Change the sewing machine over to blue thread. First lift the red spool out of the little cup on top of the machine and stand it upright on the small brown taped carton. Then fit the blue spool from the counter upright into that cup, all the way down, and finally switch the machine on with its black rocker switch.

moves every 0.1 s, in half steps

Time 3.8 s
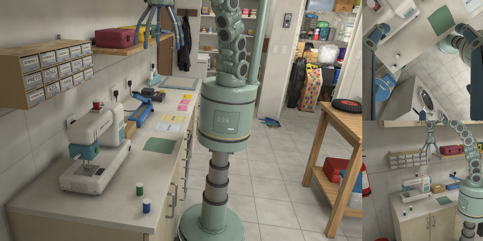C523 R479530515500600500599500487182t500400692i595469692m559581692r441581692l405469692e519457545

hold
R497502500500504500500t500506500i494502500m497495500r503495500l506502500
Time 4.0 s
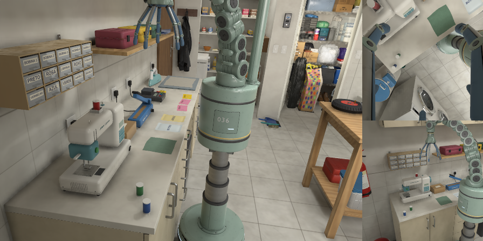C523 R479530515500600500599500486182t500400692i595469692m559581692r441581692l405469692e519457545

R492506500499508501500t500512500i489504500m493491500r507491500l511504500
R483512500496516501500t500511500i489504500m493491500r507491500l511504500
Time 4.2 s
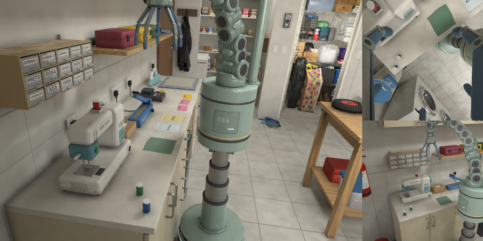C523 R478531515500600500599500484174t500407692i588471692m555575692r445575692l412471692e519457545

R476518501493524501500t500508500i490503500m494491500r506491500l510503500
R467522501493530501500t500506500i490503500m494491500r506491500l510503500
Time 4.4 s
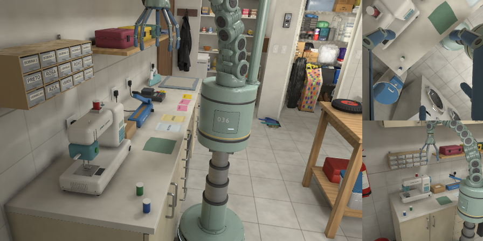C523 R476533515500600498597500476160t500413692i582473692m551570692r449570692l418473692e517458546

R463526499491534503500t500505500i490503500m494491500r506491500l510503500
R463530499491536503500t500506500i490503500m494491500r506491500l510503500
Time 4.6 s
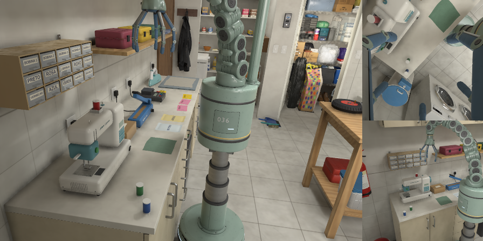C523 R472535514499600495593499464148t500417692i575476692m546564692r454564692l425476692e515459547

R462530500491536503500t500507500i490503500m494491500r506491500l510503500
R462530500491536503500t500508500i490503500m494491500r506491500l510503500
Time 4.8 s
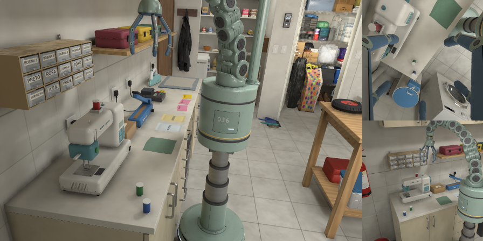C523 R467539514497600492586498449132t500423692i567478692m541557692r459557692l433478692e513461548

R462528498491536503500t500509500i489503500m493491500r507491500l511503500
R463528499490538504500t500509500i489503500m493491500r507491500l511503500
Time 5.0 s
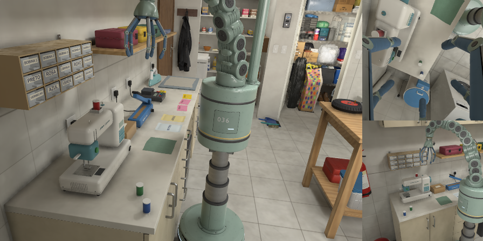C523 R463542514495599489579497438119t500429692i560480692m537551692r463551692l440480692e511462549

R462530500491538505500t500509500i489504500m493491500r507491500l511504500
R462530500493536504500t500509500i489504500m493491500r507491500l511504500
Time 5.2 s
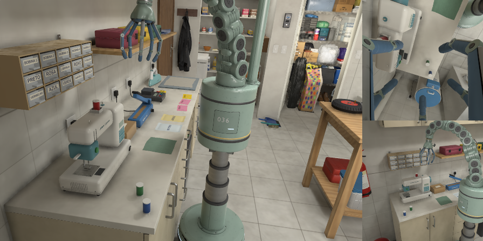C523 R458545514492599487569496428105t500435692i553483692m533545692r467545692l447483692e509463551

R463530499491536503500t500509500i489504500m493490500r507490500l511504500
R462528498490538504500t500510500i489504500m493490500r507490500l511504500
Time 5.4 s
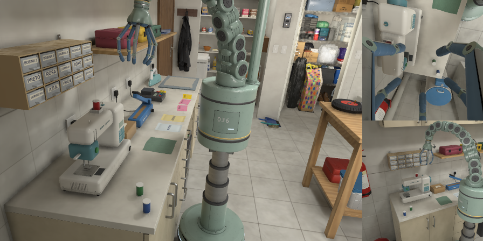C523 R454548513490598485559494420091t500441692i546485692m528539692r472539692l454485692e507465551

R463528499491538503500t500510500i488504500m493490500r507490500l512504500
R462528498491536503500t500511500i488504500m493490500r507490500l512504500
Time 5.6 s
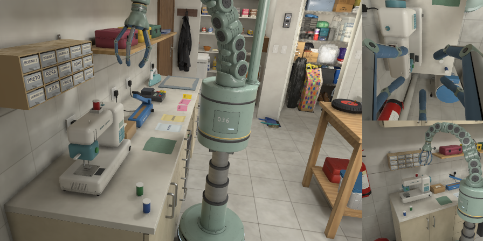C523 R451550513487598484550493414080t500446692i541487692m525534692r475534692l459487692e506466551

R462530498491536503500t500512500i495502500m497495500r503495500l505502500
R463528499490536504500t500512500i495502500m497496500r503496500l505502500
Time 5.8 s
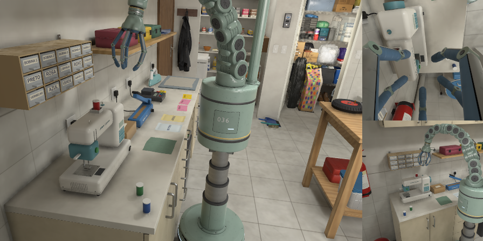C523 R447554513485597484539491408067t500454692i535489692m521529692r479529692l465489692e504468551

R465528501490538504500t500512500
R463530499491538503500t500504499i491503498m495493498r505493498l509503498
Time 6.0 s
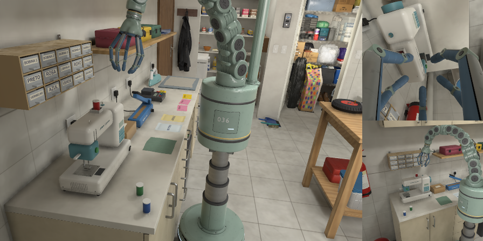C523 R442558513481597482522487403057t500463692i532490692m520527692r480527692l468490692e502470551

R462528498493536504500t500512496i481506494m488484494r512484494l519506494
R463528496491536505500t500503499i498501499m499498499r501498499l502501499
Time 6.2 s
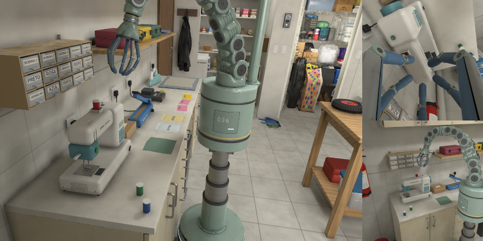C523 R439560513479596483513485402045t500465690i524492689m515521689r485521689l476492689e500471550

R463528496490536504500t500501501i508497502m505506502r495506502l492497502
R463530499491538503500
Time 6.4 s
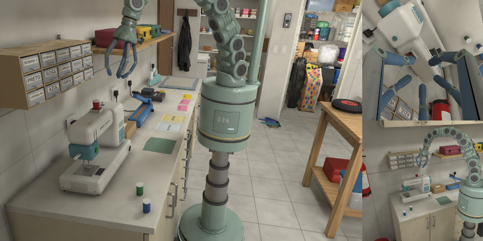C523 R434563512474595483497481402050t500467691i529491691m518525691r482525691l471491691e499473549

R460532499491538503500
R463530496491536503500
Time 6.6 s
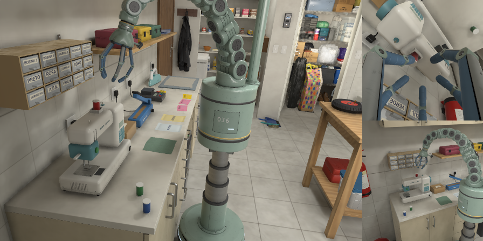C523 R430566512472595484486479403054t500466691i532490691m519527691r480527691l468490691e497476547

R465528498491536503500
R462528498490536504500
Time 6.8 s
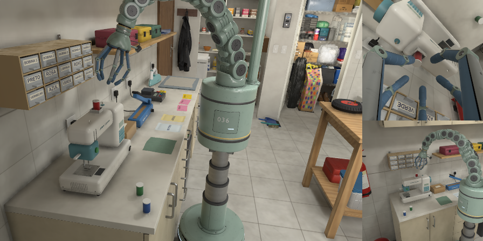C523 R425570512469594485471475408055t500466691i532490691m520527691r480527691l468490691e495478546

R463530496490536504500
R468528498493534504500
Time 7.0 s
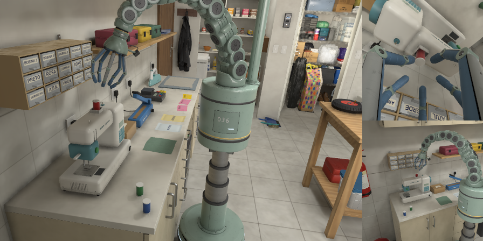C523 R421573512466593486459472413055t500466691i532490691m520527691r480527691l468490691e493480544

R470522498494530503500
R476516498494524503500
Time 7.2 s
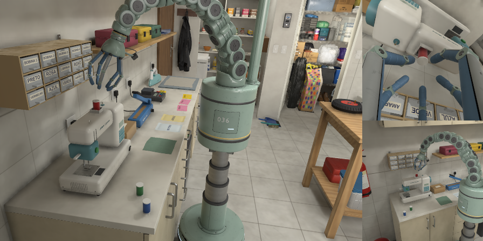C523 R418575512464593488451470418055t500466691i532490691m520527691r480527691l468490691e491483542

R482512498496516501500
R489508500497510503500
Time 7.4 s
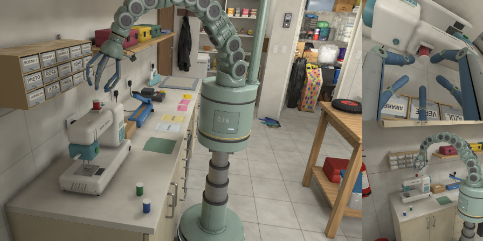C523 R416576512463592489446469421055t500466691i532490691m520527691r480527691l468490691e490484541

hold
R500500500
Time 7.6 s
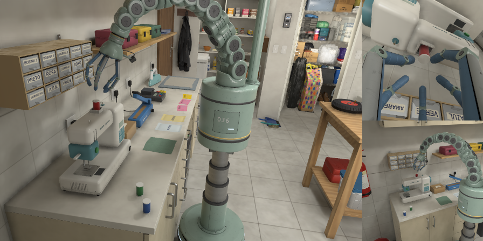C523 R416576511462592489446468422055t500466691i532490691m520527691r480527691l468490691e490484541

hold
hold
R497514497
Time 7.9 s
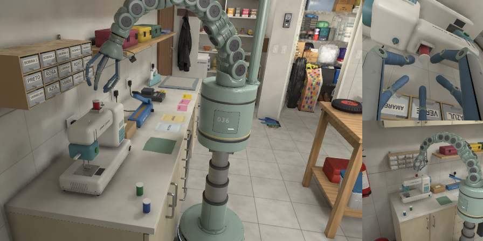C523 R416576511462592489446468422055t500466691i532490691m520527691r480527691l468490691e490484541

R492528497
R489540494
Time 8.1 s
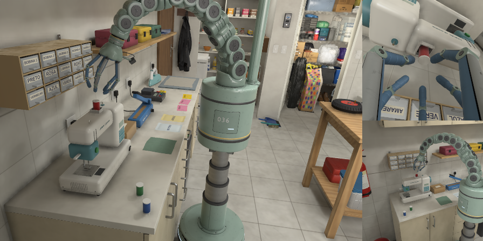C523 R415579511462592489446468422055t500466691i532490691m520527691r480527691l468490691e489486540

R489544494
R490542496
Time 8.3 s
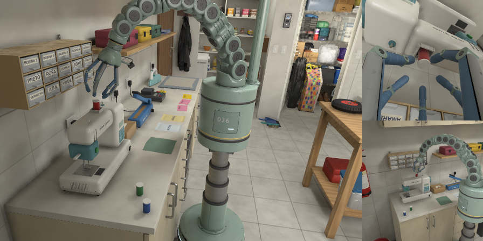C523 R414584511463592489446469422055t500466691i532490691m520527691r480527691l468490691e487489539

R493538496
R497536500
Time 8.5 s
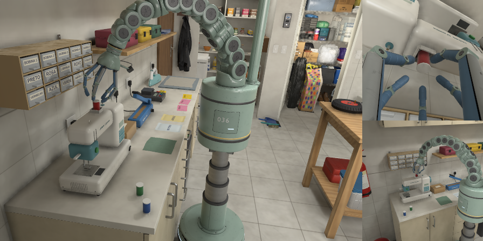C523 R413587510462592489446468422055t500466691i532490691m520527691r480527691l468490691e485492538

R501536501
R500532500
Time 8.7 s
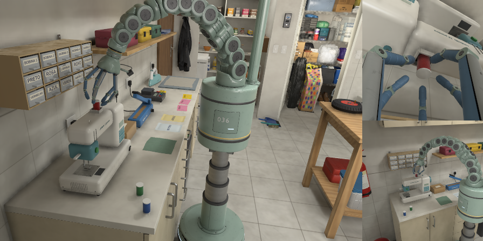C523 R413590510462592489446468422055t500466691i532490691m520527691r480527691l468490691e484494538

R499528499
R500516500
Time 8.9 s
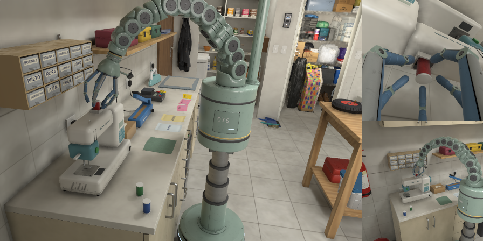C523 R413594510462592489446468422055t500466691i532490691m520527691r480527691l468490691e484495538

hold
hold
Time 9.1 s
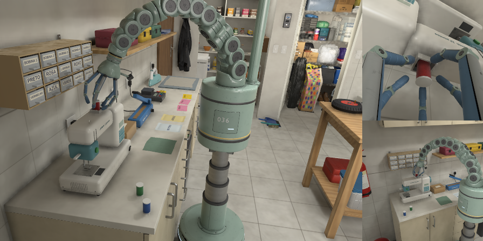C523 R413595510462592489446468422055t500466691i532490691m520527691r480527691l468490691e484496538

hold
hold
Rt500505500i495502500m497496500r503496500l505502500
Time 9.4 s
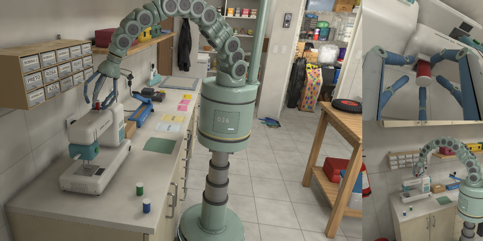C523 R413595510462592489446468422055t500466691i532490691m520527691r480527691l468490691e484496538

Rt500511500i490503500m494491500r506491500l510503500
Rt500512500i489504500m493490500r507490500l511504500
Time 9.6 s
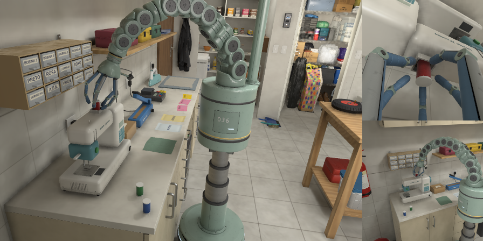C523 R413595510462592489446468422049t500469691i530490691m518525691r482525691l470490691e484496538

Rt500512500i489504500m493490500r507490500l511504500
Rt500511500i489504500m493491500r507491500l511504500
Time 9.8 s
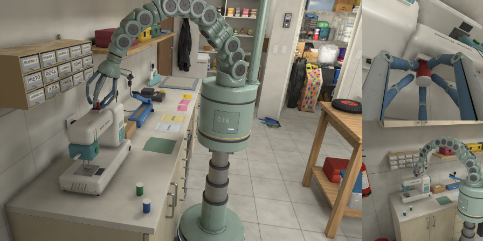C523 R413595510462592489446468422032t500478691i522493691m513518691r487518691l478493691e484496538

Rt500504499i494502498m497495498r503495498l506502498
Rt500507496i489504495m493490495r507490495l511503495
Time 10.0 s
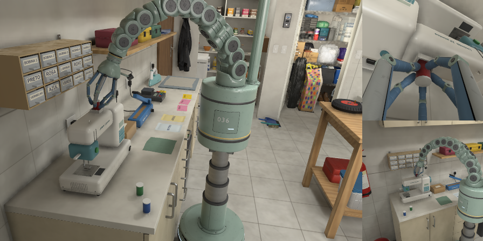C523 R413595510462592489446468422023t500483692i517494692m510514692r489515692l484495692e484495538

Rt500513494i482506491m489484491r512484491l516505492
R500492500
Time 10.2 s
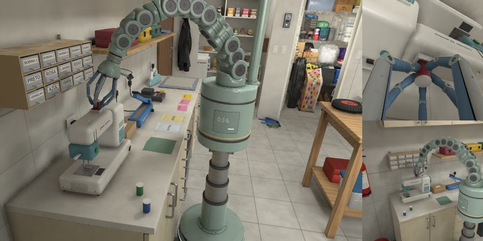C523 R413595510462592489446468422020t500484690i516495691m510513691r490513690l486495690e484496538

R500478500t500508497i489504496m493490496r507491496l509503497
R501462501
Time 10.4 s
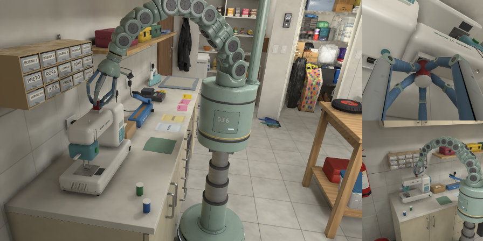C523 R413593510462592489446468422020t500484690i516495690m510513690r490513690l486495690e484494538

R503450506
R509446521501504499500
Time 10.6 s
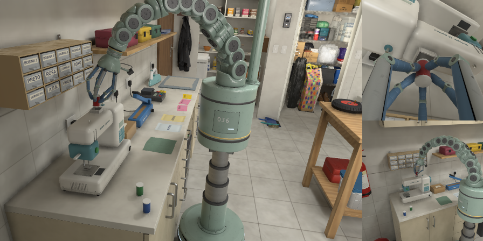C523 R413588511462592489446468422020t500484690i516495691m510513691r490513690l485495690e485491539

R521452551500512497500
R532462577500518497500
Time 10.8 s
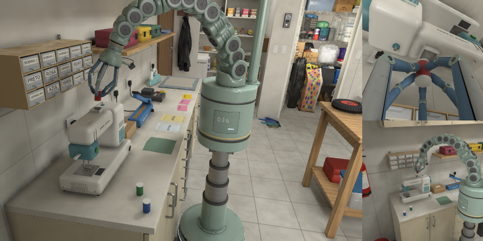C523 R415583515462592490443469424020t500484690i516495691m510513691r490513690l485495690e488487542

R537474594500522497500t500510497i486504495m492488495r508489495l511503496
R537486600500524497500t500511496i485505494m491487494r509487494l513504495
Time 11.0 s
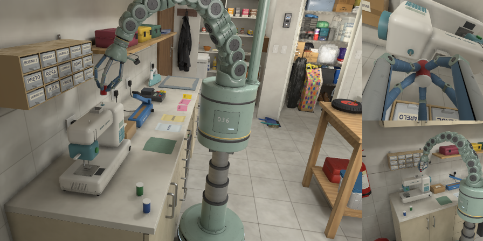C523 R419580525462592493437468429020t500484691i516495691m510513691r490513690l485495690e492482548

R537496603502524496500t500513495i483505493m489485493r510486493l515504494e531474545
R534504603502524496500e526480539
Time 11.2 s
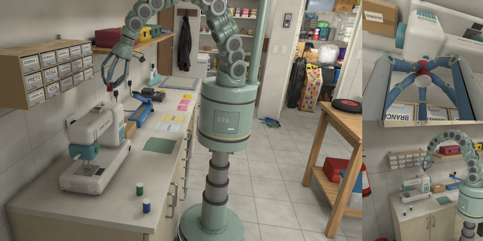C523 R422579533462592495433469433020t500484691i516495691m510513691r490513690l486495690e496479553

R530516601502526496500
R525536595500528494500t500510496i486504494m491488494r508488495l511503496
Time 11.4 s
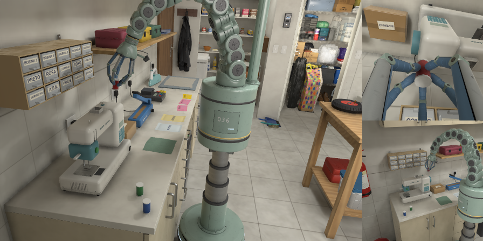C523 R427581547463593499425470441020t500484691i516495691m510513691r491513690l486495690e498478557

R512552588500528497500t500508497i489503496m493490496r507491496l508502497
R502572575500526497500
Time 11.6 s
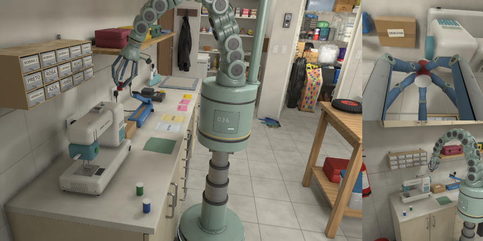C523 R428586557464593502419470449020t500484691i516495691m510513691r490513690l485495690e497480561

R494586564502524496500t500509496i488504495m493489495r507490496l509502497
R479590553500524497500t500511496i485504494m491487494r508488495l511503496
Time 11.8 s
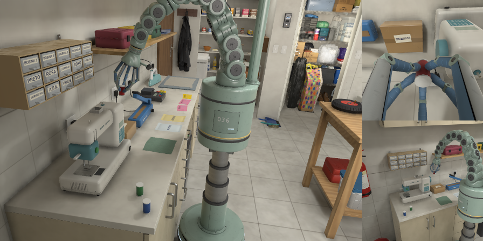C523 R429593562466594505416471455020t500484691i516495691m510513691r490513690l485495690e493485563

R469592552500524497500t500512495i483505493m490486493r510487494l513504495
R458588551501522499500t500513495i483505493m490485492r510486493l514504494
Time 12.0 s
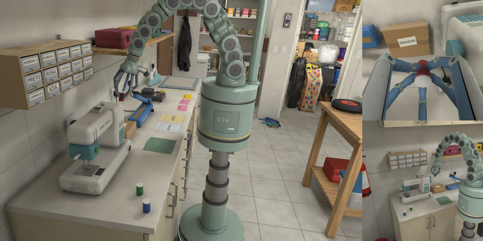C523 R425605569468594508411473464020t500484691i516495691m510513691r490513690l485495690e486492564

R446582548501522499500i483505493m490485493
R444580542500522500500m490485493
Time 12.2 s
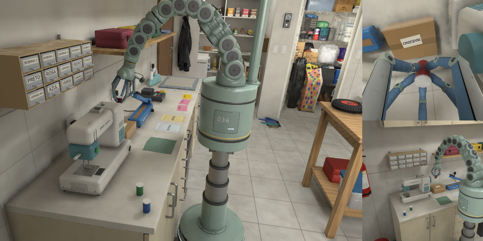C523 R420614575470595511408474471019t500484691i516495691m509513690r491513690l486495690e479500566

R444582534500522500500i483505493m490485493l514504495
R460586524500522500500
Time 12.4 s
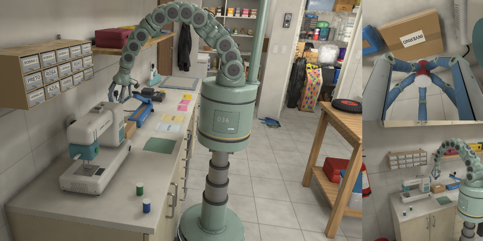C523 R416620578472595513406475477019t500484691i516495691m509513690r491513690l486495690e472508568

R476582512500520500500
R487566504500514503500
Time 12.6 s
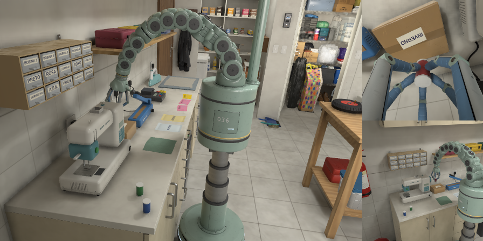C523 R412631581474595515404476487019t500484691i516495691m509513690r491513690l486495690e468517568

R494548500500510503500
R499528499
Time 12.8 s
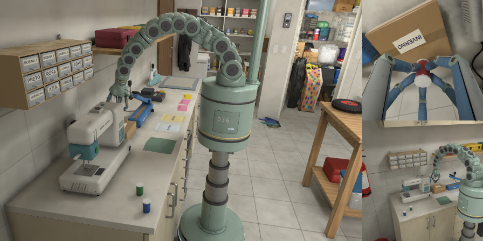C523 R411635581474595516404475489019t500484691i516495691m509513690r491513690l486495690e466522568

R501514499500502500500t500508497i488503496m494490496r506491497l508501498
Ri488503496m494490496l508501498
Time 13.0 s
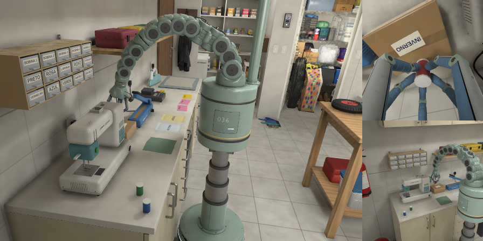C523 R411638581474595517404475491020t500484691i516495691m509513690r491513690l485495690e466523567

Ri488503495l508502497
Ri488503496m494490496r507490496l509502497
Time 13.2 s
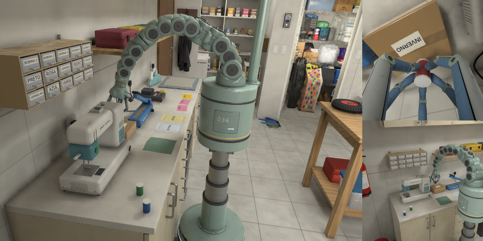C523 R411638581474595517404475491020t500484691i516495691m510513691r490513691l485495691e466523567

hold
R500512500i488503496m494490496l509502497
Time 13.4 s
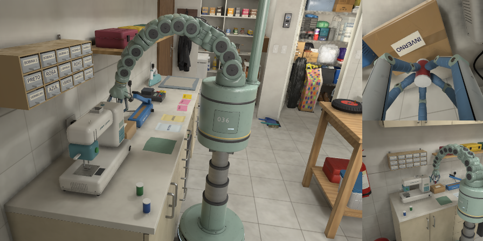C523 R411638581474595517404475491020t500484691i516495691m510513691r490513691l485495691e466523567

R499524499501500499500m494489496l509501497
R499528499i488503495m494489496l509501497
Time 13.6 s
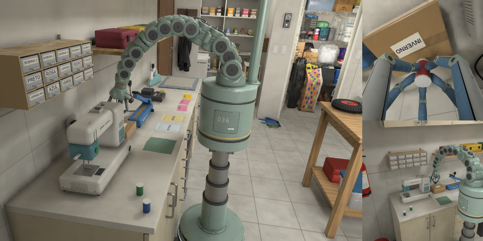C523 R411641581474595517403476491020t500484691i516495691m510513691r490513691l485495691e465525567

R497524500i488503495m494489495l509501497
R500520500i488503495m494489495l509501497
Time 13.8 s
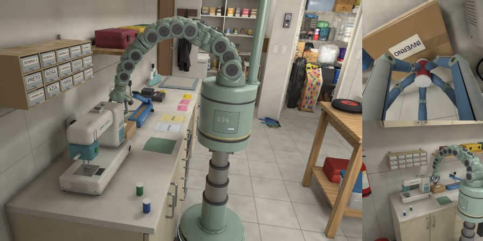C523 R411643581475595517403476491020t500484691i516495691m510513691r490513691l485495691e464528567

R500516500i488503495m494489495l509501497
R500510500499500499500i488503496m494490496l509501497
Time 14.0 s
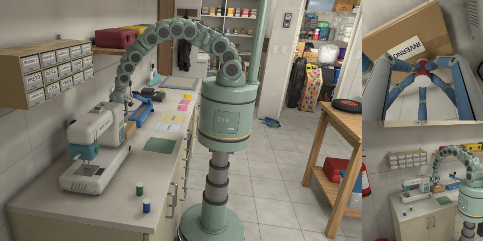C523 R411645581475595517403476491020t500484691i516495691m510513691r490513691l485495691e464529568

Ri488503496m494490496l509501497
Ri488503496m494490496l509501497
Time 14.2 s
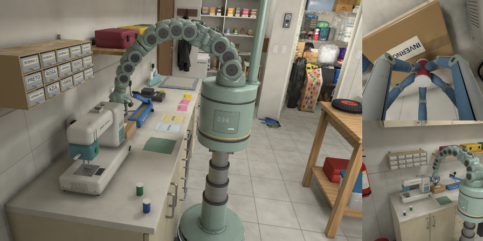C523 R411645581475595517403476491020t500484691i516495691m510513691r490513691l485495691e464529568

Ri488503495m494489495l509501497
Ri488503495m494489495l509501497
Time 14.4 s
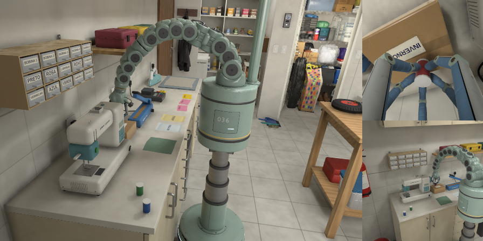C523 R411645581475595517403476491020t500484691i516495691m510513691r490513691l485495691e464529568

Rt500504499i494501498m497495498r503495498l504501499
Rt500501500i500500501m500500501r500500501l501500500
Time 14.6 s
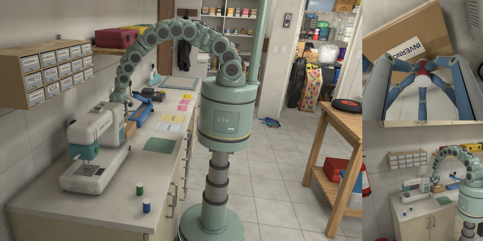C523 R411645581475595517403476491021t500483691i516495691m510514691r490514691l485495691e464529568

Rt500499500i501500500m501501500r499501500l499500500
Rt500498500i501500500m501501500r499501500l498499500
Rt500498499i502499499m501501499r499501499
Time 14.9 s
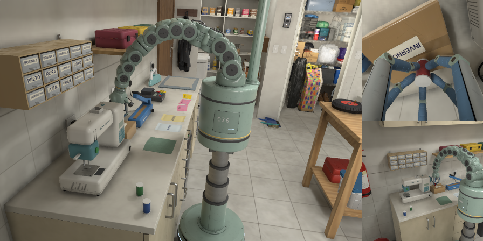C523 R411645581475595517403476491024t500482691i518494691m511515691r489515691l484495691e464529568

Rt500497500i503499500m501502500r499502500l497499500
Rt500492500i508497500m505507500r495507500l491497500
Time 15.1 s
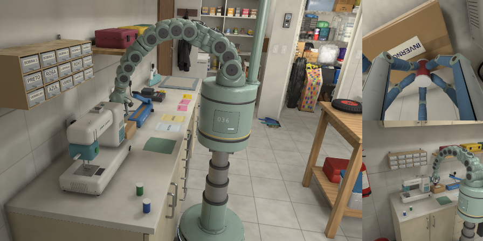C523 R411645581475595517403476491026t500481691i519494691m511516691r489516691l482494691e464529568

Rt500486500i513496500m508511500r492511500l486495500
Rt500488500m507510500r493510500
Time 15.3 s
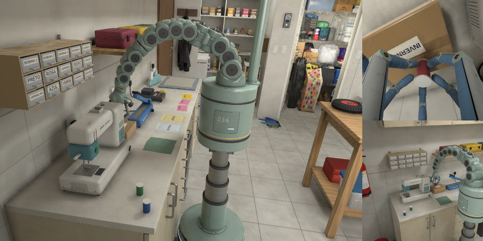C523 R411645581475595517403476491035t500476691i523492691m514519691r486519691l478493691e464529568

Ri506498500
hold
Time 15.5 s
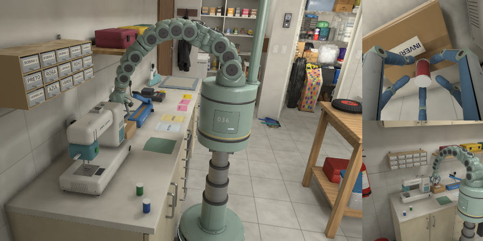C523 R411645581475595517403476491054t500467691i532490691m519527691r481527691l469490691e464529568

hold
R501492499
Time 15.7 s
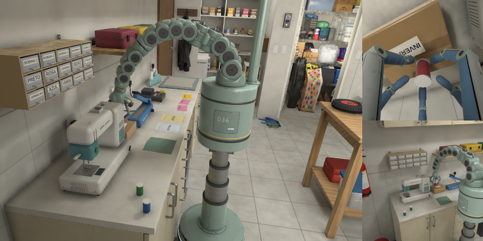C523 R411645581475595517403476491055t500466691i532490691m520527691r480527691l468490691e464529568

R503478497
R507458496
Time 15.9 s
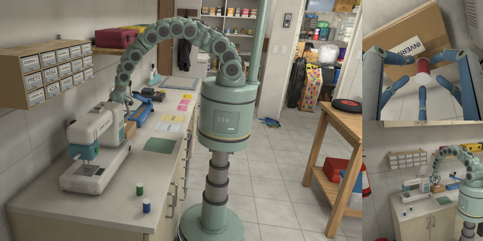C523 R411643581475595517403476491055t500466691i532490691m520527691r480527691l468490691e464528568

R510440496
R527436499500494500500
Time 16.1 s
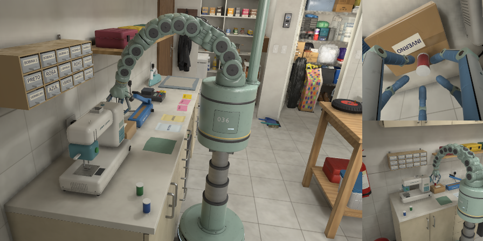C523 R412635580474595516403475491055t500466691i532490691m520527691r480527691l468490691e466522567

R556450504501488499500
R585470508500482500500
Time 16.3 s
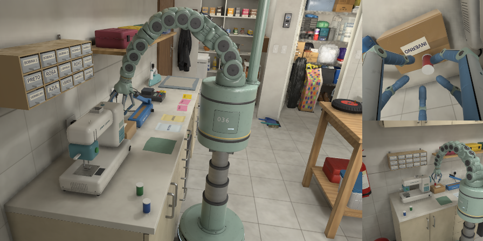C523 R420631581473595515404475485055t500466691i532490691m520527691r480527691l468490691e470515566

R600492507500478500500
R608504497500474500500
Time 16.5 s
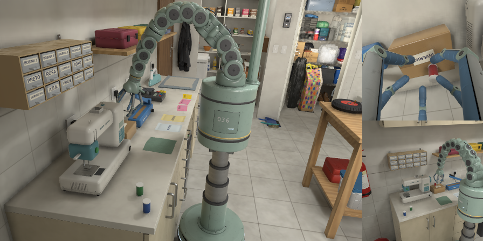C523 R431631581471595513406475477055t500466691i532490691m520527691r480527691l468490691e476510567

R606508484500472500500
R601508464500472500500
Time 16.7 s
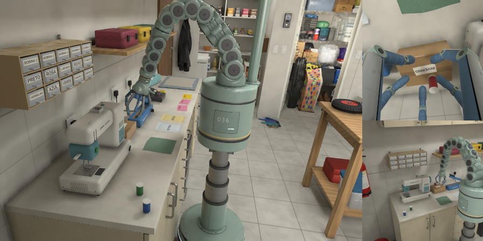C523 R442631579469595510409474468055t500466691i532490691m520527691r480527691l468490691e482508567

R590506444500470500500
R575506425500470500500
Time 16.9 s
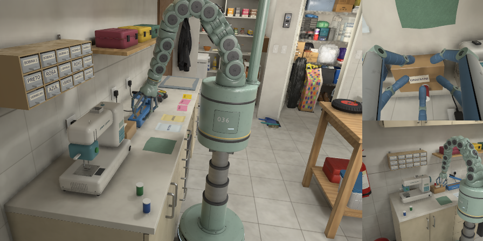C523 R451632572468594507413473458055t500466691i532490691m520527691r480527691l468490691e487507563

R559504411499472501500
R546504401497474500500
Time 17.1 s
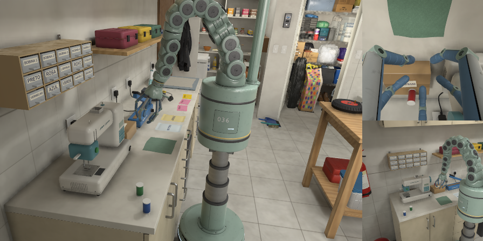C523 R457632562466594504418473449055t500466691i532490691m520527691r480527691l468490691e492507555

R539504396499476499500
R532504395499476499500
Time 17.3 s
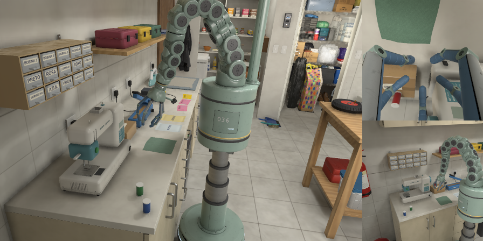C523 R460633554466594502422473444055t500466691i532490691m520527691r480527691l468490691e495507546

R528502393497474500500
R524502392497474500500
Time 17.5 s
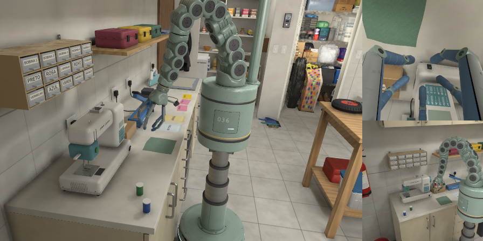C523 R464633540466594497429472436055t500466691i532490691m520527691r480527691l468490691e499507538

R524504392497476500500
R522504390499476501500
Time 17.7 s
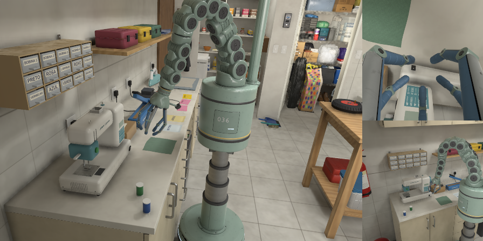C523 R466633531466594495433472431055t500466691i532490691m520527691r480527691l468490691e503508531

R521504394499476501500
R520502393497476500500
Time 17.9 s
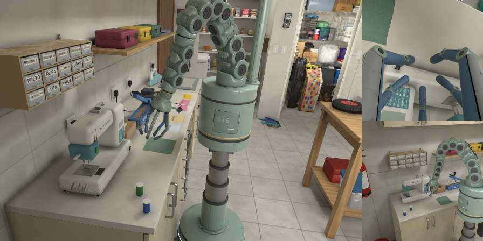C523 R468634517466594492441472425055t500466691i532490691m520527691r480527691l468490691e507509523

R517502393497474500500
R517504393499474501500
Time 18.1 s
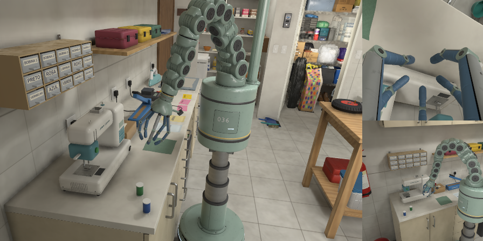C523 R470634505467594488448471419055t500466691i532490691m520527691r480527691l468490691e510509518

R517506393499476501500
R515504391497476503500
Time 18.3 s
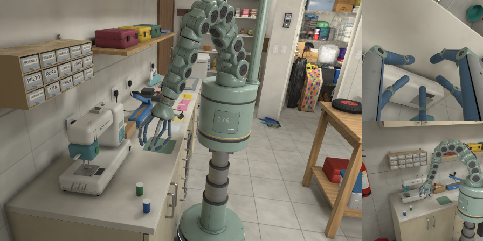C523 R472635494467593485455471415055t500466691i532490691m520527691r480527691l468490691e513511512

R515504394497476500500
R515502391497476500500
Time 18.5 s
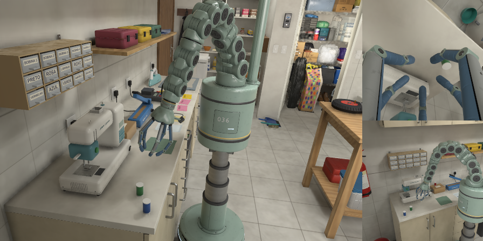C523 R473635482468593482463470412055t500466691i532490691m520527691r480527691l468490691e515512507

R515504391499474501500
R515504391497474503500
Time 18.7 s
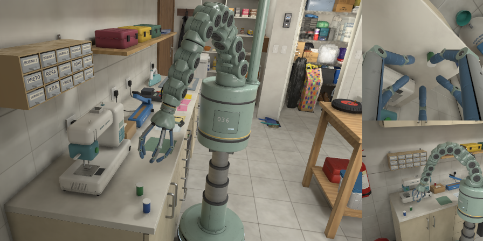C523 R475635470470593479472470409055t500466691i532490691m520527691r480527691l468490691e516514502

R515504394497476503500
R514506393499476501500
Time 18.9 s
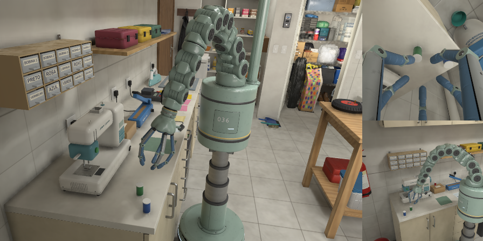C523 R477636459471593477480470407055t500466691i532490691m520527691r480527691l468490691e517516497

R514510393497476500500
R511520407497476500500
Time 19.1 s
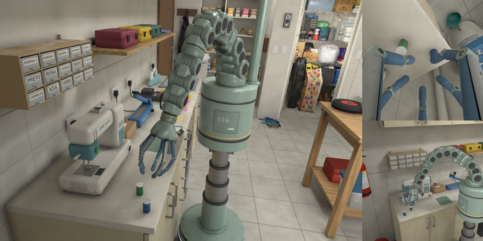C523 R478636450473593475486470406055t500466691i532490691m520527691r480527691l468490691e516519493

R505538429497476503500
R498546458497480503500
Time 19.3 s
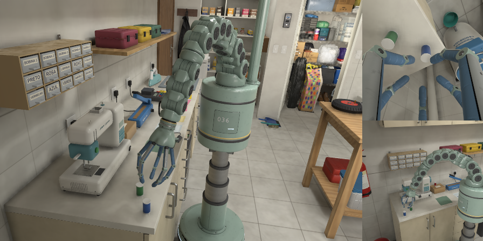C523 R479641441475592471496470405055t500466691i532490691m520527691r480527691l468490691e515524490

R499544482499486501500
R497526494
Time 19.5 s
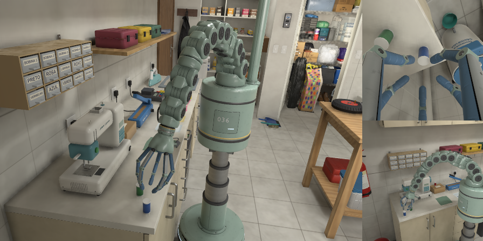C523 R478645440475592471499469405055t500466691i532490691m520527691r480527691l468490691e513529488

R499510499
hold
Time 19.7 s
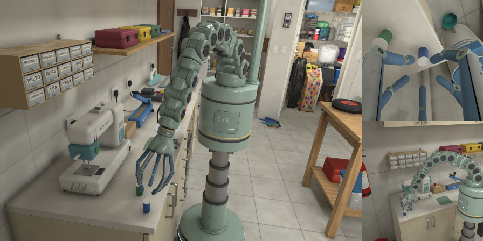C523 R478646439476592470500469405055t500466691i532490691m520527691r480527691l468490691e513530488

hold
R497512497
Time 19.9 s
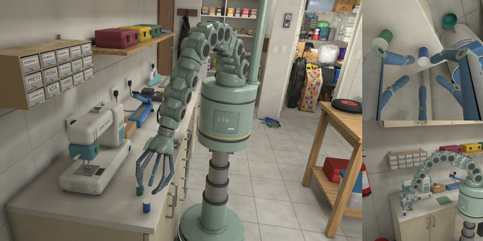C523 R478646439475592470500469405055t500466691i532490691m520527691r480527691l468490691e513530488

R495526491
R492536488
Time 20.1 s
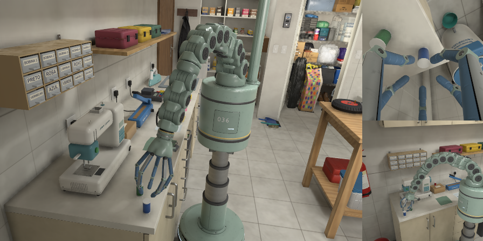C523 R477650438476592470500469405055t500466691i532490691m520527691r480527691l468490691e512533487

R493540490
R494538494
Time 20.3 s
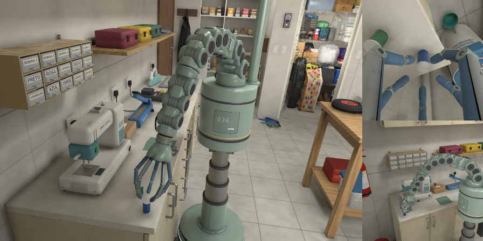C523 R477654437476592470500469405055t500466691i532490691m520527691r480527691l468490691e512537486

R497536497
R499534499
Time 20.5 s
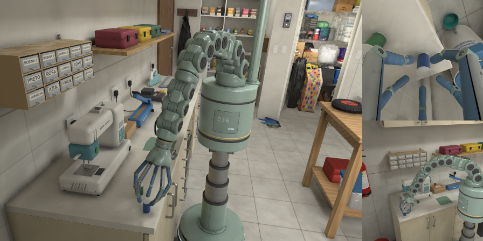C523 R477658437476592470500469405055t500466691i532490691m520527691r480527691l468490691e511541486

R499532499
R499528499
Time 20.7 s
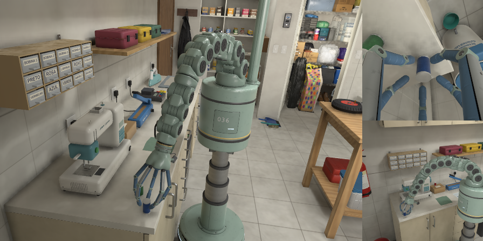C523 R476661437475592470500469405055t500466691i532490691m520527691r480527691l468490691e511544485

R500524500
R501514501
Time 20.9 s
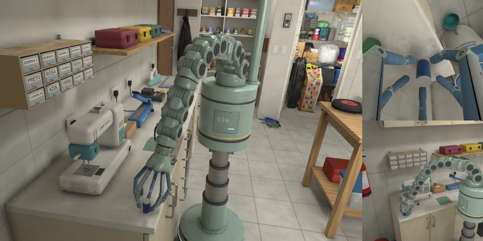C523 R476663437475592470500469405055t500466691i532490691m520527691r480527691l468490691e511546485

hold
R500500500
hold
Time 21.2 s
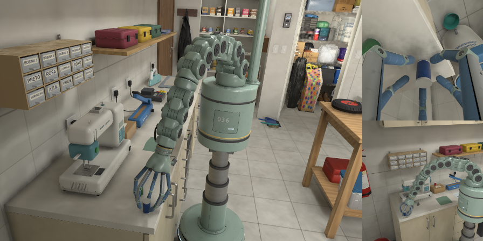C523 R476663437475592470500469405055t500466691i532490691m520527691r480527691l468490691e511547485

R500500500500498500500
hold
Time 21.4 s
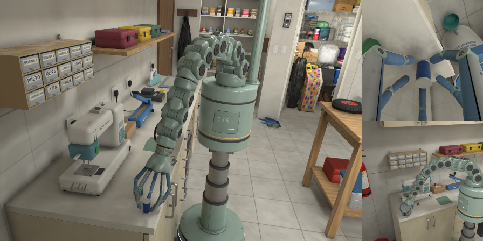C523 R476663437476592470501469405055t500466691i532490691m520527691r480527691l468490691e511547485

hold
hold
Rt500504500i495501500m497496500r503496500l504501500
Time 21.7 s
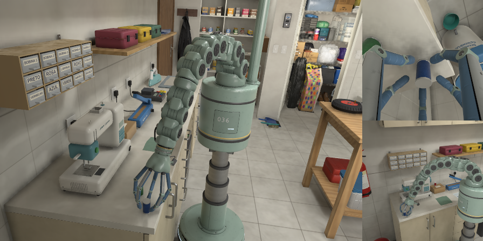C523 R476663437476592470501469405055t500466691i532490691m520527691r480527691l468490691e511547485

Rt500510500i490503500m494492500r506491500l510503500
Rt500511500i489503500m493491500r507491500l510503500
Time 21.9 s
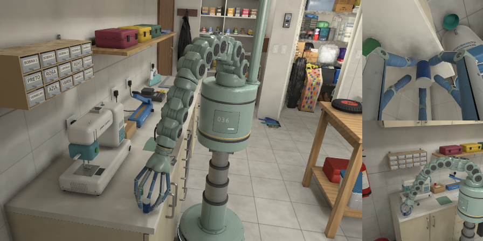C523 R476663437476592470501469405041t500473691i525492691m516522691r484521691l475492691e511547485

Rt500511500i489503500m493491500r507491500l511503500
Rt500511500i489503500m493491500r507491500l511503500
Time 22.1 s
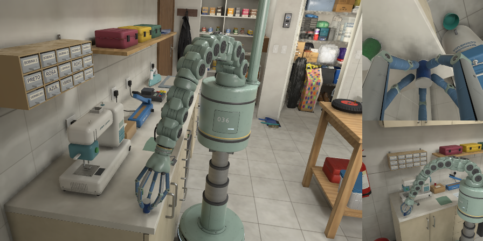C523 R476663437476592470501469405027t500480691i519494691m512516691r488516691l481494691e511547485

Rt500501500i498501499m499498499r502498499l502501499
Rt500503498i493502497m496494497r505493497l507502497
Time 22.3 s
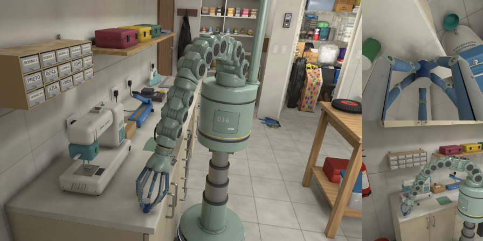C523 R476663437476592470501469405024t500482691i517494691m511515691r489515691l483495691e511547485

Rt500508496i486505493m491488494r509487493l512504494
Rt500512495i482506492m489485493r511485492l516505493
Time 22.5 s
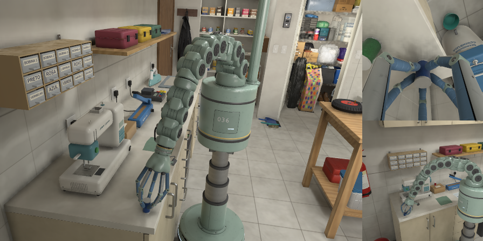C523 R476663437476592470501469405020t500483690i516495690m509513690r490513690l485495690e511547485

Rt500508497i486505494m492489495r508488494l512504495
R500492500t500505498i489503496m494492496r506491496l509503497
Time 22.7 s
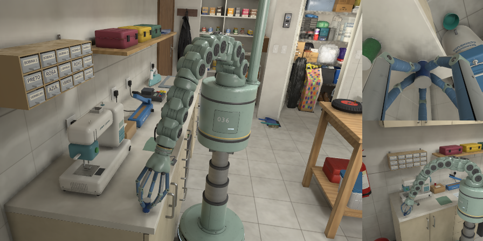C523 R476663437476592470501469405020t500483690i516495690m509513690r491513690l485495689e511547485

R500478500
R499458501
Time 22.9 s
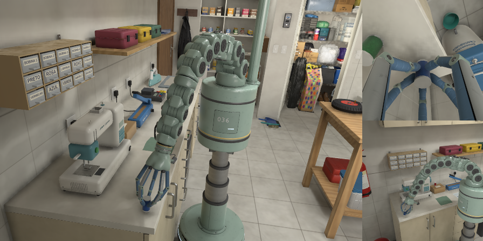C523 R476661437476592470501469405020t500483690i516495690m509513690r490513690l485495690e511545485

R497440503t500506498
R493424510500504500500
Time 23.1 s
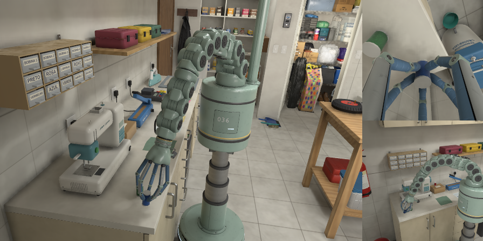C523 R476653437475592469500468405020t500483690i516495690m509513690r490513690l485495690e511539486

R485416525500508500500
R476420545503510497500t500508497i486504495m492489495r508489495l512504495
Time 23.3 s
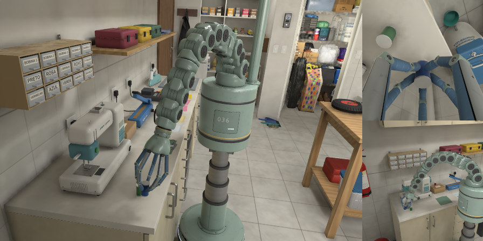C523 R475647439474592470498468405020t500483690i516495690m509513690r490513690l485495690e511531489

R466422560503512497500t500509496i484505494m491488494r509487494l514504494
R460422566503514497500t500510497i483505494m491487494r510487494l515505494
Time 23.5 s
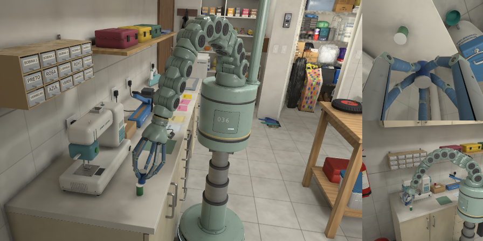C523 R470636447474592471493469405020t500484690i516495690m509513690r491513690l485495689e509523494

R460426571503516497500
R457426571503516497500
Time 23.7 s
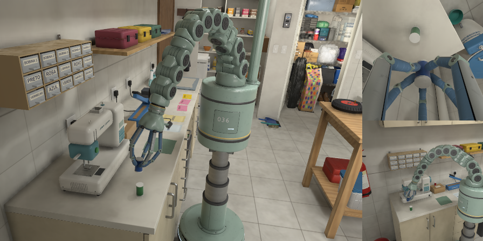C523 R466628455473593473487469406020t500484690i516495690m509513690r491513690l485495689e507515499

R456428572504516496500t500510496i483505493
R454428574503516497500
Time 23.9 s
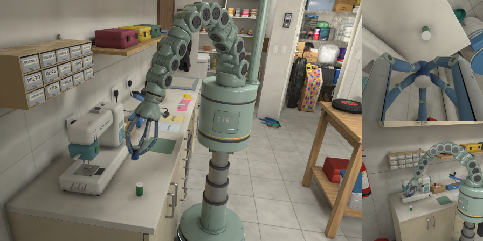C523 R463622460473593475483469406020t500484690i516495690m509513690r491513690l485495689e505508506

R454434577504516496500
R453434575503516497500
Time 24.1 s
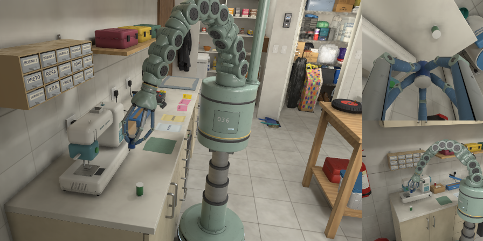C523 R457613470472593477477470407020t500484690i516495690m509513690r491513690l485495689e503502513

R450436575503516497500
R449438579503518497500
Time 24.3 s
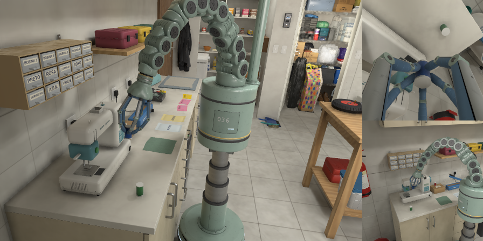C523 R452607479472594479471471409020t500484690i516495690m509513690r491513690l485495689e501497520

R444438575503516497500
R443442574504516499500
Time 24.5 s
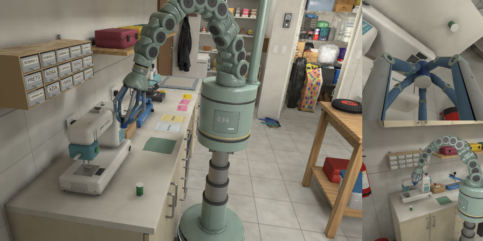C523 R448602485472594481467471410020t500484690i516495690m509513690r491513690l485495689e498493526

R440444574504516499500
R437444573503516497500
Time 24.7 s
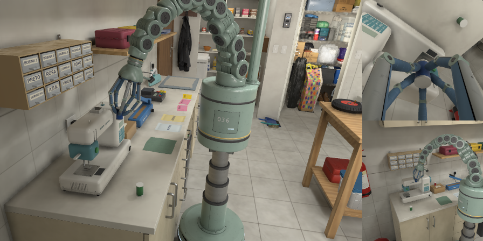C523 R440595495472594484460473412020t500484690i516495690m509513690r491513690l485495689e496490532

R432446570503516497500
R430452569503516497500
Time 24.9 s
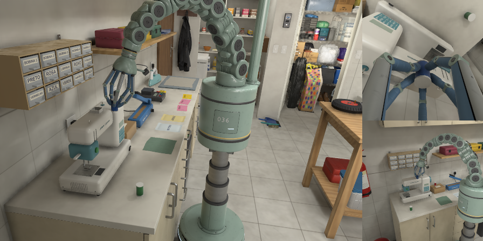C523 R433589502472595486455474415020t500484690i516495690m509513690r491513690l485495689e493488538

R426454562504516499500
R424470548504516499500
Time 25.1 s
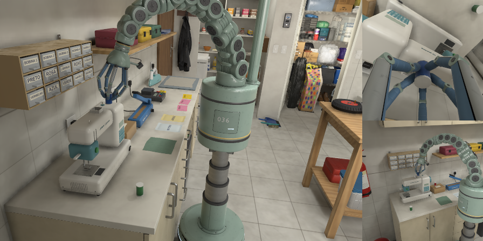C523 R427585507472595487451475416020t500484690i516495690m509513690r491513690l485495689e490487541

R423494524503516500500
R435512504503512500500
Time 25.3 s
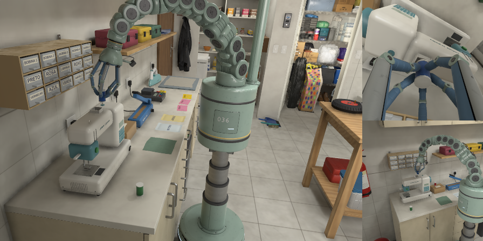C523 R417584511472596490446476420020t500484690i516495690m509513690r491513690l485495689e485490540

R453514495501508501500
R476510495501504501500
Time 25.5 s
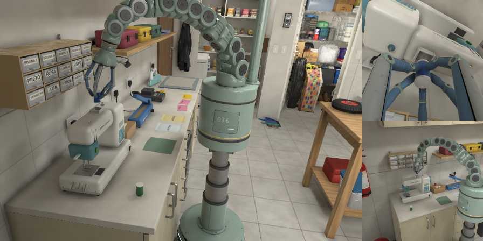C523 R413586510472596491444477421020t500484690i516495690m509513690r491513690l485495689e481495537

R490506496t500505498i489504495m494492496r506492497l509503497
R497502497
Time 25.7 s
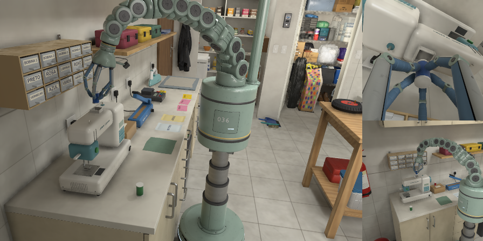C523 R413586510472596492444477421020t500483690i516495690m509513690r490513690l485495690e481496536

hold
hold
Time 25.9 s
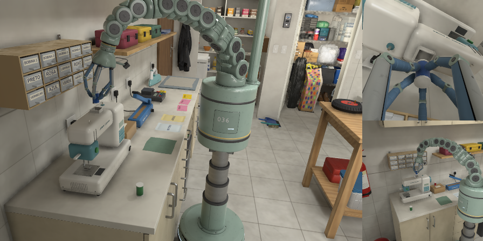C523 R413586510472596492444477421020t500483690i516495690m509513690r490513690l485495690e481496536

R501512499
R501524499
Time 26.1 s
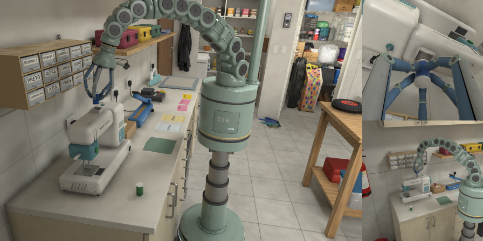C523 R413588510472596492444477421020t500483690i516495690m509513690r490513690l485495690e481496536

R501528499
R500526500
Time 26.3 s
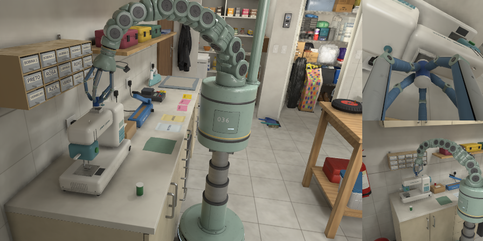C523 R413590510472596492444476421020t500483690i516495690m509513690r490513690l485495690e480498536

R501524499500500497500
R501520499
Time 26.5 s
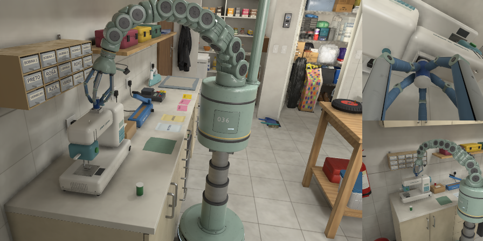C523 R413593510473596492443477421020t500483690i516495690m509513690r490513690l485495690e480499536

R500518500500500500500
R501516501
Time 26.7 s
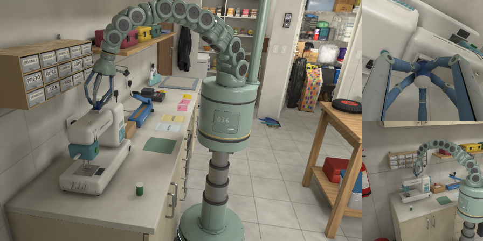C523 R413595510473596492443477421020t500483690i516495690m509513690r490513690l485495690e479500536

R501510501
hold
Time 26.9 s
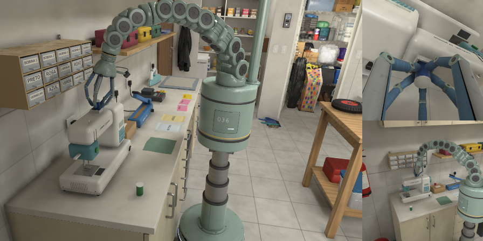C523 R413596510473596492443477421020t500483690i516495690m509513690r490513690l485495690e479501536

hold
Rt500504498i492503497m495494497r504494497l507502497
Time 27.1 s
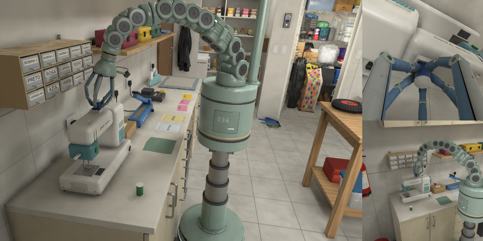C523 R413596510472596492443477421020t500483690i516495690m509513690r490513690l485495690e479501536

R499500499t500501499i497501499m498498499r501498499l502501499
Rt500499500i501500500m500501500r500501500l499500500
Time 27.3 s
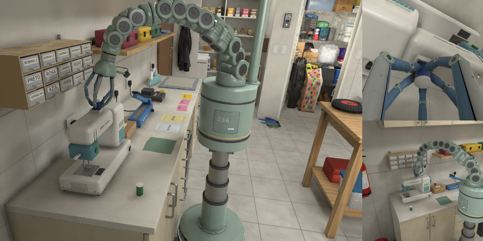C523 R413596510472596492443477421022t500483690i516495690m510514690r490514690l484495690e479501536

Rt500499500i501500500m501501500r499501500l499500500
Rt500498500i502499500m501501500r499501500l498499500
Rt500498500i502499500m501502500r499502500l498499500
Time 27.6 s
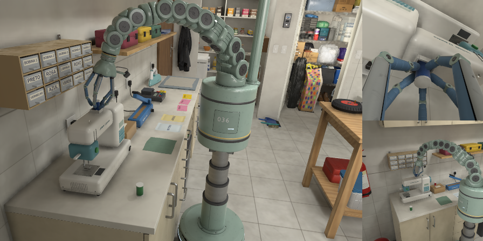C523 R413596510472596492443477421024t500481690i518494690m511515690r489515690l483494690e479501536

Rt500494500i506498500m503505500r496505500l494498500
Rt500490501i510497501m506509501r493509501l490497501
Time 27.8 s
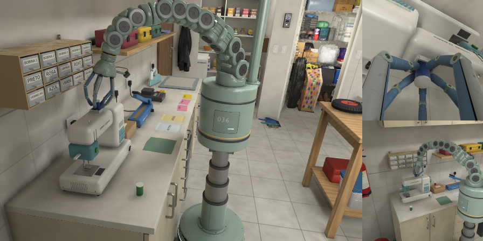C523 R413596510472596492443477421027t500480690i519494690m511515690r489516690l482494690e479501536

Rt500491501i509497501m506508501l490497501
Rt500494501
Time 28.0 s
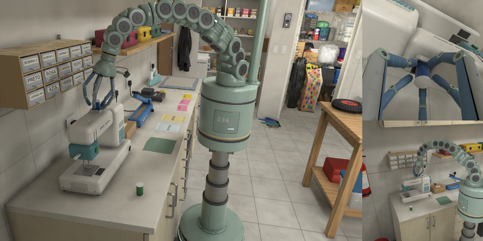C523 R413596510472596492443477421041t500473691i525492691m515521691r484522691l475492690e479501536

hold
Ri501500500m501501500r499501500
R500498500i501500500
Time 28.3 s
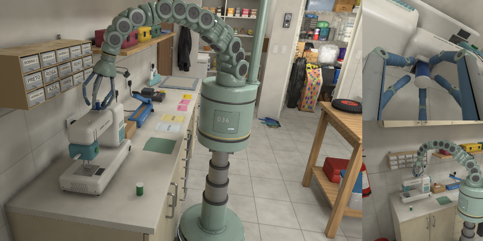C523 R413596510472596492443477421048t500469691i529491691m518524691r482524691l471491691e479501536

R501486501
R504470502
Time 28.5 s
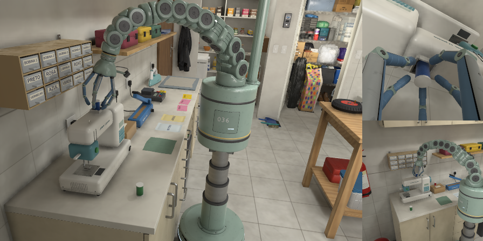C523 R413595510472596492443477421049t500469691i529490691m518525691r482525691l471491691e479500536

R511452503
R520442506
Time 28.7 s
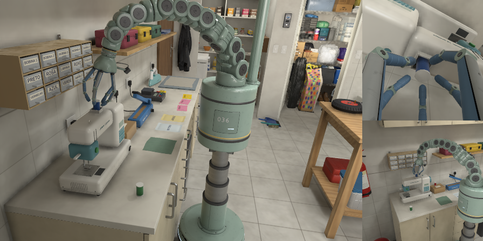C523 R414590510472596491444476421049t500469691i529490691m518525691r482525691l471491691e481497537

R545458512506496503500
R570482519508492506500
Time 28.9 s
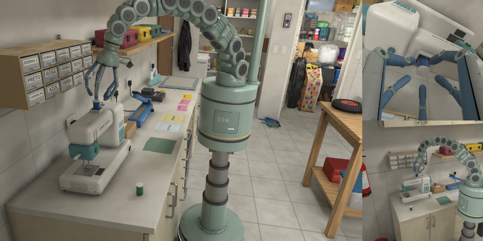C523 R417585511471595492445477420049t500469691i529490691m518525691r482525691l471491691e485491538

R587508522510490507500
R591524523511488506500
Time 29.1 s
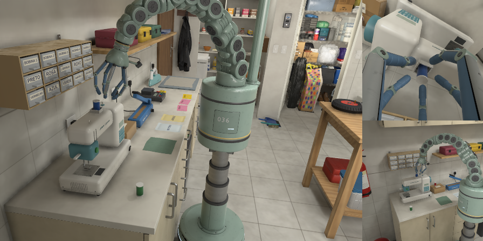C523 R427585513468594494448478417049t500469691i529490691m518525691r482525691l471491691e492486541

R590540525511488506500
R591548526511488506500
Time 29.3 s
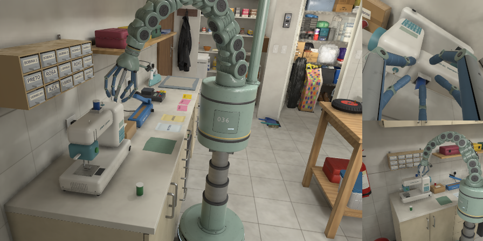C523 R436589516465594497453480414049t500469691i529490691m518525691r482525691l471491691e498484541

R586558529511488506500
R577570532511488506500
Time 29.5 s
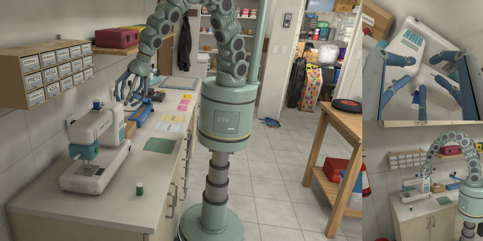C523 R443593518463593499456481412049t500469691i529490691m518525691r482525691l471491691e505484538

R560580534513488507500
R544588538513488507500
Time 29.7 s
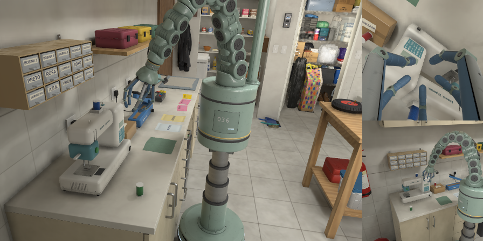C523 R450601522460592501460484410049t500469691i529490691m518525691r482525691l471491691e511488532

R532594539510486507500
R522596540510486507500
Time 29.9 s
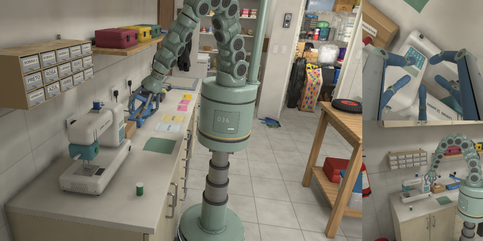C523 R455613527456590504466487407049t500469691i529490691m518525691r482525691l471491691e514496526

R513598537511488509500
R508598531511488509500
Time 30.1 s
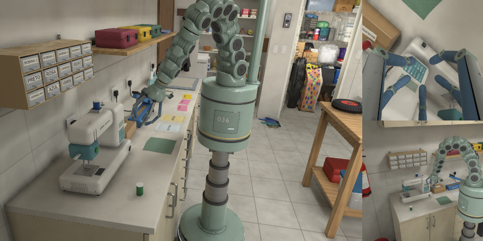C523 R456623531453588505471490405049t500469691i529490691m518525691r482525691l471491691e516507519

R498588518510488507500
R493576513508490506500
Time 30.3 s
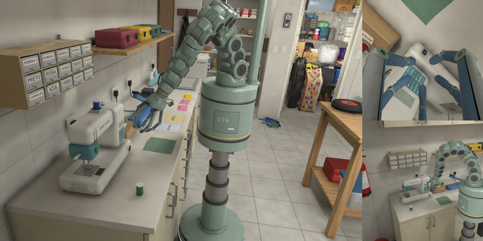C523 R456633534450586507475493403049t500469691i529490691m518525691r482525691l471491691e519520513

R493560507506494506500
R496540501503496503500
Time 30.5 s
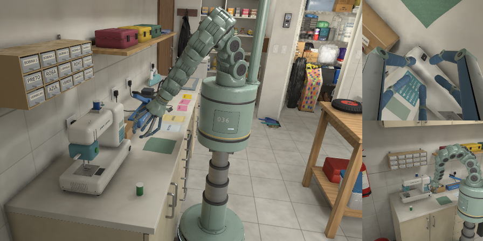C523 R454639535448585508478495403049t500469691i529490691m518525691r482525691l471491691e520530510

R499520499501496501500
hold
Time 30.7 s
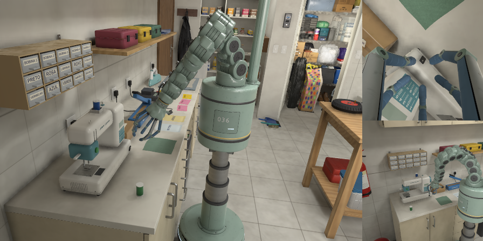C523 R454642535448585507479496402049t500469691i529490691m518525691r482525691l471491691e521533510

hold
R500500500
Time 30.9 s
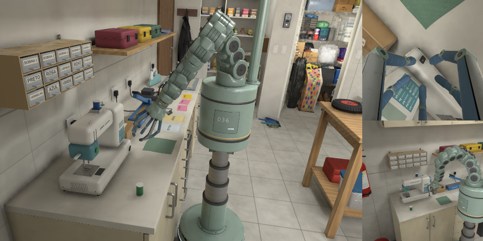C523 R454642535448585507480496402049t500469691i529490691m518525691r482525691l471491691e521533510

hold
Rt500502501i500500501m500500501r500500501l500500501
Rt500522502i493502503m499498505r504494503l502501505
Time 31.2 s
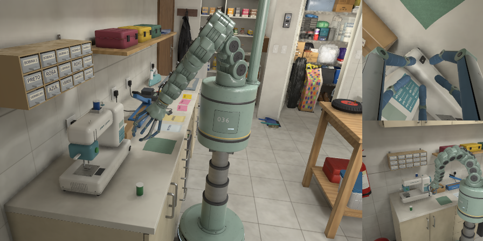C523 R454642535448585507480496402049t500470692i530490692m518525691r482525692l471491691e521533510

Rt500553499i489504508m493491510r507491508l510503510
Rt500576485i483505510m488484510r510486510l519506511
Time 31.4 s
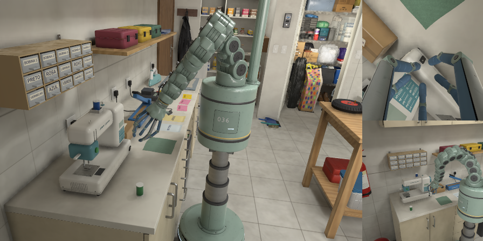C523 R454642535448585507480496402028t500494694i525492696m517523697r485521696l473491697e521533510

Rt500569474i483506508m490487507r511485508l515505507
Rt500541478m491488502l515505502
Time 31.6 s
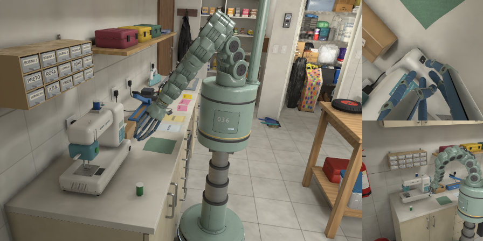C523 R454642535448585507480496402038t500537686i518494702m511515703r489516702l481494704e521533510

Rl507502500
Rt500502498i497501499m498497499r501498499l505502499
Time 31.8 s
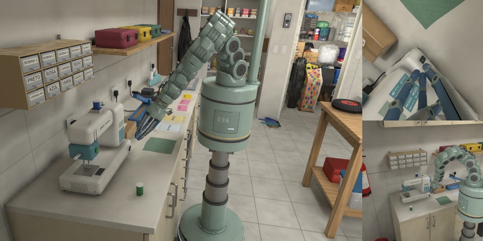C523 R454642535448585507480496402042t500563670i509497704m506508704r495507704l490497704e521533510

Rt500493505i492503492m498497493r502498493l505502492
Rt500466518i497501470m498497472r502498472l504501471
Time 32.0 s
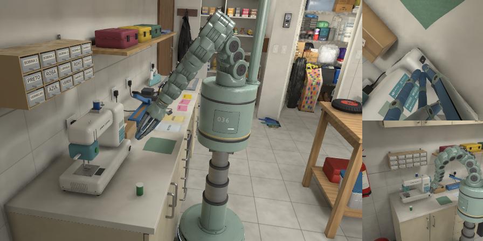C523 R454642535448585507480496402040t500561670i506498702m506508703r495507702l492497703e521533510

Rt500448522i501500444m501502443r498502444l497499443
Rt500449517i509497444m503504438r496506442l493498438
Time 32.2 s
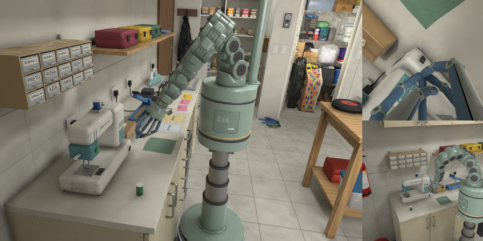C523 R454642535448585507480496402020t500533685i503499673m505507676r495506676l493498675e521533510

Rt500466508i510497465m504505457l492497459
Rt500465516m499499475r501499479l500500482
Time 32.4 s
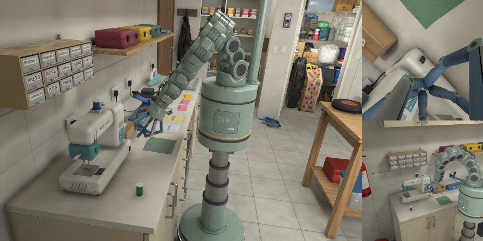C523 R454642535448585507480496402029t500530680i511496647m509513648r490513651l488496643e521533510

Rt500490501i504499495m501501494r499502494l498499496
Rt500498499i502499494r499501495
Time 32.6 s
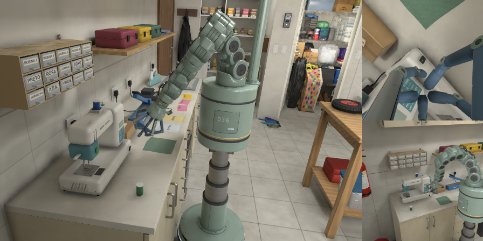C523 R454642535448585507480496402009t500503692i513496639m508512634r492511638l488496634e521533510

R500506500t500497500
R497518500500500503500
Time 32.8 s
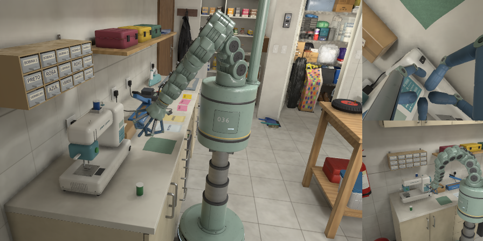C523 R454642535448585507480496402009t500501692i515495634m509512633r491512634l485495633e521534510

R493530501500500506500
R491544503501502507500e509560497
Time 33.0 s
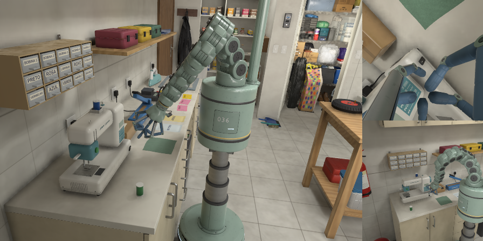C523 R453645535446584507480495402008t500500692i515495633m509512633r491512633l485495633e522538509

R490554504501500507500e504560502
R489556503501500507500e493562507
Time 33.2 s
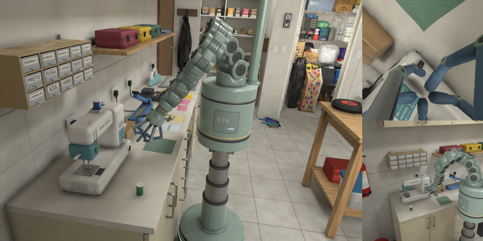C523 R452651535444582508479495402008t500500692i515495633m509512633r491512633l485495633e522545509

R487552504501500507500e484550510
R482538501500500506500e470530512
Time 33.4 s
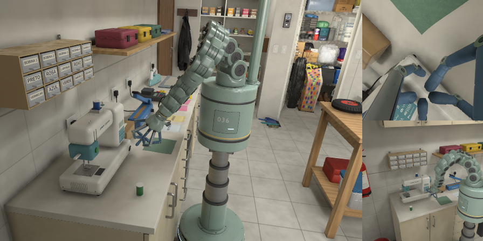C523 R451655535442581508479496402008t500500692i515495633m509512633r491512633l485495633e521550510

R476522506498500504500e461514515
R474508505e464500515
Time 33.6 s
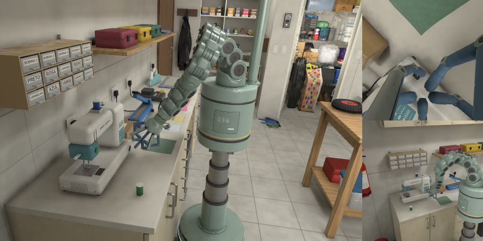C523 R448659536441580509479495402008t500500692i515495633m509512633r491512633l485495633e518552512

R477500502e467494512
R480494500e476490509
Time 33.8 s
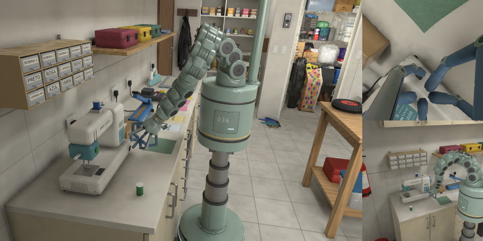C523 R446659536440580508479495402008t500500692i515495633m509512633r491512633l485495633e515551513

R483492502e476488506
R486492502e477488505
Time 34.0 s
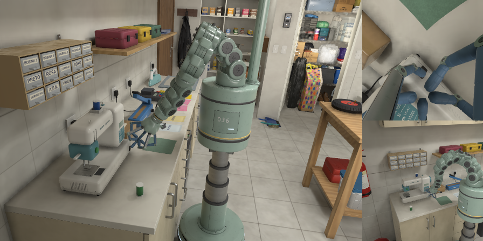C523 R444659536441580508480495402008t500500691i515495633m509512633r491512633l485495633e512550514

R486492502e480490505
R487494501e491496505
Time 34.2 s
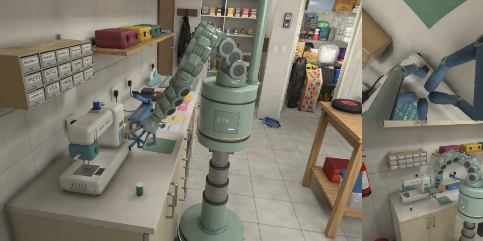C523 R444658536441580508480495402009t500502690i515495633m509512633r491512633l485495633e510549514

R494498500e497498500
R509498497t500497502e504500490
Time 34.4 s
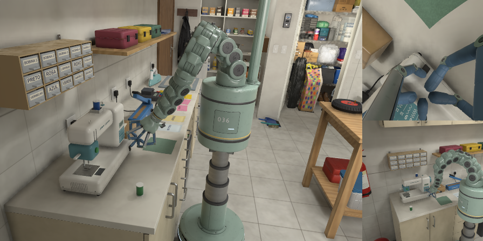C523 R444658536441580508480495402009t500502690i515495633m509512633r491512633l485495633e510549514

R526494495e516494479
R548482493500500497500
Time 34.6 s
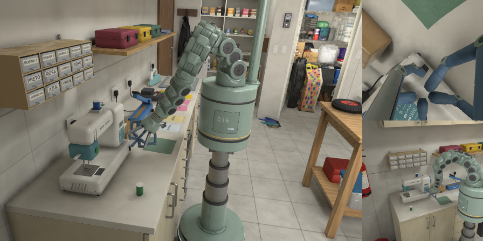C523 R446657536441580508480494402008t500499692i515495633m509512633r491512633l485495633e511548512

R560462493502500493500t500501500
R558440494500500489500
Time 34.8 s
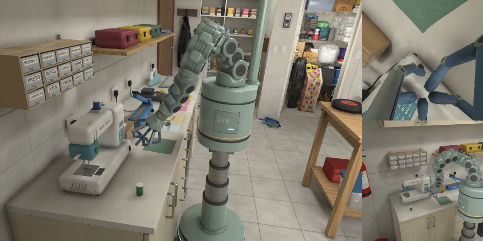C523 R452654535442581507480494402008t500499692i515495633m509512633r491512633l485495633e514544509

R554426496499502484500
R551418493498502483500
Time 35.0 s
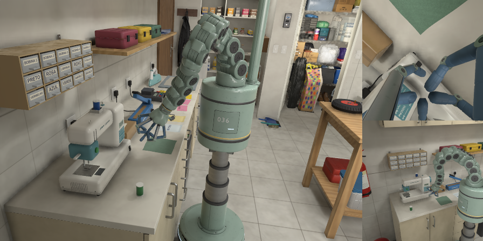C523 R458646534446584507480495402008t500500692i515495633m509512633r491512633l485495633e515533510

R548420493499500482500
R543428493499500484500
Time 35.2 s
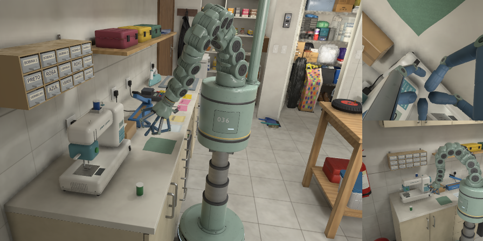C523 R464638533451587506479495402008t500500692i515495633m509512633r491512633l485495633e516521513

R535440497500500486500
R524456496502500490500
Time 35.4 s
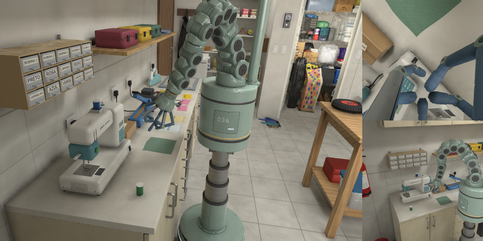C523 R468631533455589505479495402008t500500692i515495633m509512633r491512633l485495633e518512517

R514472500502502493500
R506488500
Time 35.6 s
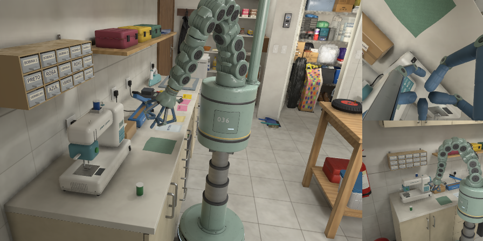C523 R470629532457590506479496402008t500500692i515495633m509512633r491513633l485495633e519508518

hold
hold
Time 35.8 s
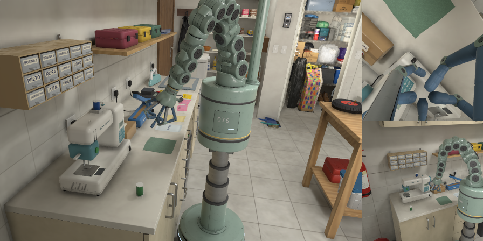C523 R470628532458591506479497402008t500500692i515495633m509512633r491513633l485495633e519507518

hold
Rt500490503i503499511m502503511r498503511l497499511
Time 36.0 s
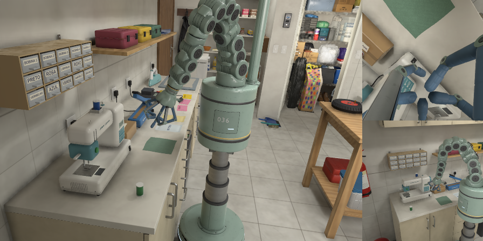C523 R470628532458591506479497402008t500500692i515495633m509512633r491513634l485495633e519507518

Rt500460508i520493539m512517539r488517539l480494539
Rt500433507i553483555m533545555r467545555l447483555
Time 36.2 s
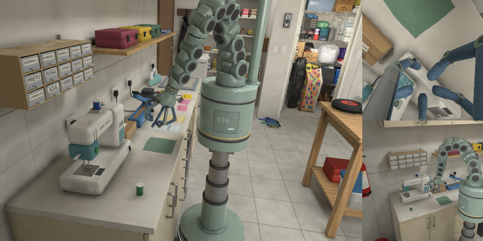C523 R470628532458591506478497402026t500485696i520493650m512517650r487517650l480493650e519507518

Rt500422498i564479543m540555543r460555543l436479543
Rt500447494i555482517m534547517r466547517l445482517
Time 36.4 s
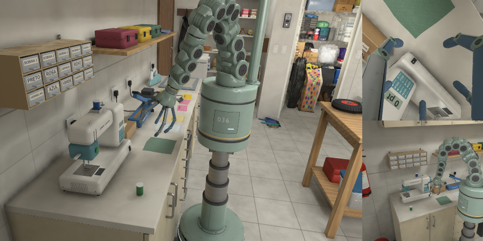C523 R470628532458591506478497402149t500419698i576475692m547565692r453565693l424475692e519507518

Rt500469492
Ri512496499m507510499r493510499l488496499
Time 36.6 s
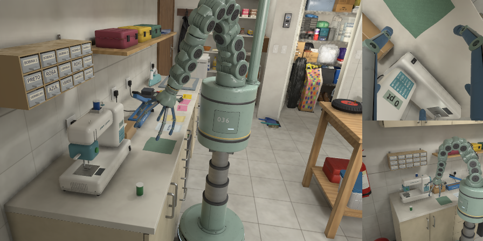C523 R470628532458591506478497402182t500403693i593470692m557579692r442579692l407470692e519507518

Rt500493497r498503499
hold
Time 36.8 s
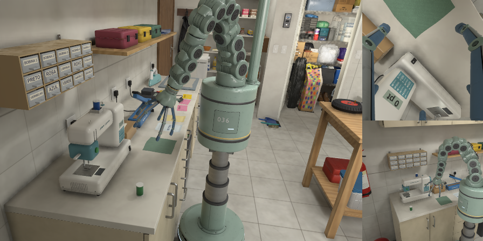C523 R470628532458591506478497402182t500399692i596469692m559581692r441581692l404469692e519507518

Rt500499500
Rt500501500
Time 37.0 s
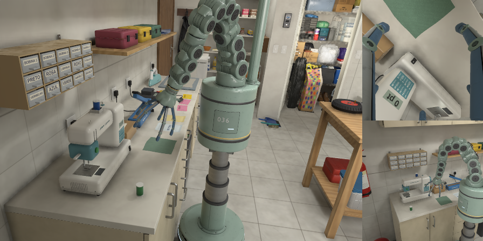C523 R470628532458591506478497402182t500399692i596469692m559581692r441581691l404469692e519507518

hold
hold
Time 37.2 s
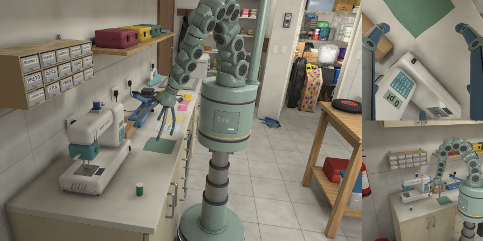C523 R470628532458591506478497402182t500400691i596469692m559581692r441581691l404469692e519507518

hold
hold
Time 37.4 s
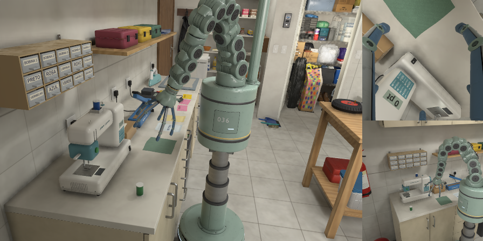C523 R470628532458591506478497402182t500400691i596469692m559581692r441581691l404469692e519507518

hold
hold
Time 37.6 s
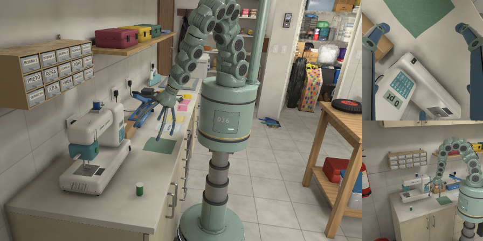C523 R470628532458591506478497402182t500400691i596469692m559581692r441581691l404469692e519507518

done
